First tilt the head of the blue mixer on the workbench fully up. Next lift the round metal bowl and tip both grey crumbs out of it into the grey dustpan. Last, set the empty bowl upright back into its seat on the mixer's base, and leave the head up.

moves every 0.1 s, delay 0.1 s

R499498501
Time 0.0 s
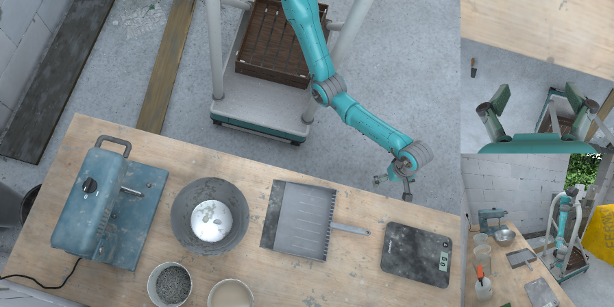C572 R643827331504599487400503497096

R494497505498502499500
R486495511495506496500
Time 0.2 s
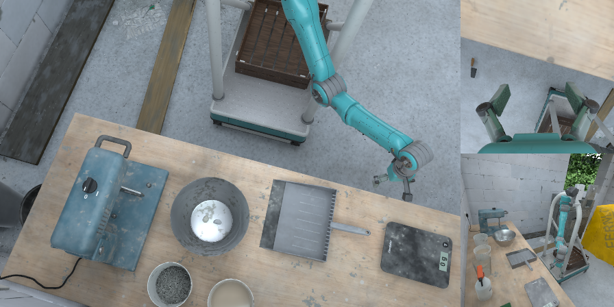C572 R643827331504599487400504497096

R476492517492509494500
R467490520491512493500
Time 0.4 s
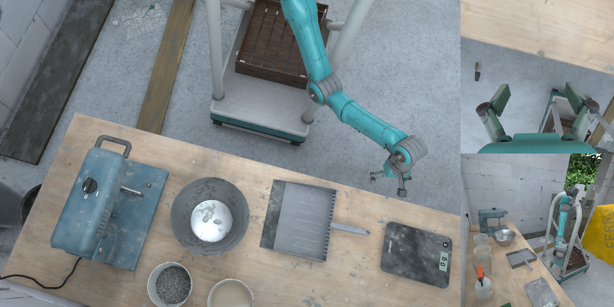C572 R639826334507598482400507503096

R460488521490513493500
R454485520490514493500
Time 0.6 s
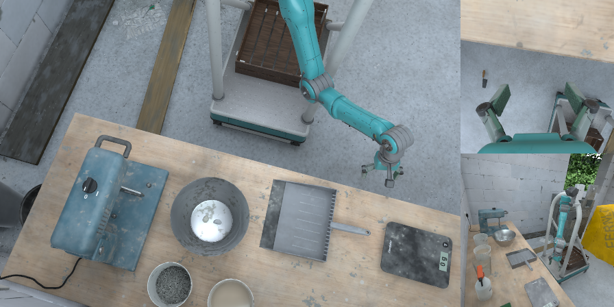C572 R631824338510596474402513511096

R451483517491514493500
R449483513492513493500
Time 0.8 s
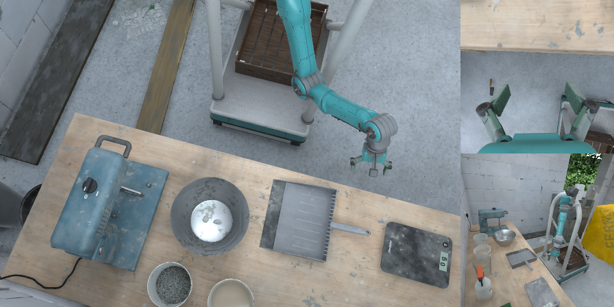C572 R621820342512593465404520520096

R448483510493513493500
R448482508493513494500
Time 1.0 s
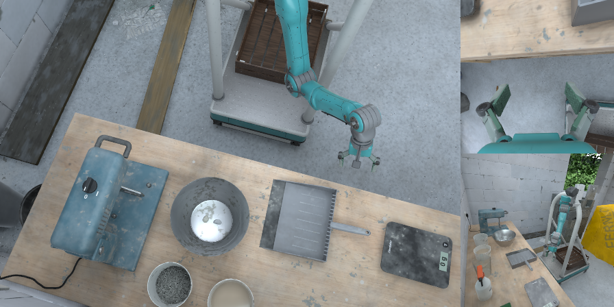C572 R610817345514590458408527528096

R448481506494513495500
R447481504494513495495
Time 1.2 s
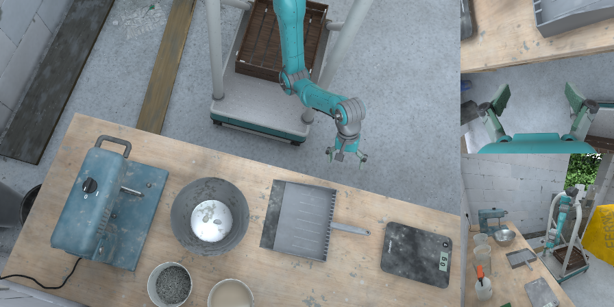C572 R599813346514587453412533535096

R447481503494512495500
R447481502495512495491
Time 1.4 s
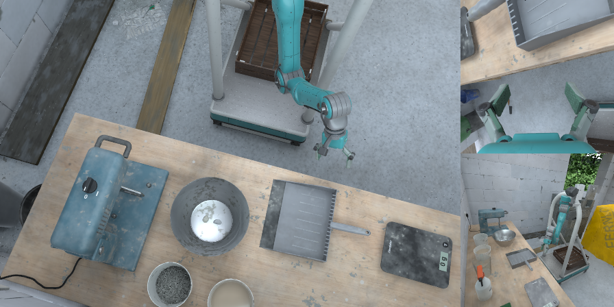C572 R587809347513584447418539541096

R447481502495513495500
R447481502495513496491
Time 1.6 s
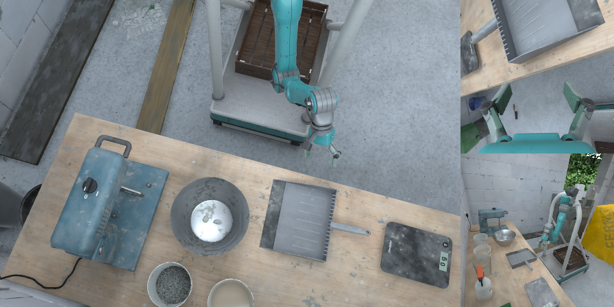C572 R576805347511582443423544547088

R447481503495512496500
R448480503495512496495
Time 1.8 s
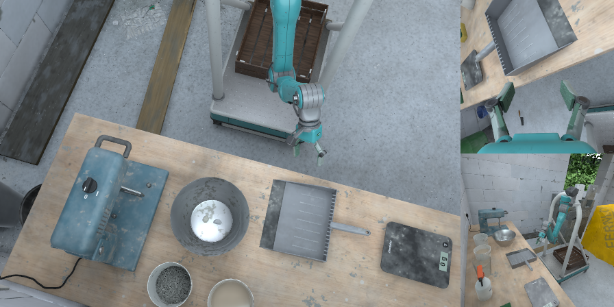C572 R564801347509579439430548552083

R448480504495513495500
R448480504495513495495
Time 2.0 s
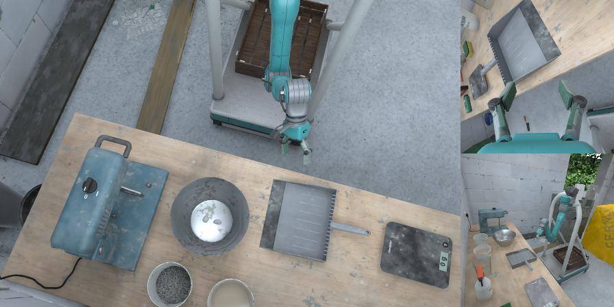C572 R553797348506576436436553556078

R448480505495512496500
R448480505495512496495
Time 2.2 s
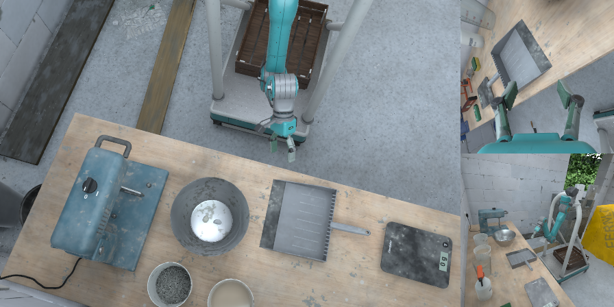C572 R541793349503574432444557560073

R449480506495513496500
R449479507495513496495
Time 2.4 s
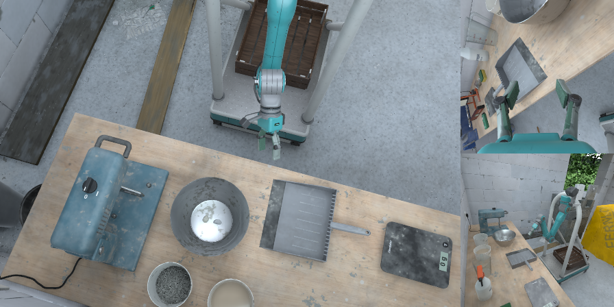C572 R530789350499571430452561563068

R449479507495512496500
R448479508495512496496
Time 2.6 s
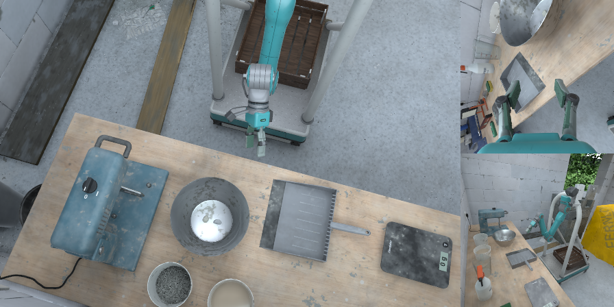C572 R518784351495569427460565564064

R449479509496512496500
R450479509496512496495
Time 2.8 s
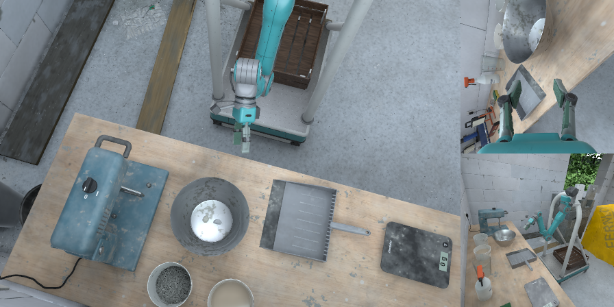C572 R507780353491566426468569565060

R449479509495511496500
R449479509495511496495
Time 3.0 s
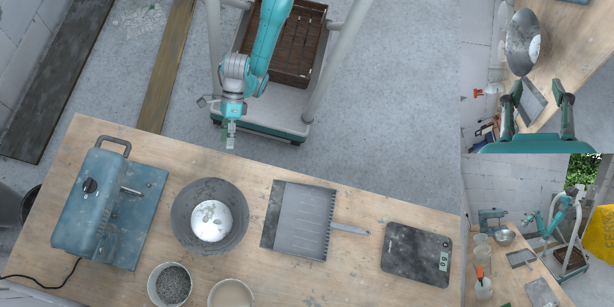C572 R496776354486564425476572566055

R450478509496511497500
R450478510496511497495
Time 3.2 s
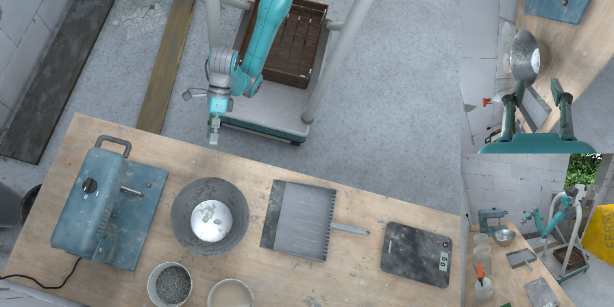C572 R484771356482562424484575565050

R450478510496510496500
R450478510497509496496
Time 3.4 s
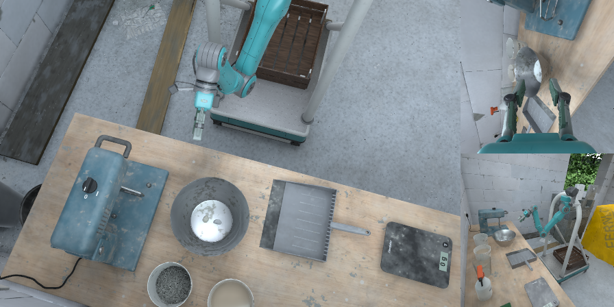C572 R473767358478561424491577563045

R451477510497509497500
R451477510497509497500
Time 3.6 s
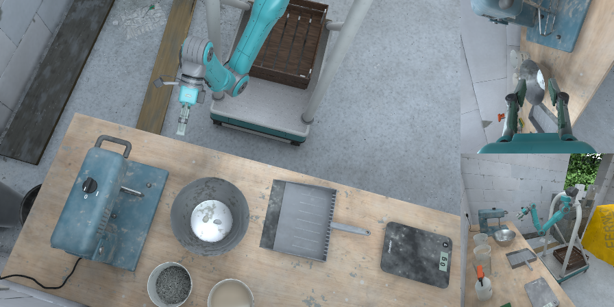C572 R462762360475560424498578562042

R451477510497509497500
R451477511497508497500
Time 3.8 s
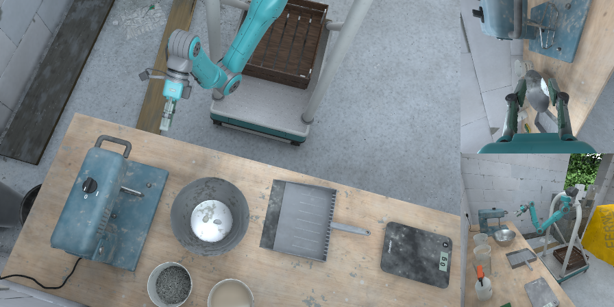C572 R451757362472559424504580560042

R452478511497507498500
R453478511497506498500
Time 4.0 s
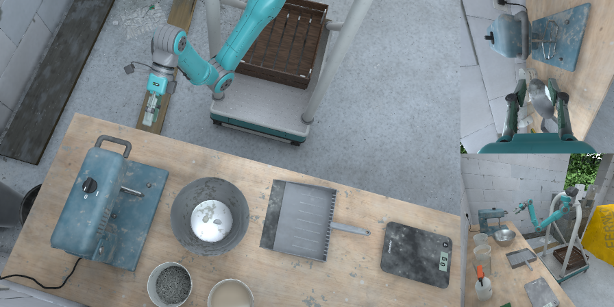C572 R440752364469558425509581558042

R461481510498505499500
R470485508499504499500
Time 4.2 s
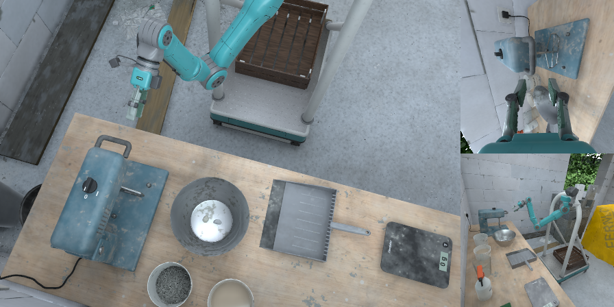C572 R430748366467557425513582556042

R483490505
R494495503499501500500
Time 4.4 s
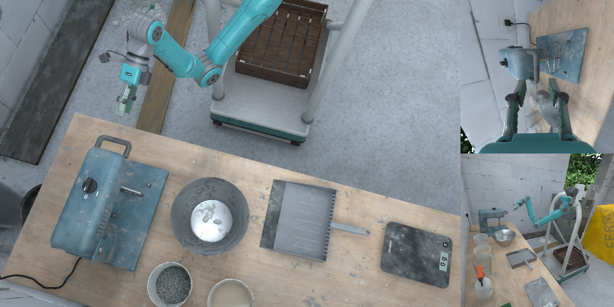C572 R424745367466557426515582556042

hold
hold
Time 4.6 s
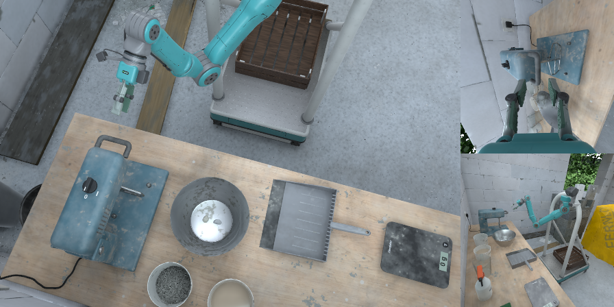C572 R423745367466557425515582555042

hold
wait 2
R502497501
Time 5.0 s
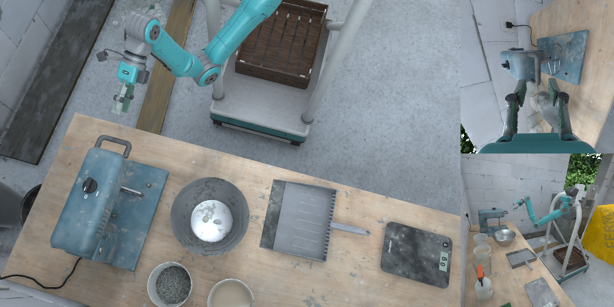C572 R423745367465557425515582555042

R503497501
hold
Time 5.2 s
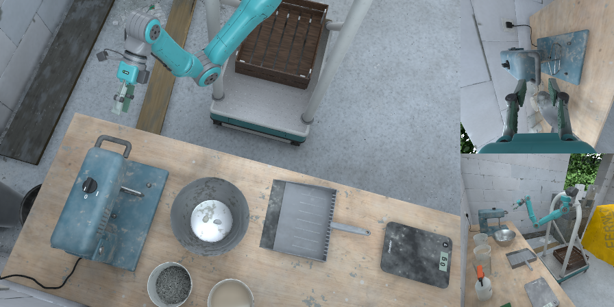C572 R424745367465557425515582555042

hold
hold
R497508489
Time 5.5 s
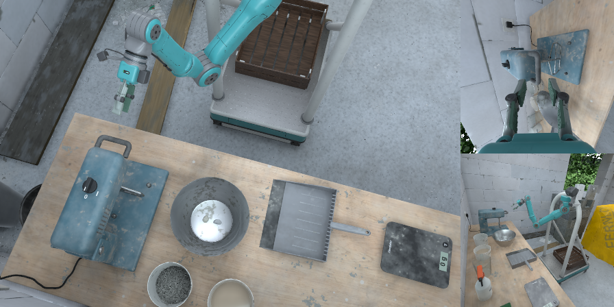C572 R424745367465557425515582555042

R493517477500501500500
R492520472
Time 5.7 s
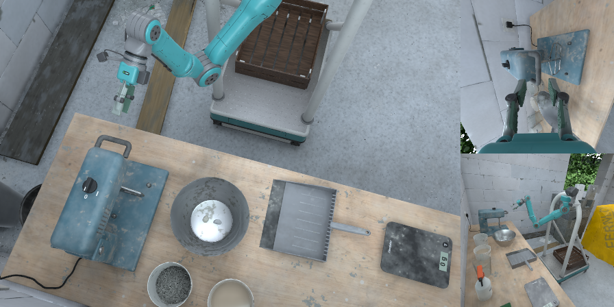C572 R423746365465557425515582555042

R492518474
R492516478
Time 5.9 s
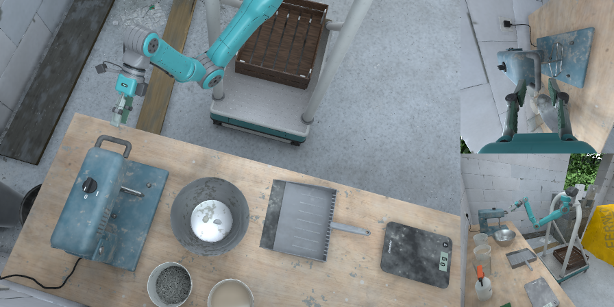C572 R421751359465557426516582555042

R493514481
R494511485
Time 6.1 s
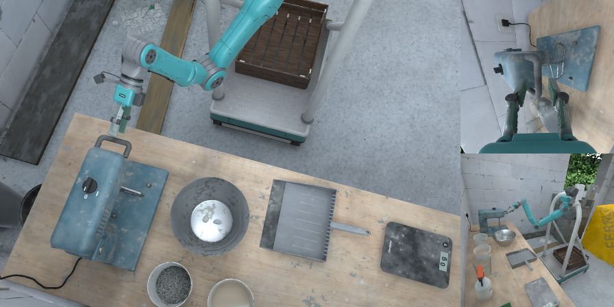C572 R419755354465557426516582555042

R495508488
R497504494
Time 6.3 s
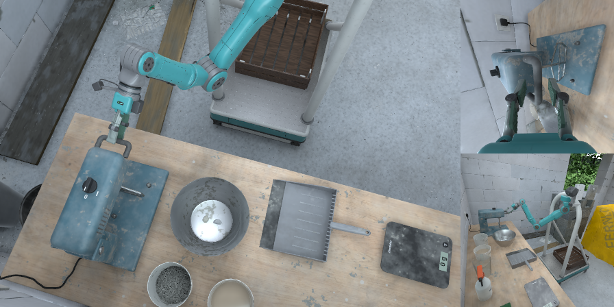C572 R418758350465557426516582555042

hold
hold
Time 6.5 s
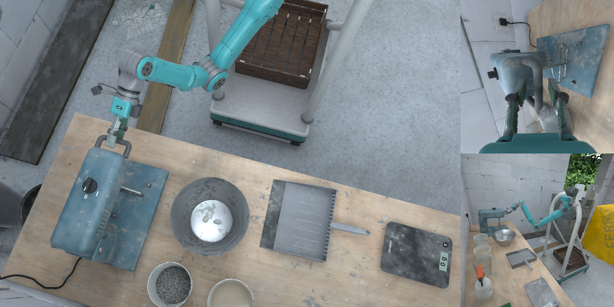C572 R417759348465557426516582555042

R501498501500500500460
R501499501500500500460
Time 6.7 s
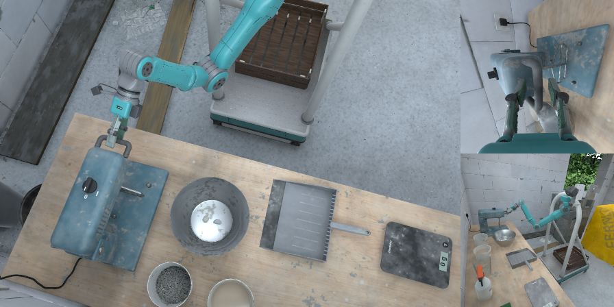C572 R417759348465557426516582555042

R501499501500500501460
hold
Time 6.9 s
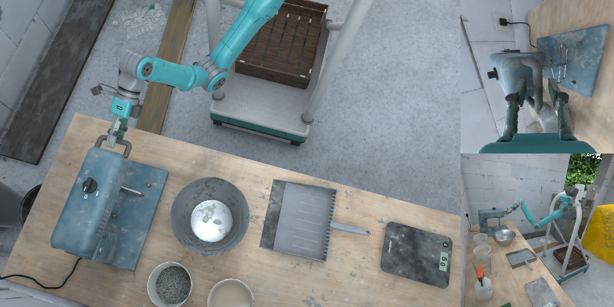C572 R417759348465557426516582555037

R501498501500500500469
hold
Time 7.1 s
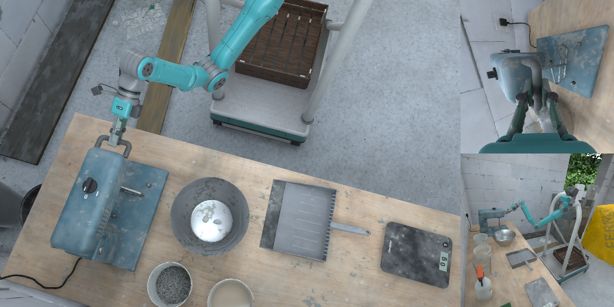C572 R417759348464557426515582555015

hold
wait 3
R500483498
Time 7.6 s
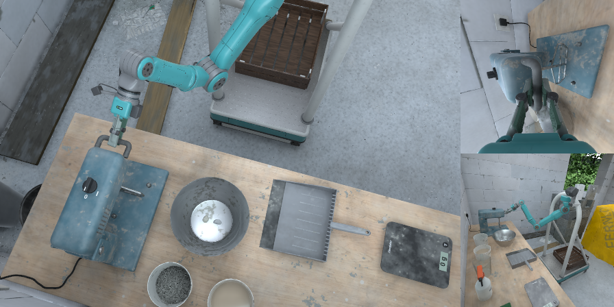C572 R417759348464557426515582556015

R499468495
R498451490
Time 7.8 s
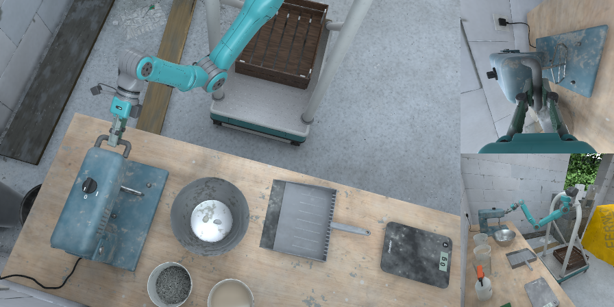C572 R417757348465558427516581557015

R496444486
R495442481499500501500
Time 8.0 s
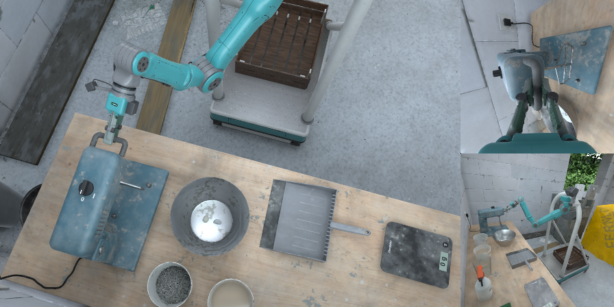C572 R416748346465559427516580557015

R494443476
R493445472499501501500
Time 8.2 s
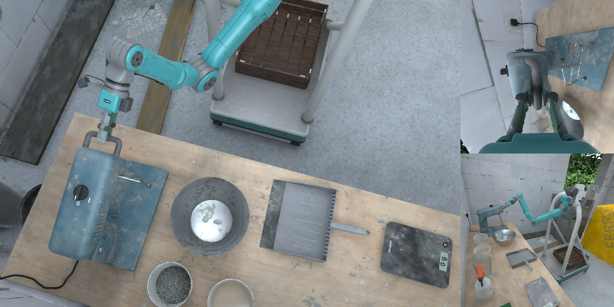C572 R415737343466560428517580558015

R492449469499501501500
R491452465500500501500
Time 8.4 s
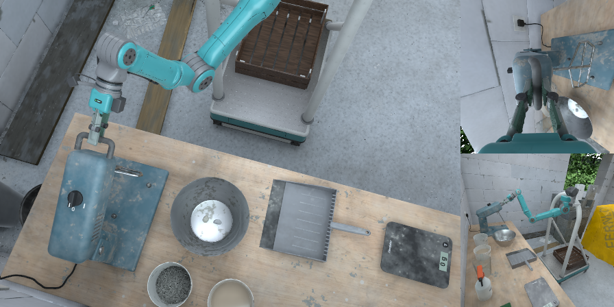C572 R413726337465561429517579559015

R490455463500500500500
R490459461501500500500
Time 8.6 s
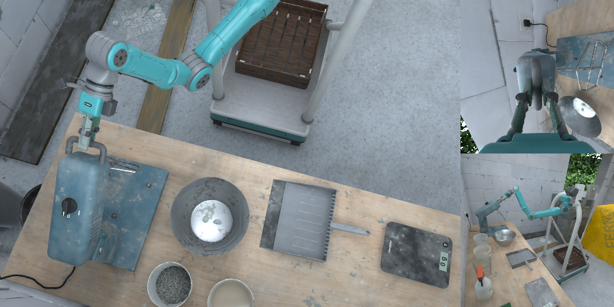C572 R411717330465562430518578561015

R490464461501500500500
R491470464501500501500
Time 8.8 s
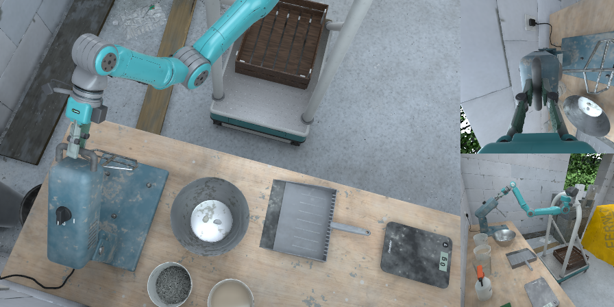C572 R409709323466564432518576562015

R493476469500500501500
R494481474500499500500
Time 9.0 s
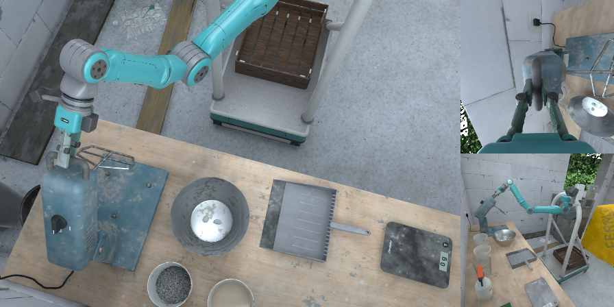C572 R407704316466566433519575564015

R496486480
R498491489
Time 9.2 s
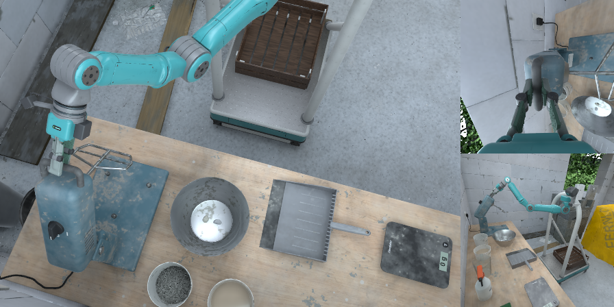C572 R406701311467567434519574565015

hold
hold
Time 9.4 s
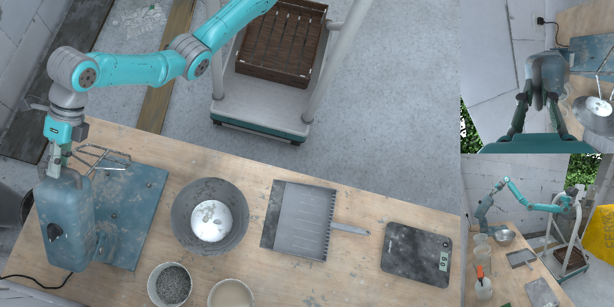C572 R405701310467567434519573565015

hold
R501494495498500501525
hold
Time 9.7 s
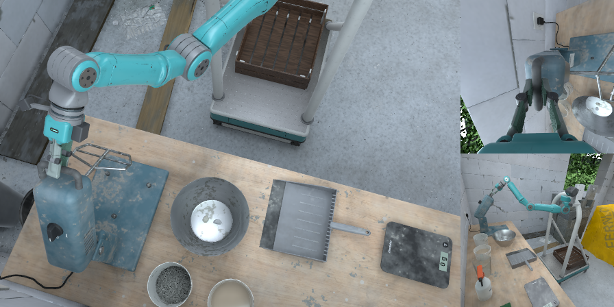C572 R405701310467567434519574565015

hold
R501496496
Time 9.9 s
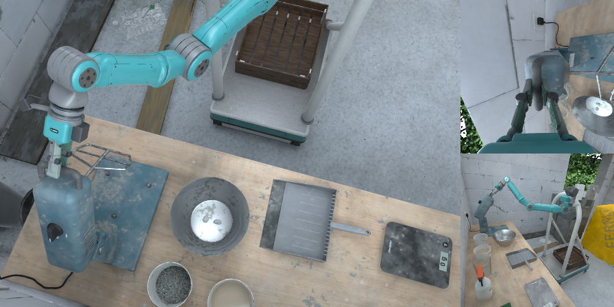C572 R405700310467567434519574565021

hold
hold
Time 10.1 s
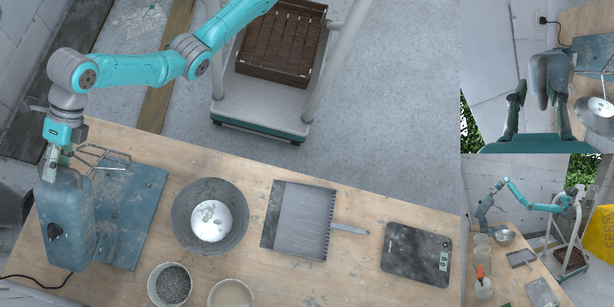C572 R405700308466566433519574564040

R502497504
R507486514
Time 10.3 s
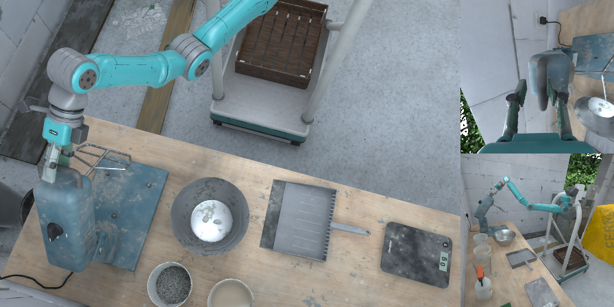C572 R405700308466566433519575564040

R514477525501499501500
R524481532502498502503
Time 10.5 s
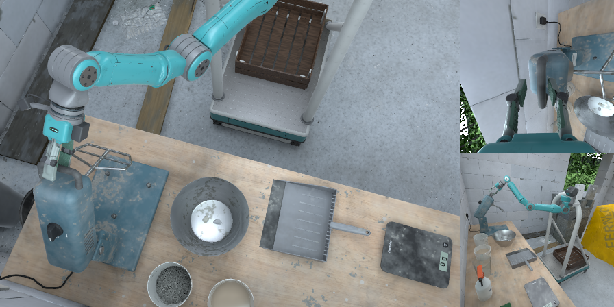C572 R406698311466566433519575564040

R531495534503496504500
R535515526504494506500
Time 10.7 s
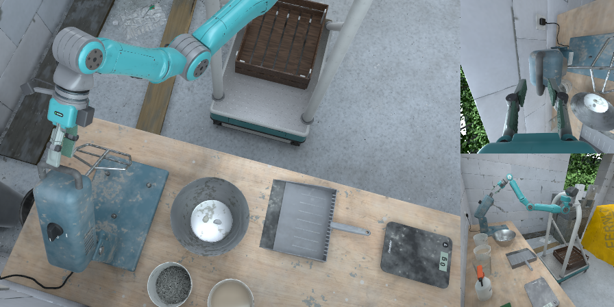C572 R411693317466566433516574565040

R535532517505493507504
R533543509505493507500
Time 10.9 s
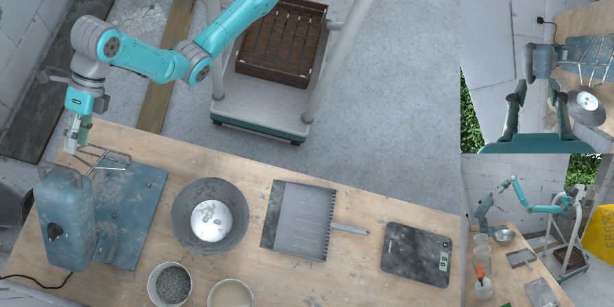C572 R418696323466566433510574567040

R531546505505492506500
R531547503506492506500
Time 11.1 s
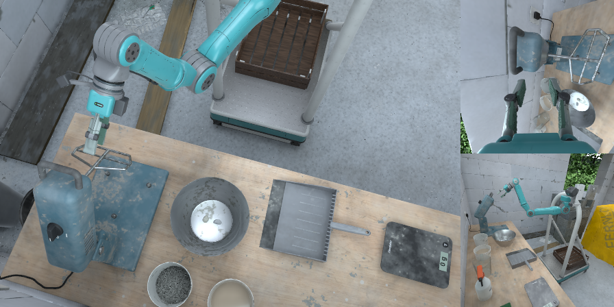C572 R425705326465566433503572570044

R530546502506492507500
R530547501506492507500
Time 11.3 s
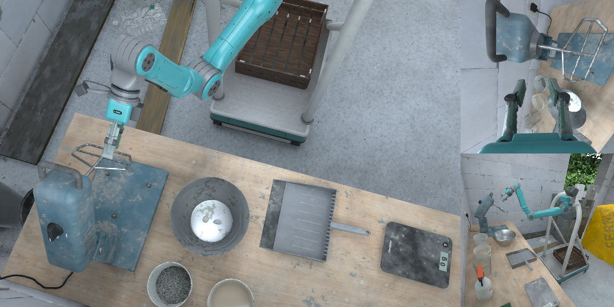C572 R432715326466567434495569572044

R531547502506493507503
R531546503506493506500
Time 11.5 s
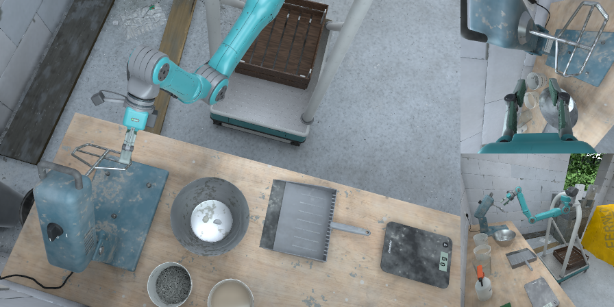C572 R438726326466568435487565574044

R531545503506493506504
R531545504507493506500
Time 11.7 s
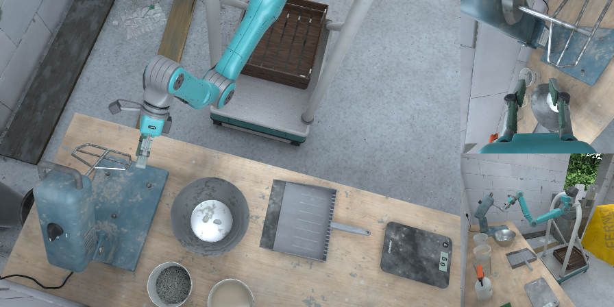C572 R445736327466568436480561576044

R532544505507493506505
R532543506507493505500
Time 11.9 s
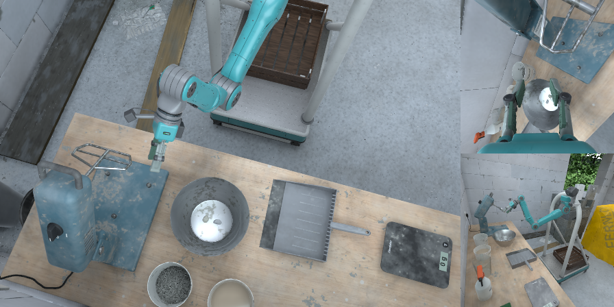C572 R451746328466570437473557578048

R532543507507493505500
R532543508507493505500
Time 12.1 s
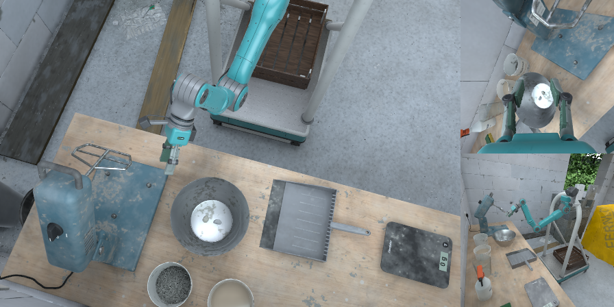C572 R458756329466571439466551579049

R533542509507494504500
R532541509506495503500
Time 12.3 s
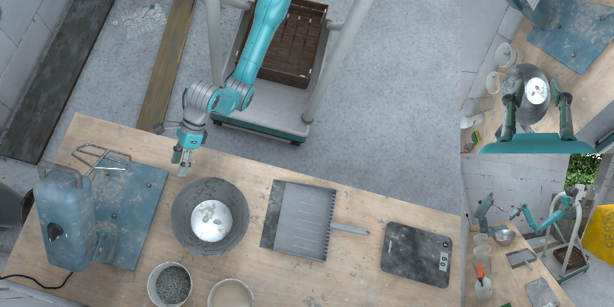C572 R465766330466573441460546579049

R530539509505495503503
R525531508504496502500
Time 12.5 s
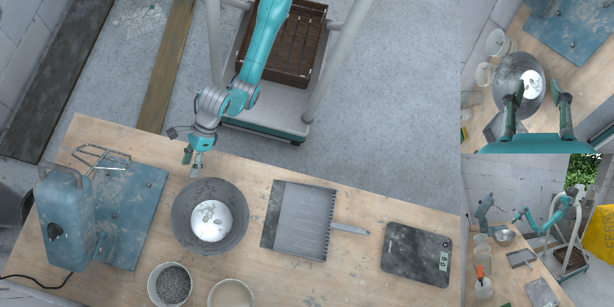C572 R472775332466575443456541580049

R518521506502498501500
R509510503
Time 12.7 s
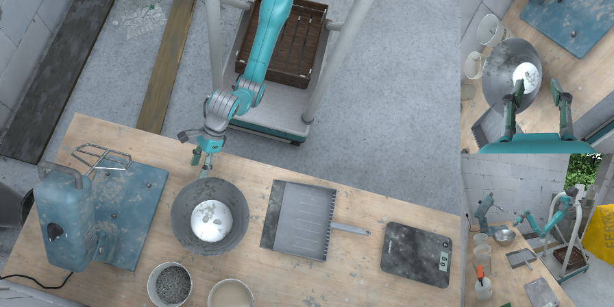C572 R478783334466576444452538580049

hold
R500499501
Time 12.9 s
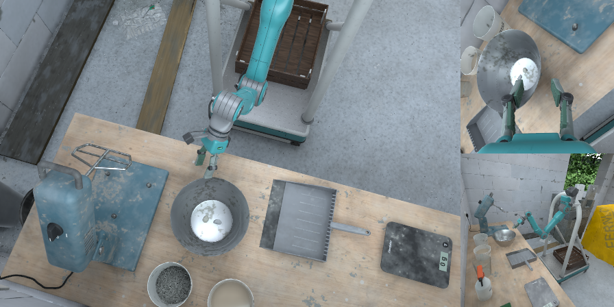C572 R480785335467576444452537579052

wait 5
R499499501
hold
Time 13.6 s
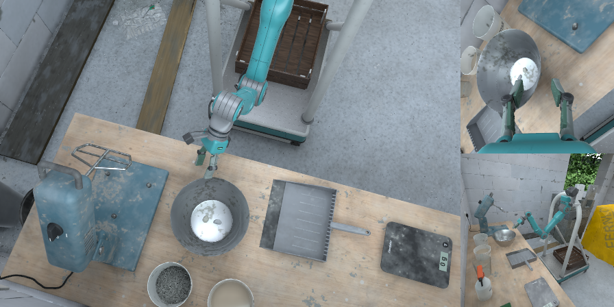C572 R480786335467576444452537579052

hold
hold
R493512492
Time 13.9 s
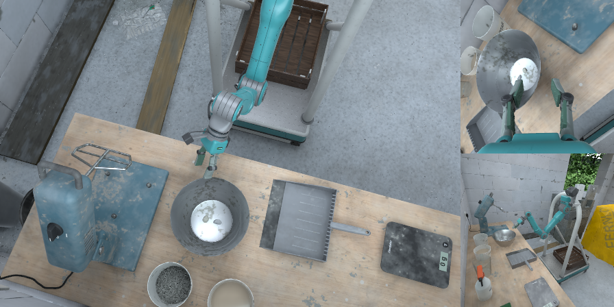C572 R480786335467576444452537579052

R487525484
R485530481
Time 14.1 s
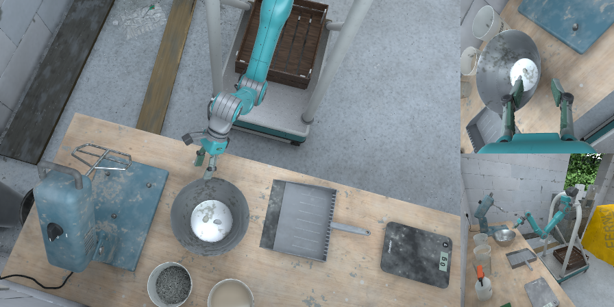C572 R479788333467576444452537579052

R485528482
R487525484500500501500
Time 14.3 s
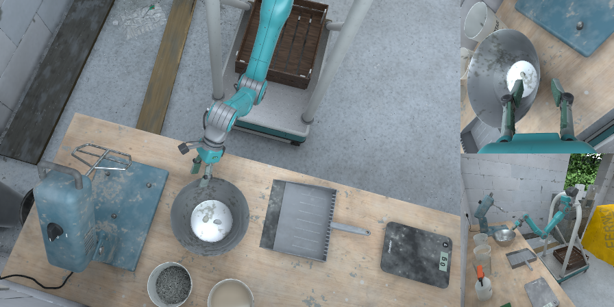C572 R476795329467576445452537580052

R489521487
R491517489
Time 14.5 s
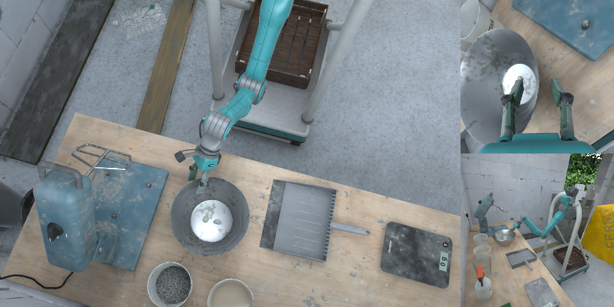C572 R472800325467576445452537580052

R493513492
R496507496
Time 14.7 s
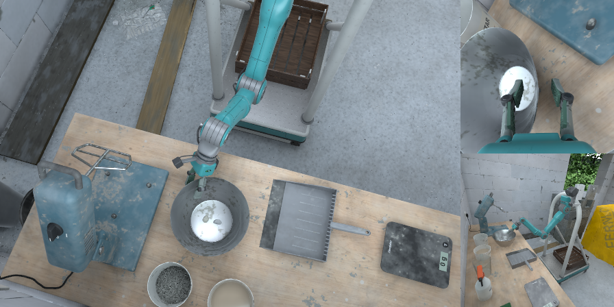C572 R470805322466576445452536580052

hold
hold
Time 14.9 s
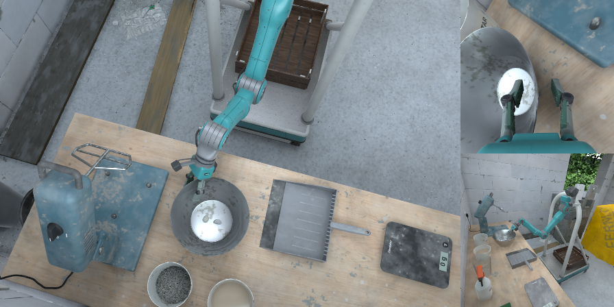C572 R469807321466576445452536580052

R501499501500500500460
R501499501500500500460
R500499501500500500460
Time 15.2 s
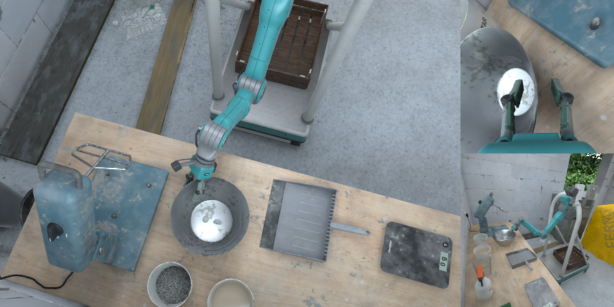C572 R469807321466576445452536580052

R500498501
R500498501500500500460
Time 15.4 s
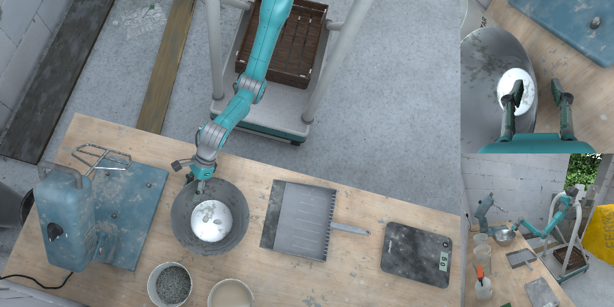C572 R469807321466576445452536580048

R500498501500500500467
hold
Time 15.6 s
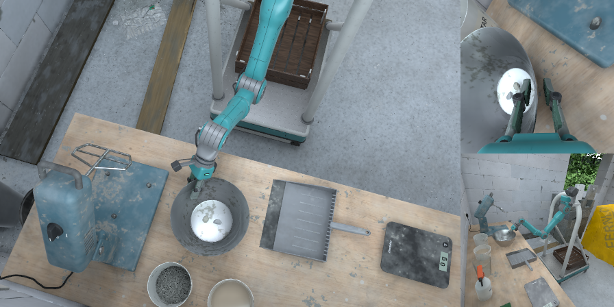C572 R469807321466576445452536580014

R500499501
hold
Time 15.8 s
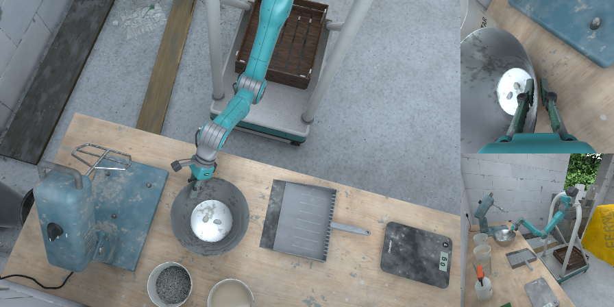C572 R469807321466576445452536580008

hold
hold
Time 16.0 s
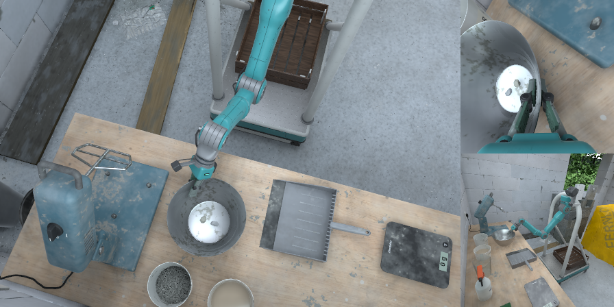C572 R469807321466576445452536580003

hold
R504485501499500500500
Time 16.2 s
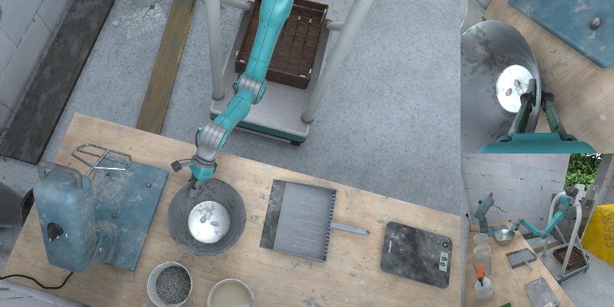C572 R469807321466576445451536580003

R509470501
R522459500497500501500
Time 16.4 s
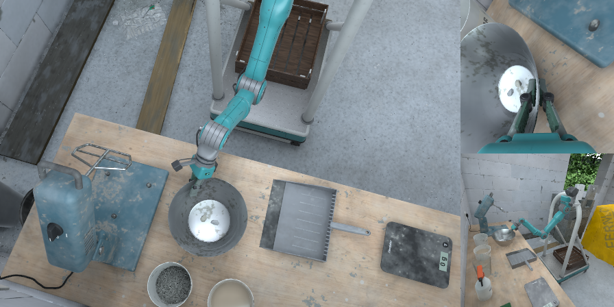C572 R470803321466577446451535580005

R533458500496501503500
R543463500497501504500
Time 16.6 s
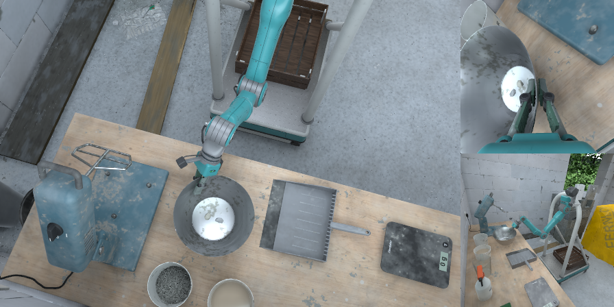C572 R476795321464575445451535580005

R548470500499501505500
R552477500499501505500
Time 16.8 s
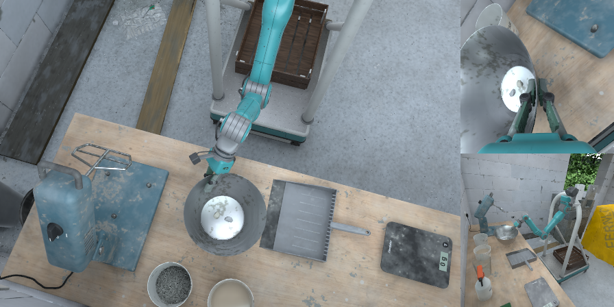C572 R485788321460574445450533580005

R554481500499500505500
R554484501499500506500
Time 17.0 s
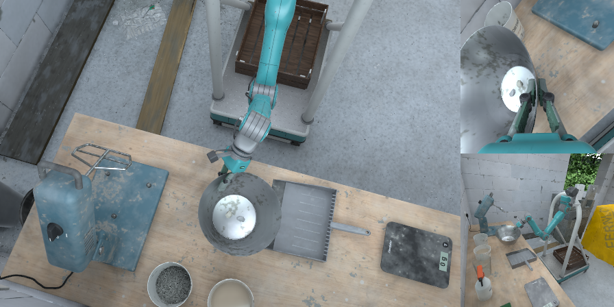C572 R497784321456572447450530581005

R553484502499501507500
R552484502499501507500
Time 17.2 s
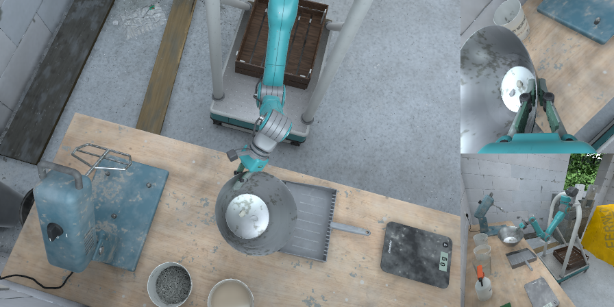C572 R508781321452570447449526582005

R549485502499500507500
R540488502499499506500
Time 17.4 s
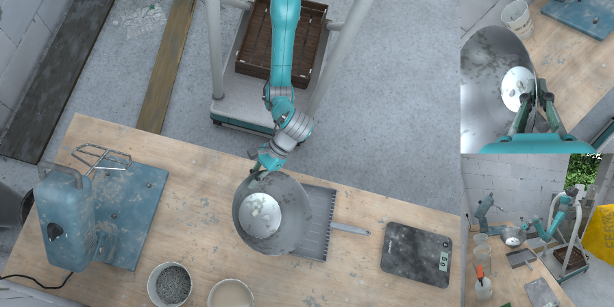C572 R520778321447567448448522582005

R528491502498499504500
R514494502498500501500
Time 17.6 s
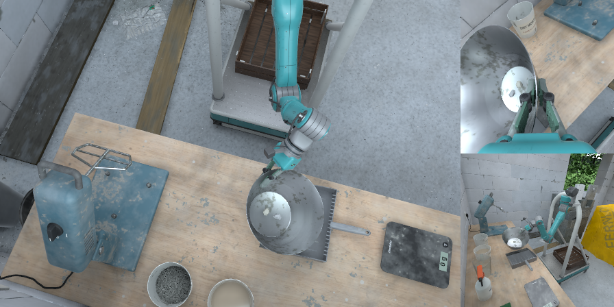C572 R528776321444565448446519582005

hold
hold
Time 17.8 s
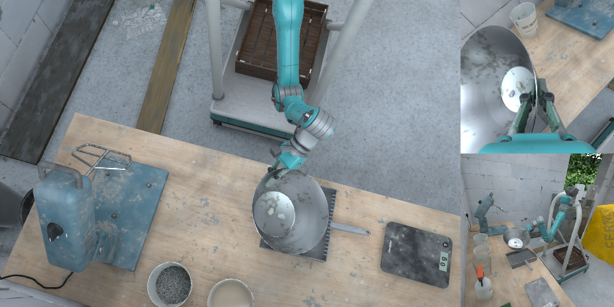C572 R530776322443564448446519582005

hold
R493491504498500506500
R485485506499501512500
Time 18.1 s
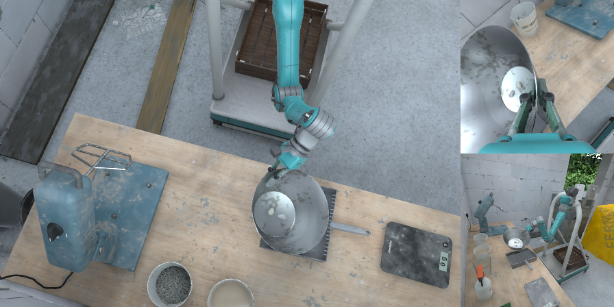C572 R530776322444564448446519582005

R483482508500501515500
R485481509501502517500
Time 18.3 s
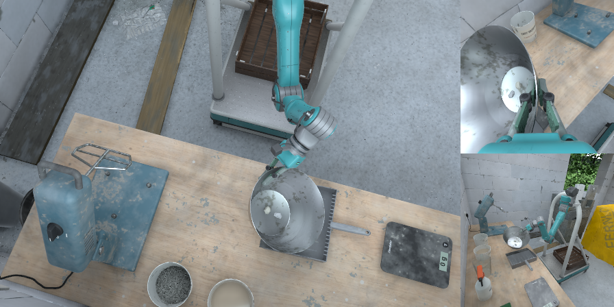C572 R527773323437559449445514583005

R489482510502502518500
R492485510502502518500
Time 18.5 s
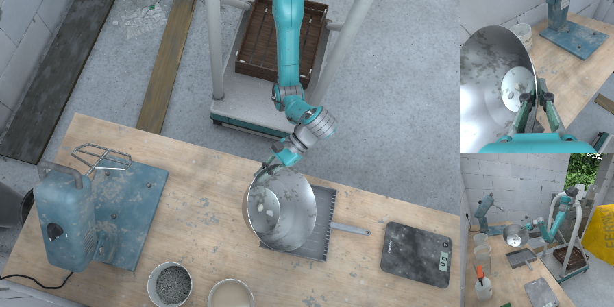C572 R523769324429551451445505584005

R496487510502502518500
R500488508502503518500
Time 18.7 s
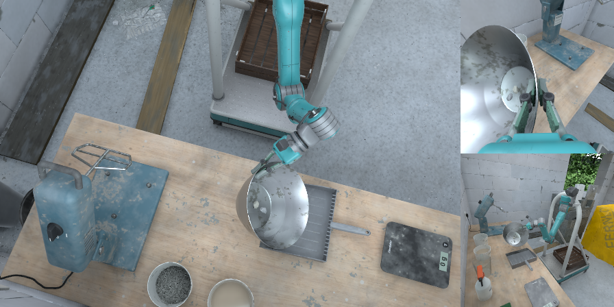C572 R521766326422542453447495584004

R505490506502503518500
R507492505503502518500
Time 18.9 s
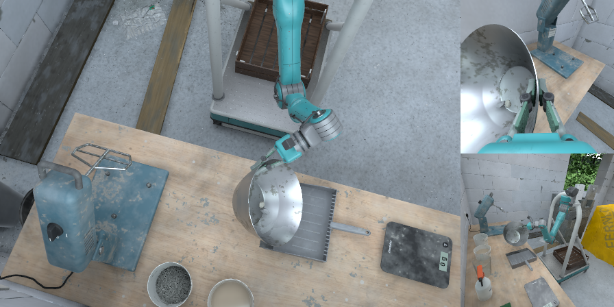C572 R521764328416532456450485585004

R510495503503501518500
R512496500503502518500
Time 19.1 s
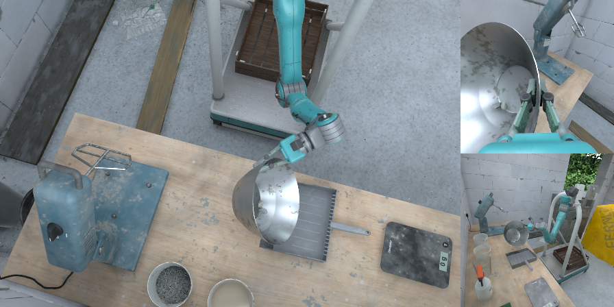C572 R522763329411521459454476586003

R516497499504502518500
R518498498504501517500
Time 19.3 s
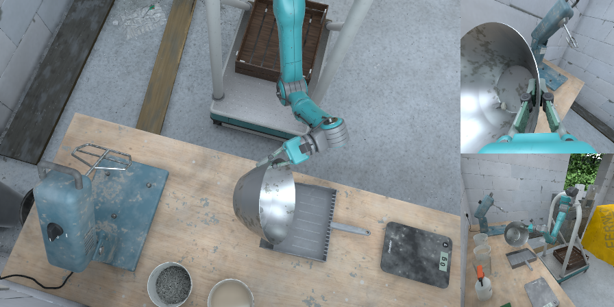C572 R525763329408510461460467585003

R519499497503501517500
R520500496503501517500
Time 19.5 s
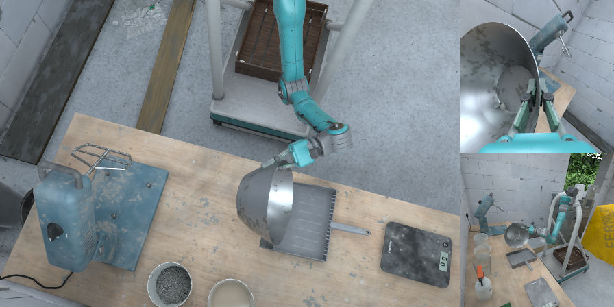C572 R529762328407499462466458584003

R520500497503501516500
R519500497502500514500
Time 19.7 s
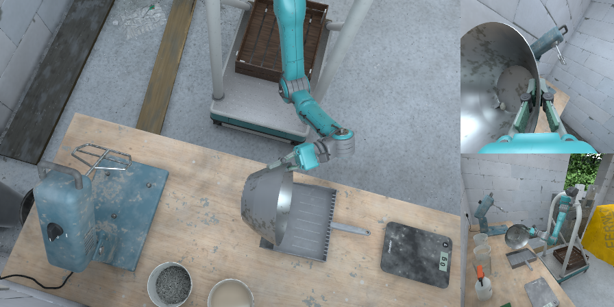C572 R533763327408488463473451583003

R517500497501500512500
R516501497501501511500
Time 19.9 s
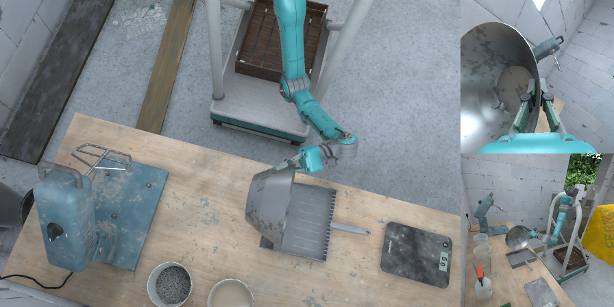C572 R538763326409479463479447582003

R516500498501501511500
R516499498501500511500
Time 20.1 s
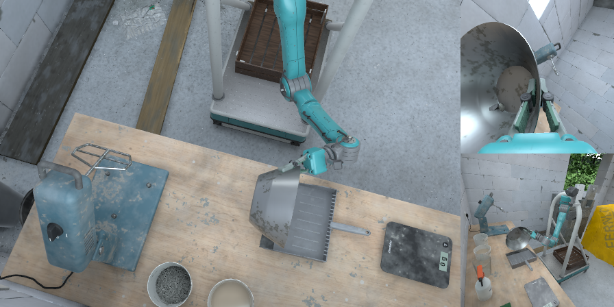C572 R542764325411472463484444581003

R516499497501500510500
R516500497501500510500
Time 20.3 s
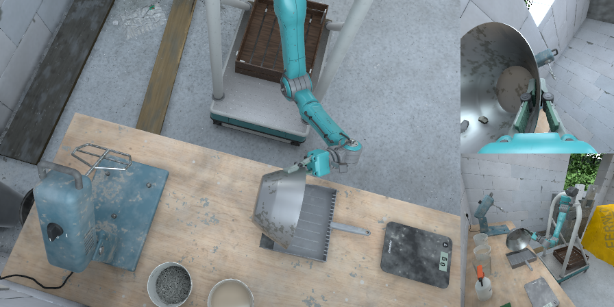C572 R545764324414466463489441580003

R516500497502500511500
R515501497502500511500
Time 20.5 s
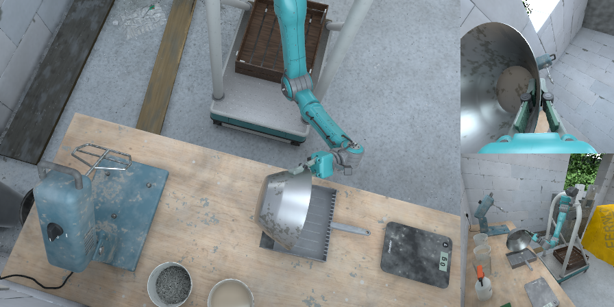C572 R549765323416461462493439579003

R514501497501500510500
R513501498500500509500
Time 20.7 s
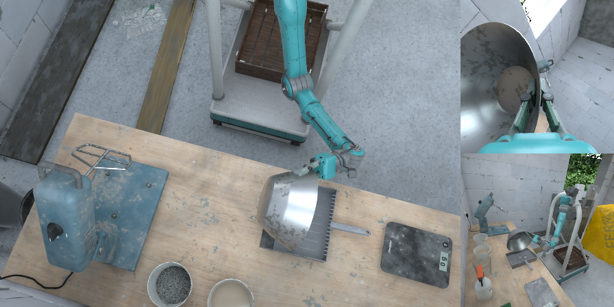C572 R553766323419455461498437578003

R508500500
R502499501499500502500
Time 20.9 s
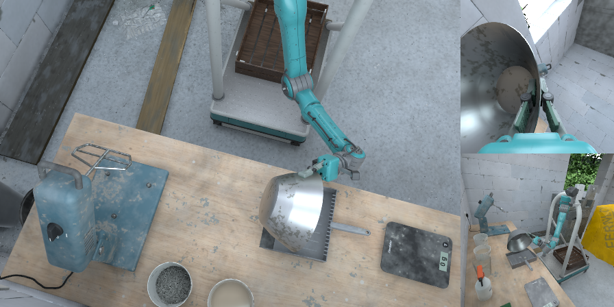C572 R556766322422450461502436577003

hold
R499497501
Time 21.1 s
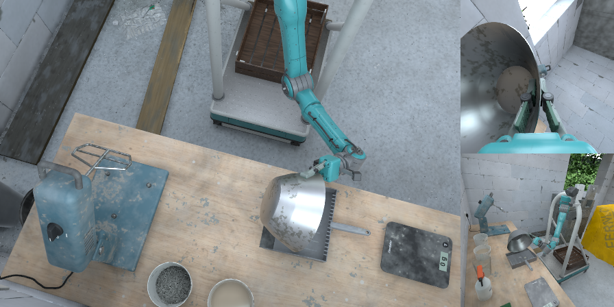C572 R557767322423450461503436577003

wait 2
R499497502499500502500
R499496502
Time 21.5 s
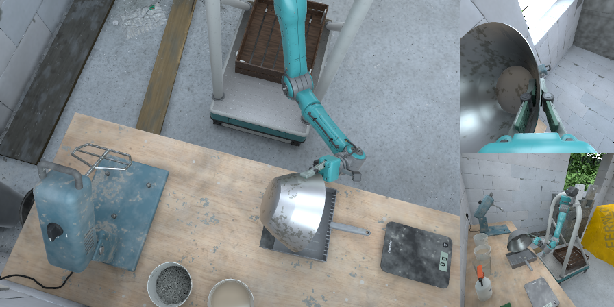C572 R557767322423450461503436577003

hold
hold
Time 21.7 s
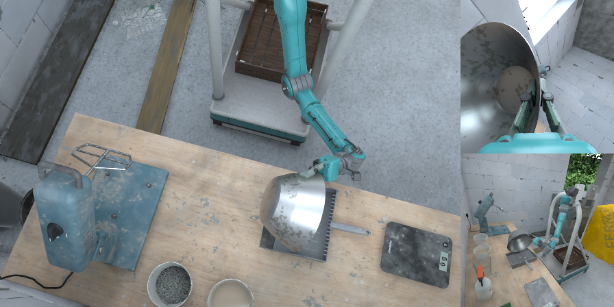C572 R556767322423449461503436576003

hold
R490498502497500496500
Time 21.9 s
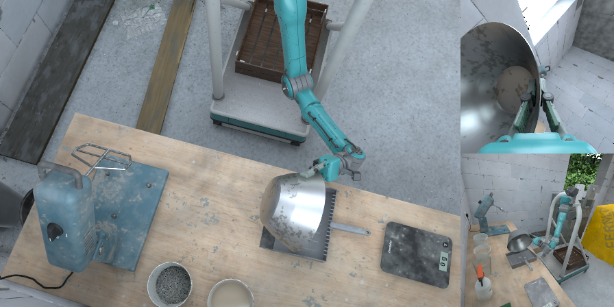C572 R556766322423450461503436576003

R479498504495500491500
R470498505494500488500
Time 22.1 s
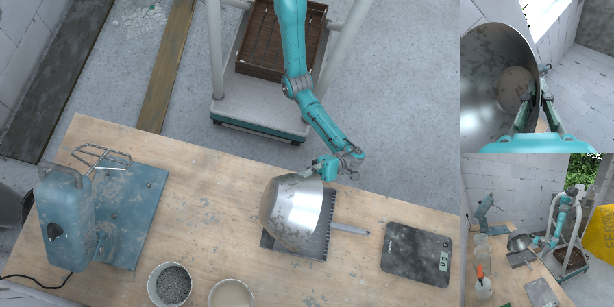C572 R554767322421453461499437577003

R465498505493500485500
R462498506492501484500
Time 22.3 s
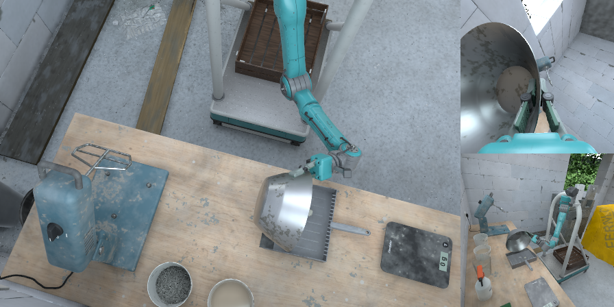C572 R547767323416461462493440580003

R461499506491501484500
R460501506491500484500
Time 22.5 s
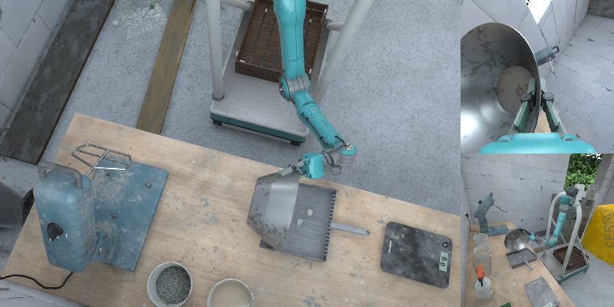C572 R538767324411470465485446583003

R459502506491500484500
R458503506492500484500
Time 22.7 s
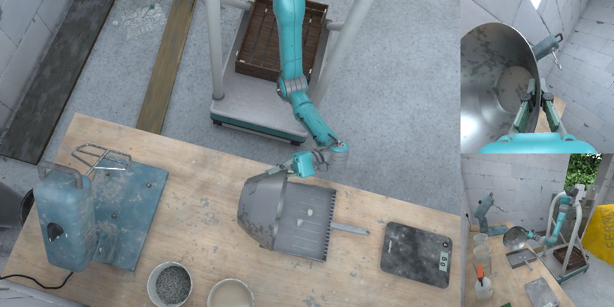C572 R529768325408480466478453585003

R458504506491500484500
R458505506491500484500
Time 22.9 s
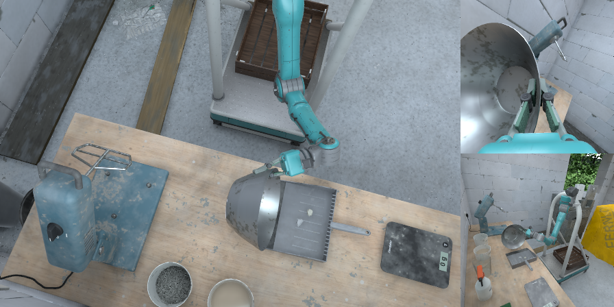C572 R520769325406491466473460587003

R459507505491499484500
R459508505491499484500
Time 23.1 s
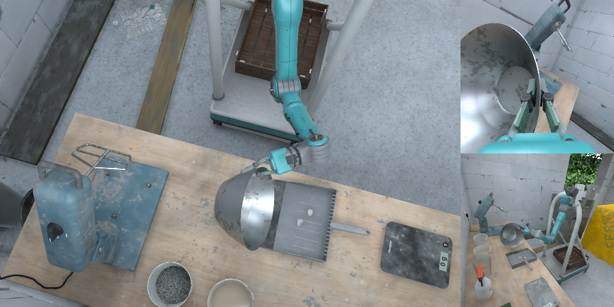C572 R511771326406501466468469589003

R460508505491499484500
R461509505491499484500
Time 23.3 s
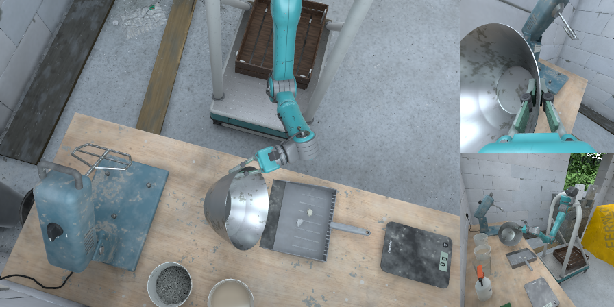C572 R502774327407511465463478590003

R461510505492499483500
R462510505492499483500
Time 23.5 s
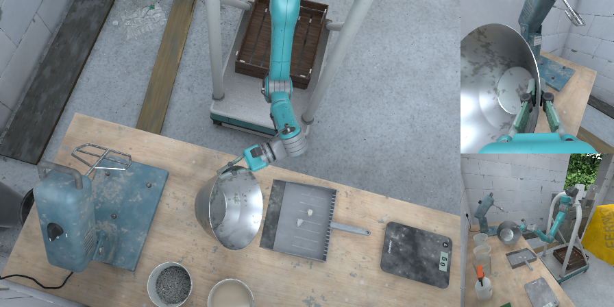C572 R493776328410522463460488591003

R462509505491499484500
R462509505491499484500
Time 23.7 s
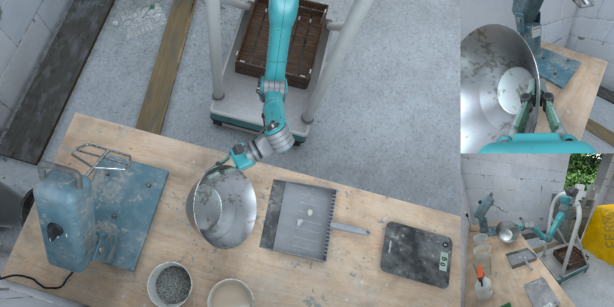C572 R485779328414532461458498591003

R462508506491500483500
R461507507492500483500
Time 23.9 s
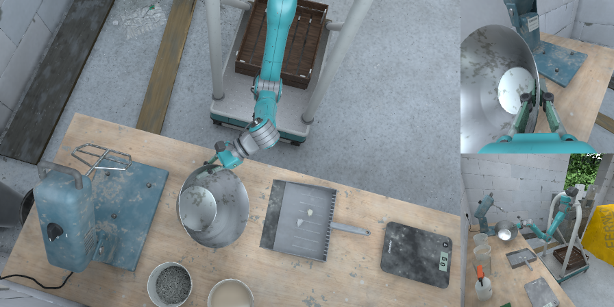C572 R476782329419540458458508590003

R459507508492499483500
R456507510492500483500
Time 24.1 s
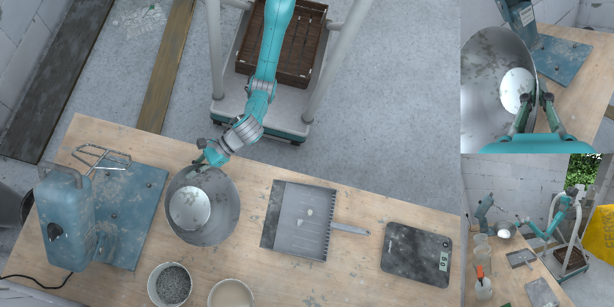C572 R467784330425549456459518589004

R453505511493501483500
R451503513494501484500
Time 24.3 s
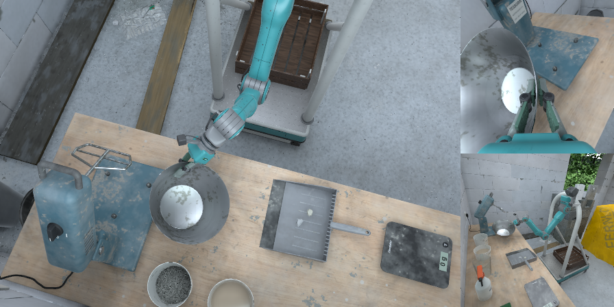C572 R457786332432556453462527588005

R450501514495502486500
R450500516495503488500
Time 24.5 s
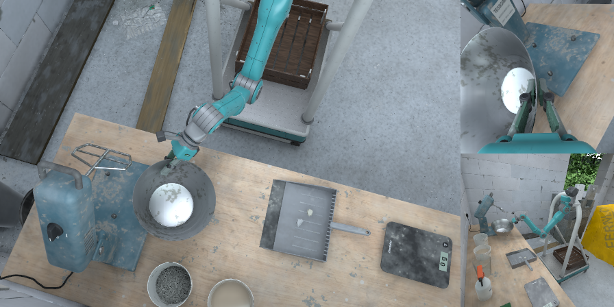C572 R446787335439563452466534588005

R450499516496503490500
R450500517497503492500
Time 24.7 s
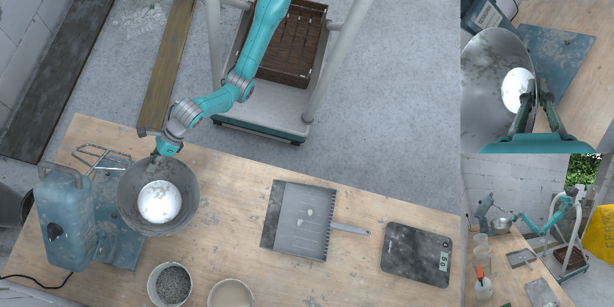C572 R435788338444567452471538588005

R450499517498503494500
R451499518498503495500
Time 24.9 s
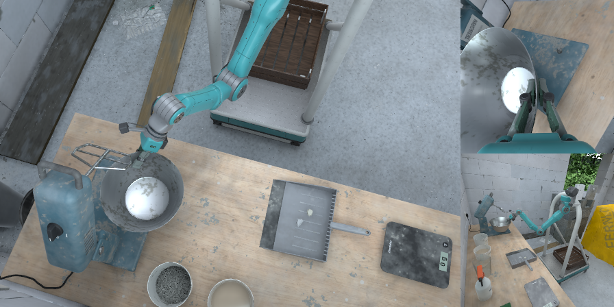C572 R424788341447570453475540588005

R455499518498503496500
R464499515498502498500
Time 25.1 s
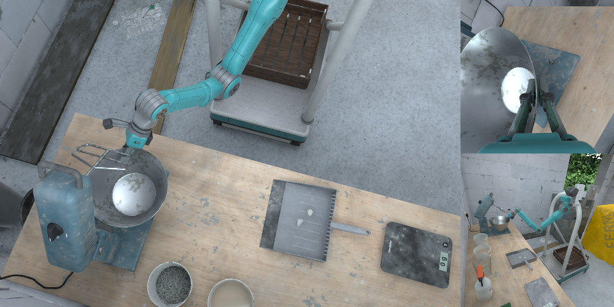C572 R413789345448572454478541589005

R475498510498502499500
R488498506
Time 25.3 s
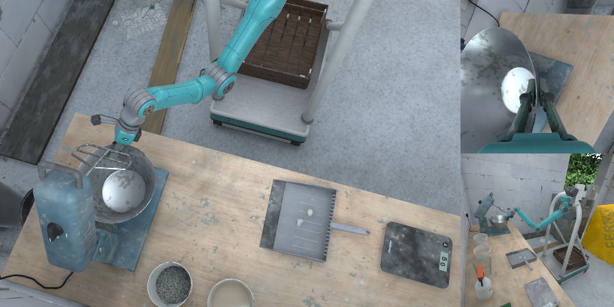C572 R405789348449573455480541589005

hold
hold
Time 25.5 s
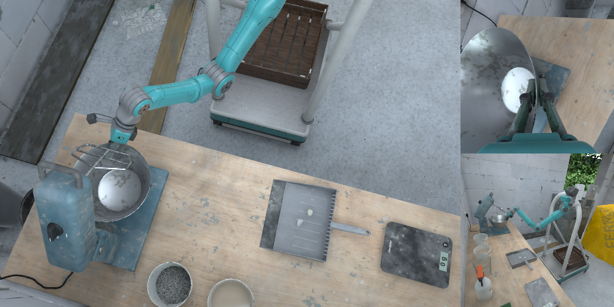C572 R403789348449573455481541589005

hold
R501497501498500499500
R501498501
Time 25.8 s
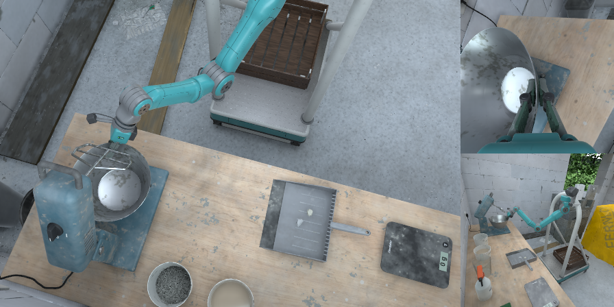C572 R403789349448573455481541589005

R501505501498500498500
R502512502
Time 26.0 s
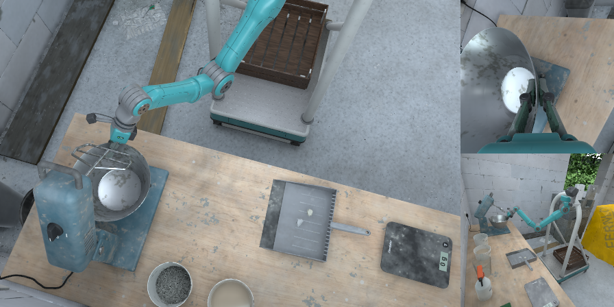C572 R403789349449573455481542589005

R502514502498499499500
R502513501
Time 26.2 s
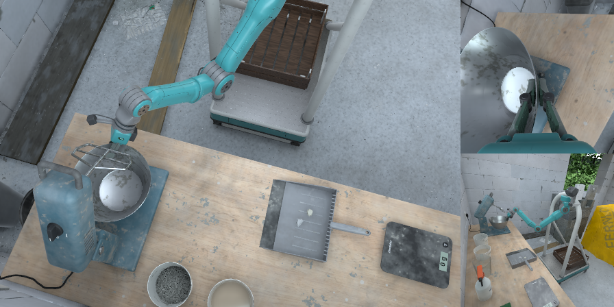C572 R403793349450574455482542589005

R501511501
R501508501
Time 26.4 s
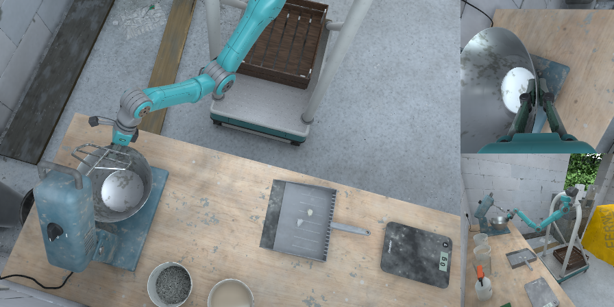C572 R403796349451574454481542589005

R501503501
hold
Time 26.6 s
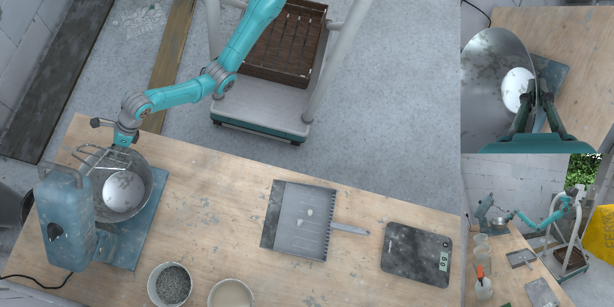C572 R403799349451574455481542589005

hold
hold
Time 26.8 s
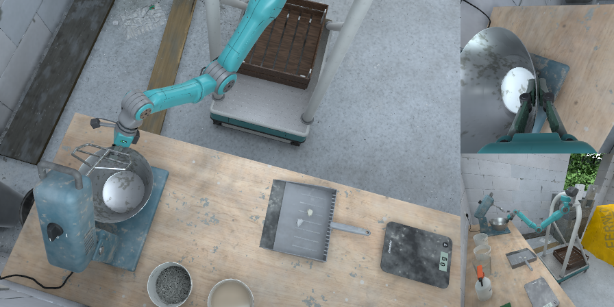C572 R403799349450574454481542589005

hold
R503498500
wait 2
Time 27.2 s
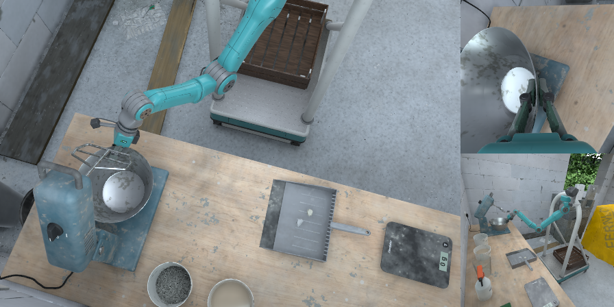C572 R403799349450574454481542589005

hold
R501499501500500500540
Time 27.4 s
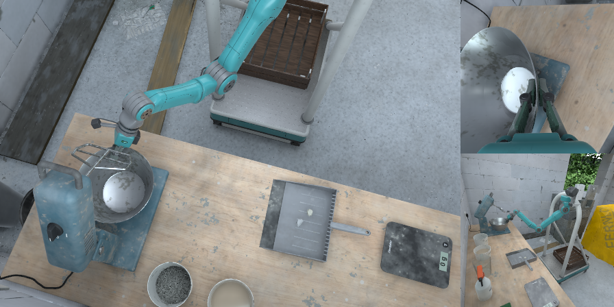C572 R404799349450574454481542589005

hold
hold
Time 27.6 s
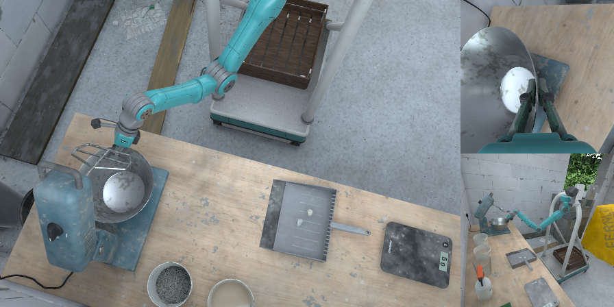C572 R404799349450574455481541589004

R500499500498500499500
hold
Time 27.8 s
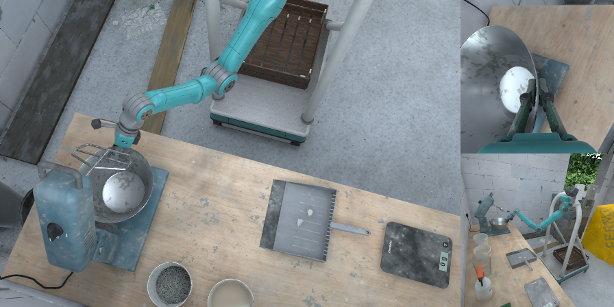C572 R404799348450574455481541589008

hold
hold
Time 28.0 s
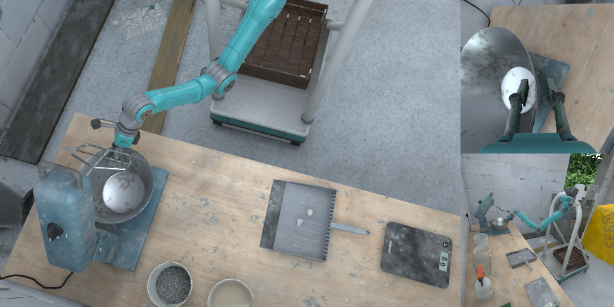C572 R403799348450574455481542589042

hold
R502497502
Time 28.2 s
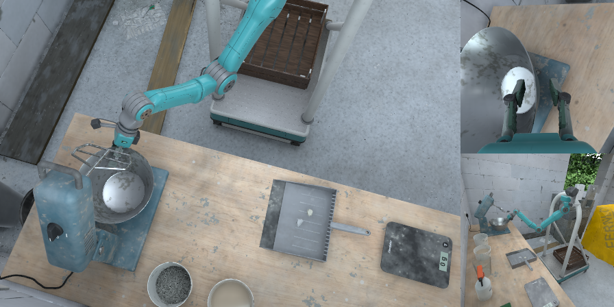C572 R404799348451574454481542589046

R509487508
R517475514
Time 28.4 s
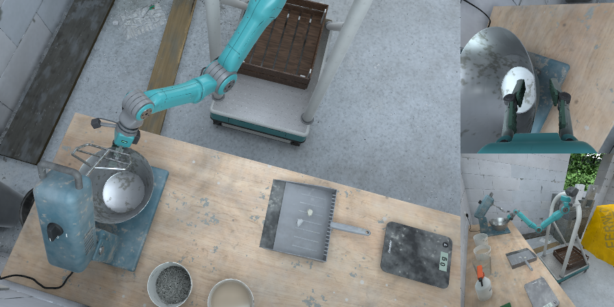C572 R404798349451574454481542589046

R524465516
R528461518500500500512
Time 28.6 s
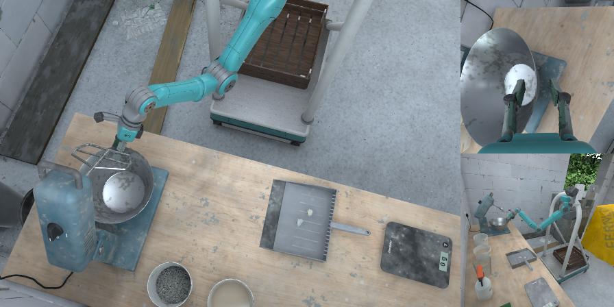C572 R408792352450574454481542589046

R531465524499500502500
R534473530497500503536
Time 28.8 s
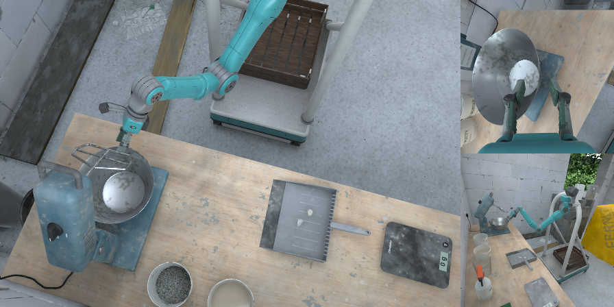C572 R415784356450573454481543588046

R536482533497500503500
R536488534497500503540
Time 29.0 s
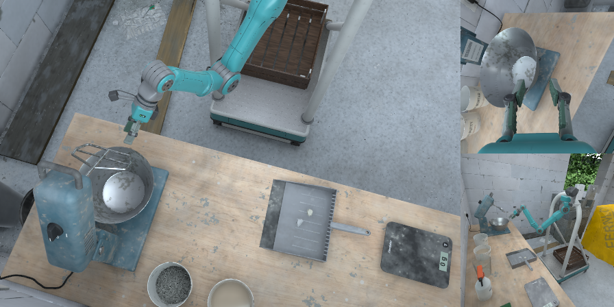C572 R422779363448571452480545587048

R531493529497500503540
R523496522498500502526
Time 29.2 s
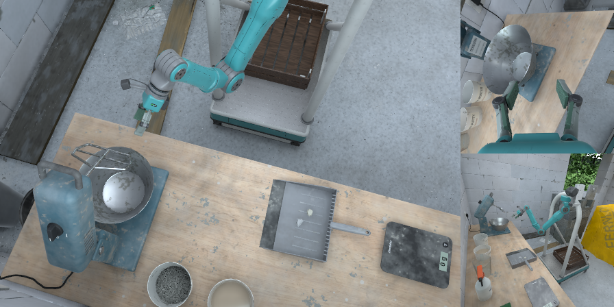C572 R430777370446568450479546586080

R513498512
R504498505
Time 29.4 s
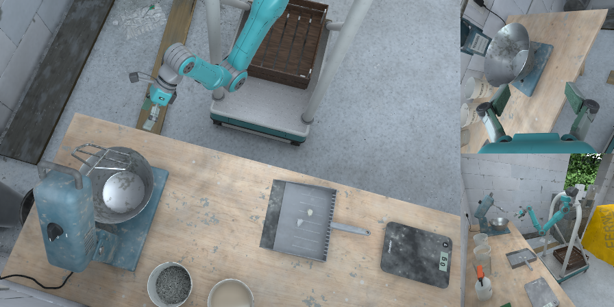C572 R434777374445567449478547585096

hold
R500499501
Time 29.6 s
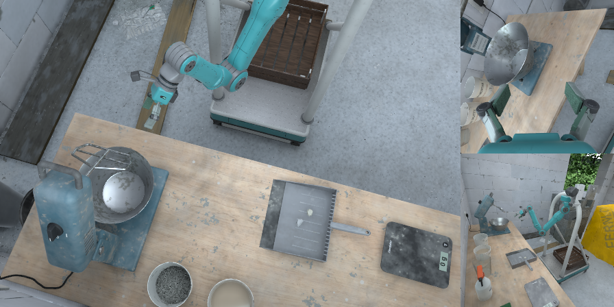C572 R434777375446567449478547585096

R501499501500500501500
hold
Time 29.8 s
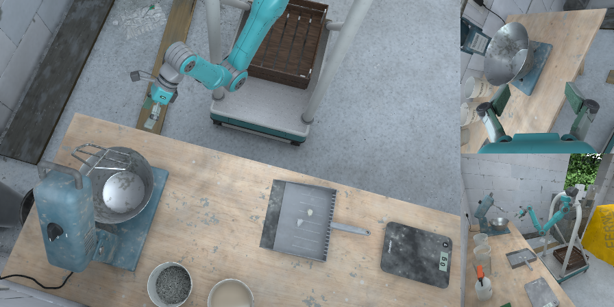C572 R434777375445567449478547586096

hold
hold
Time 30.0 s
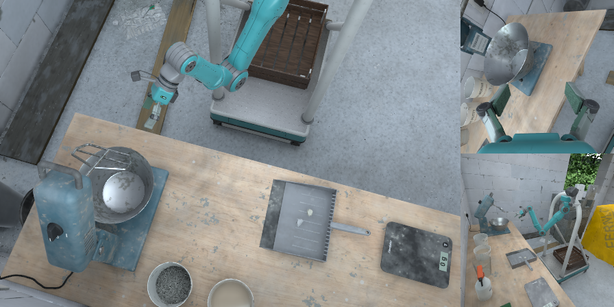C572 R434777375445566449478547586096

hold
hold
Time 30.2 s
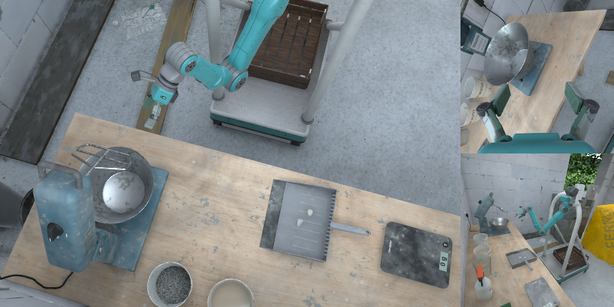C572 R434777375445566449478547586096

hold
hold
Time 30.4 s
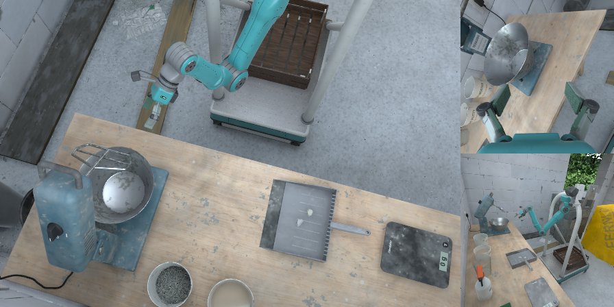C572 R434777375445566449478547586096

hold
hold
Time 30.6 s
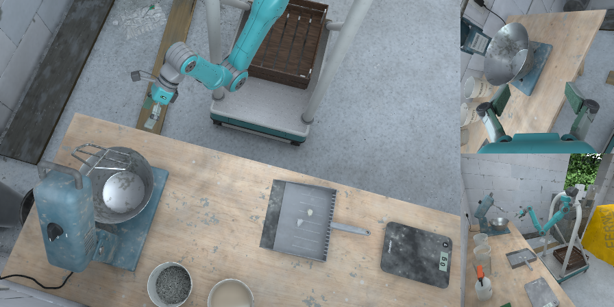C572 R434777375445566449478547586096

done
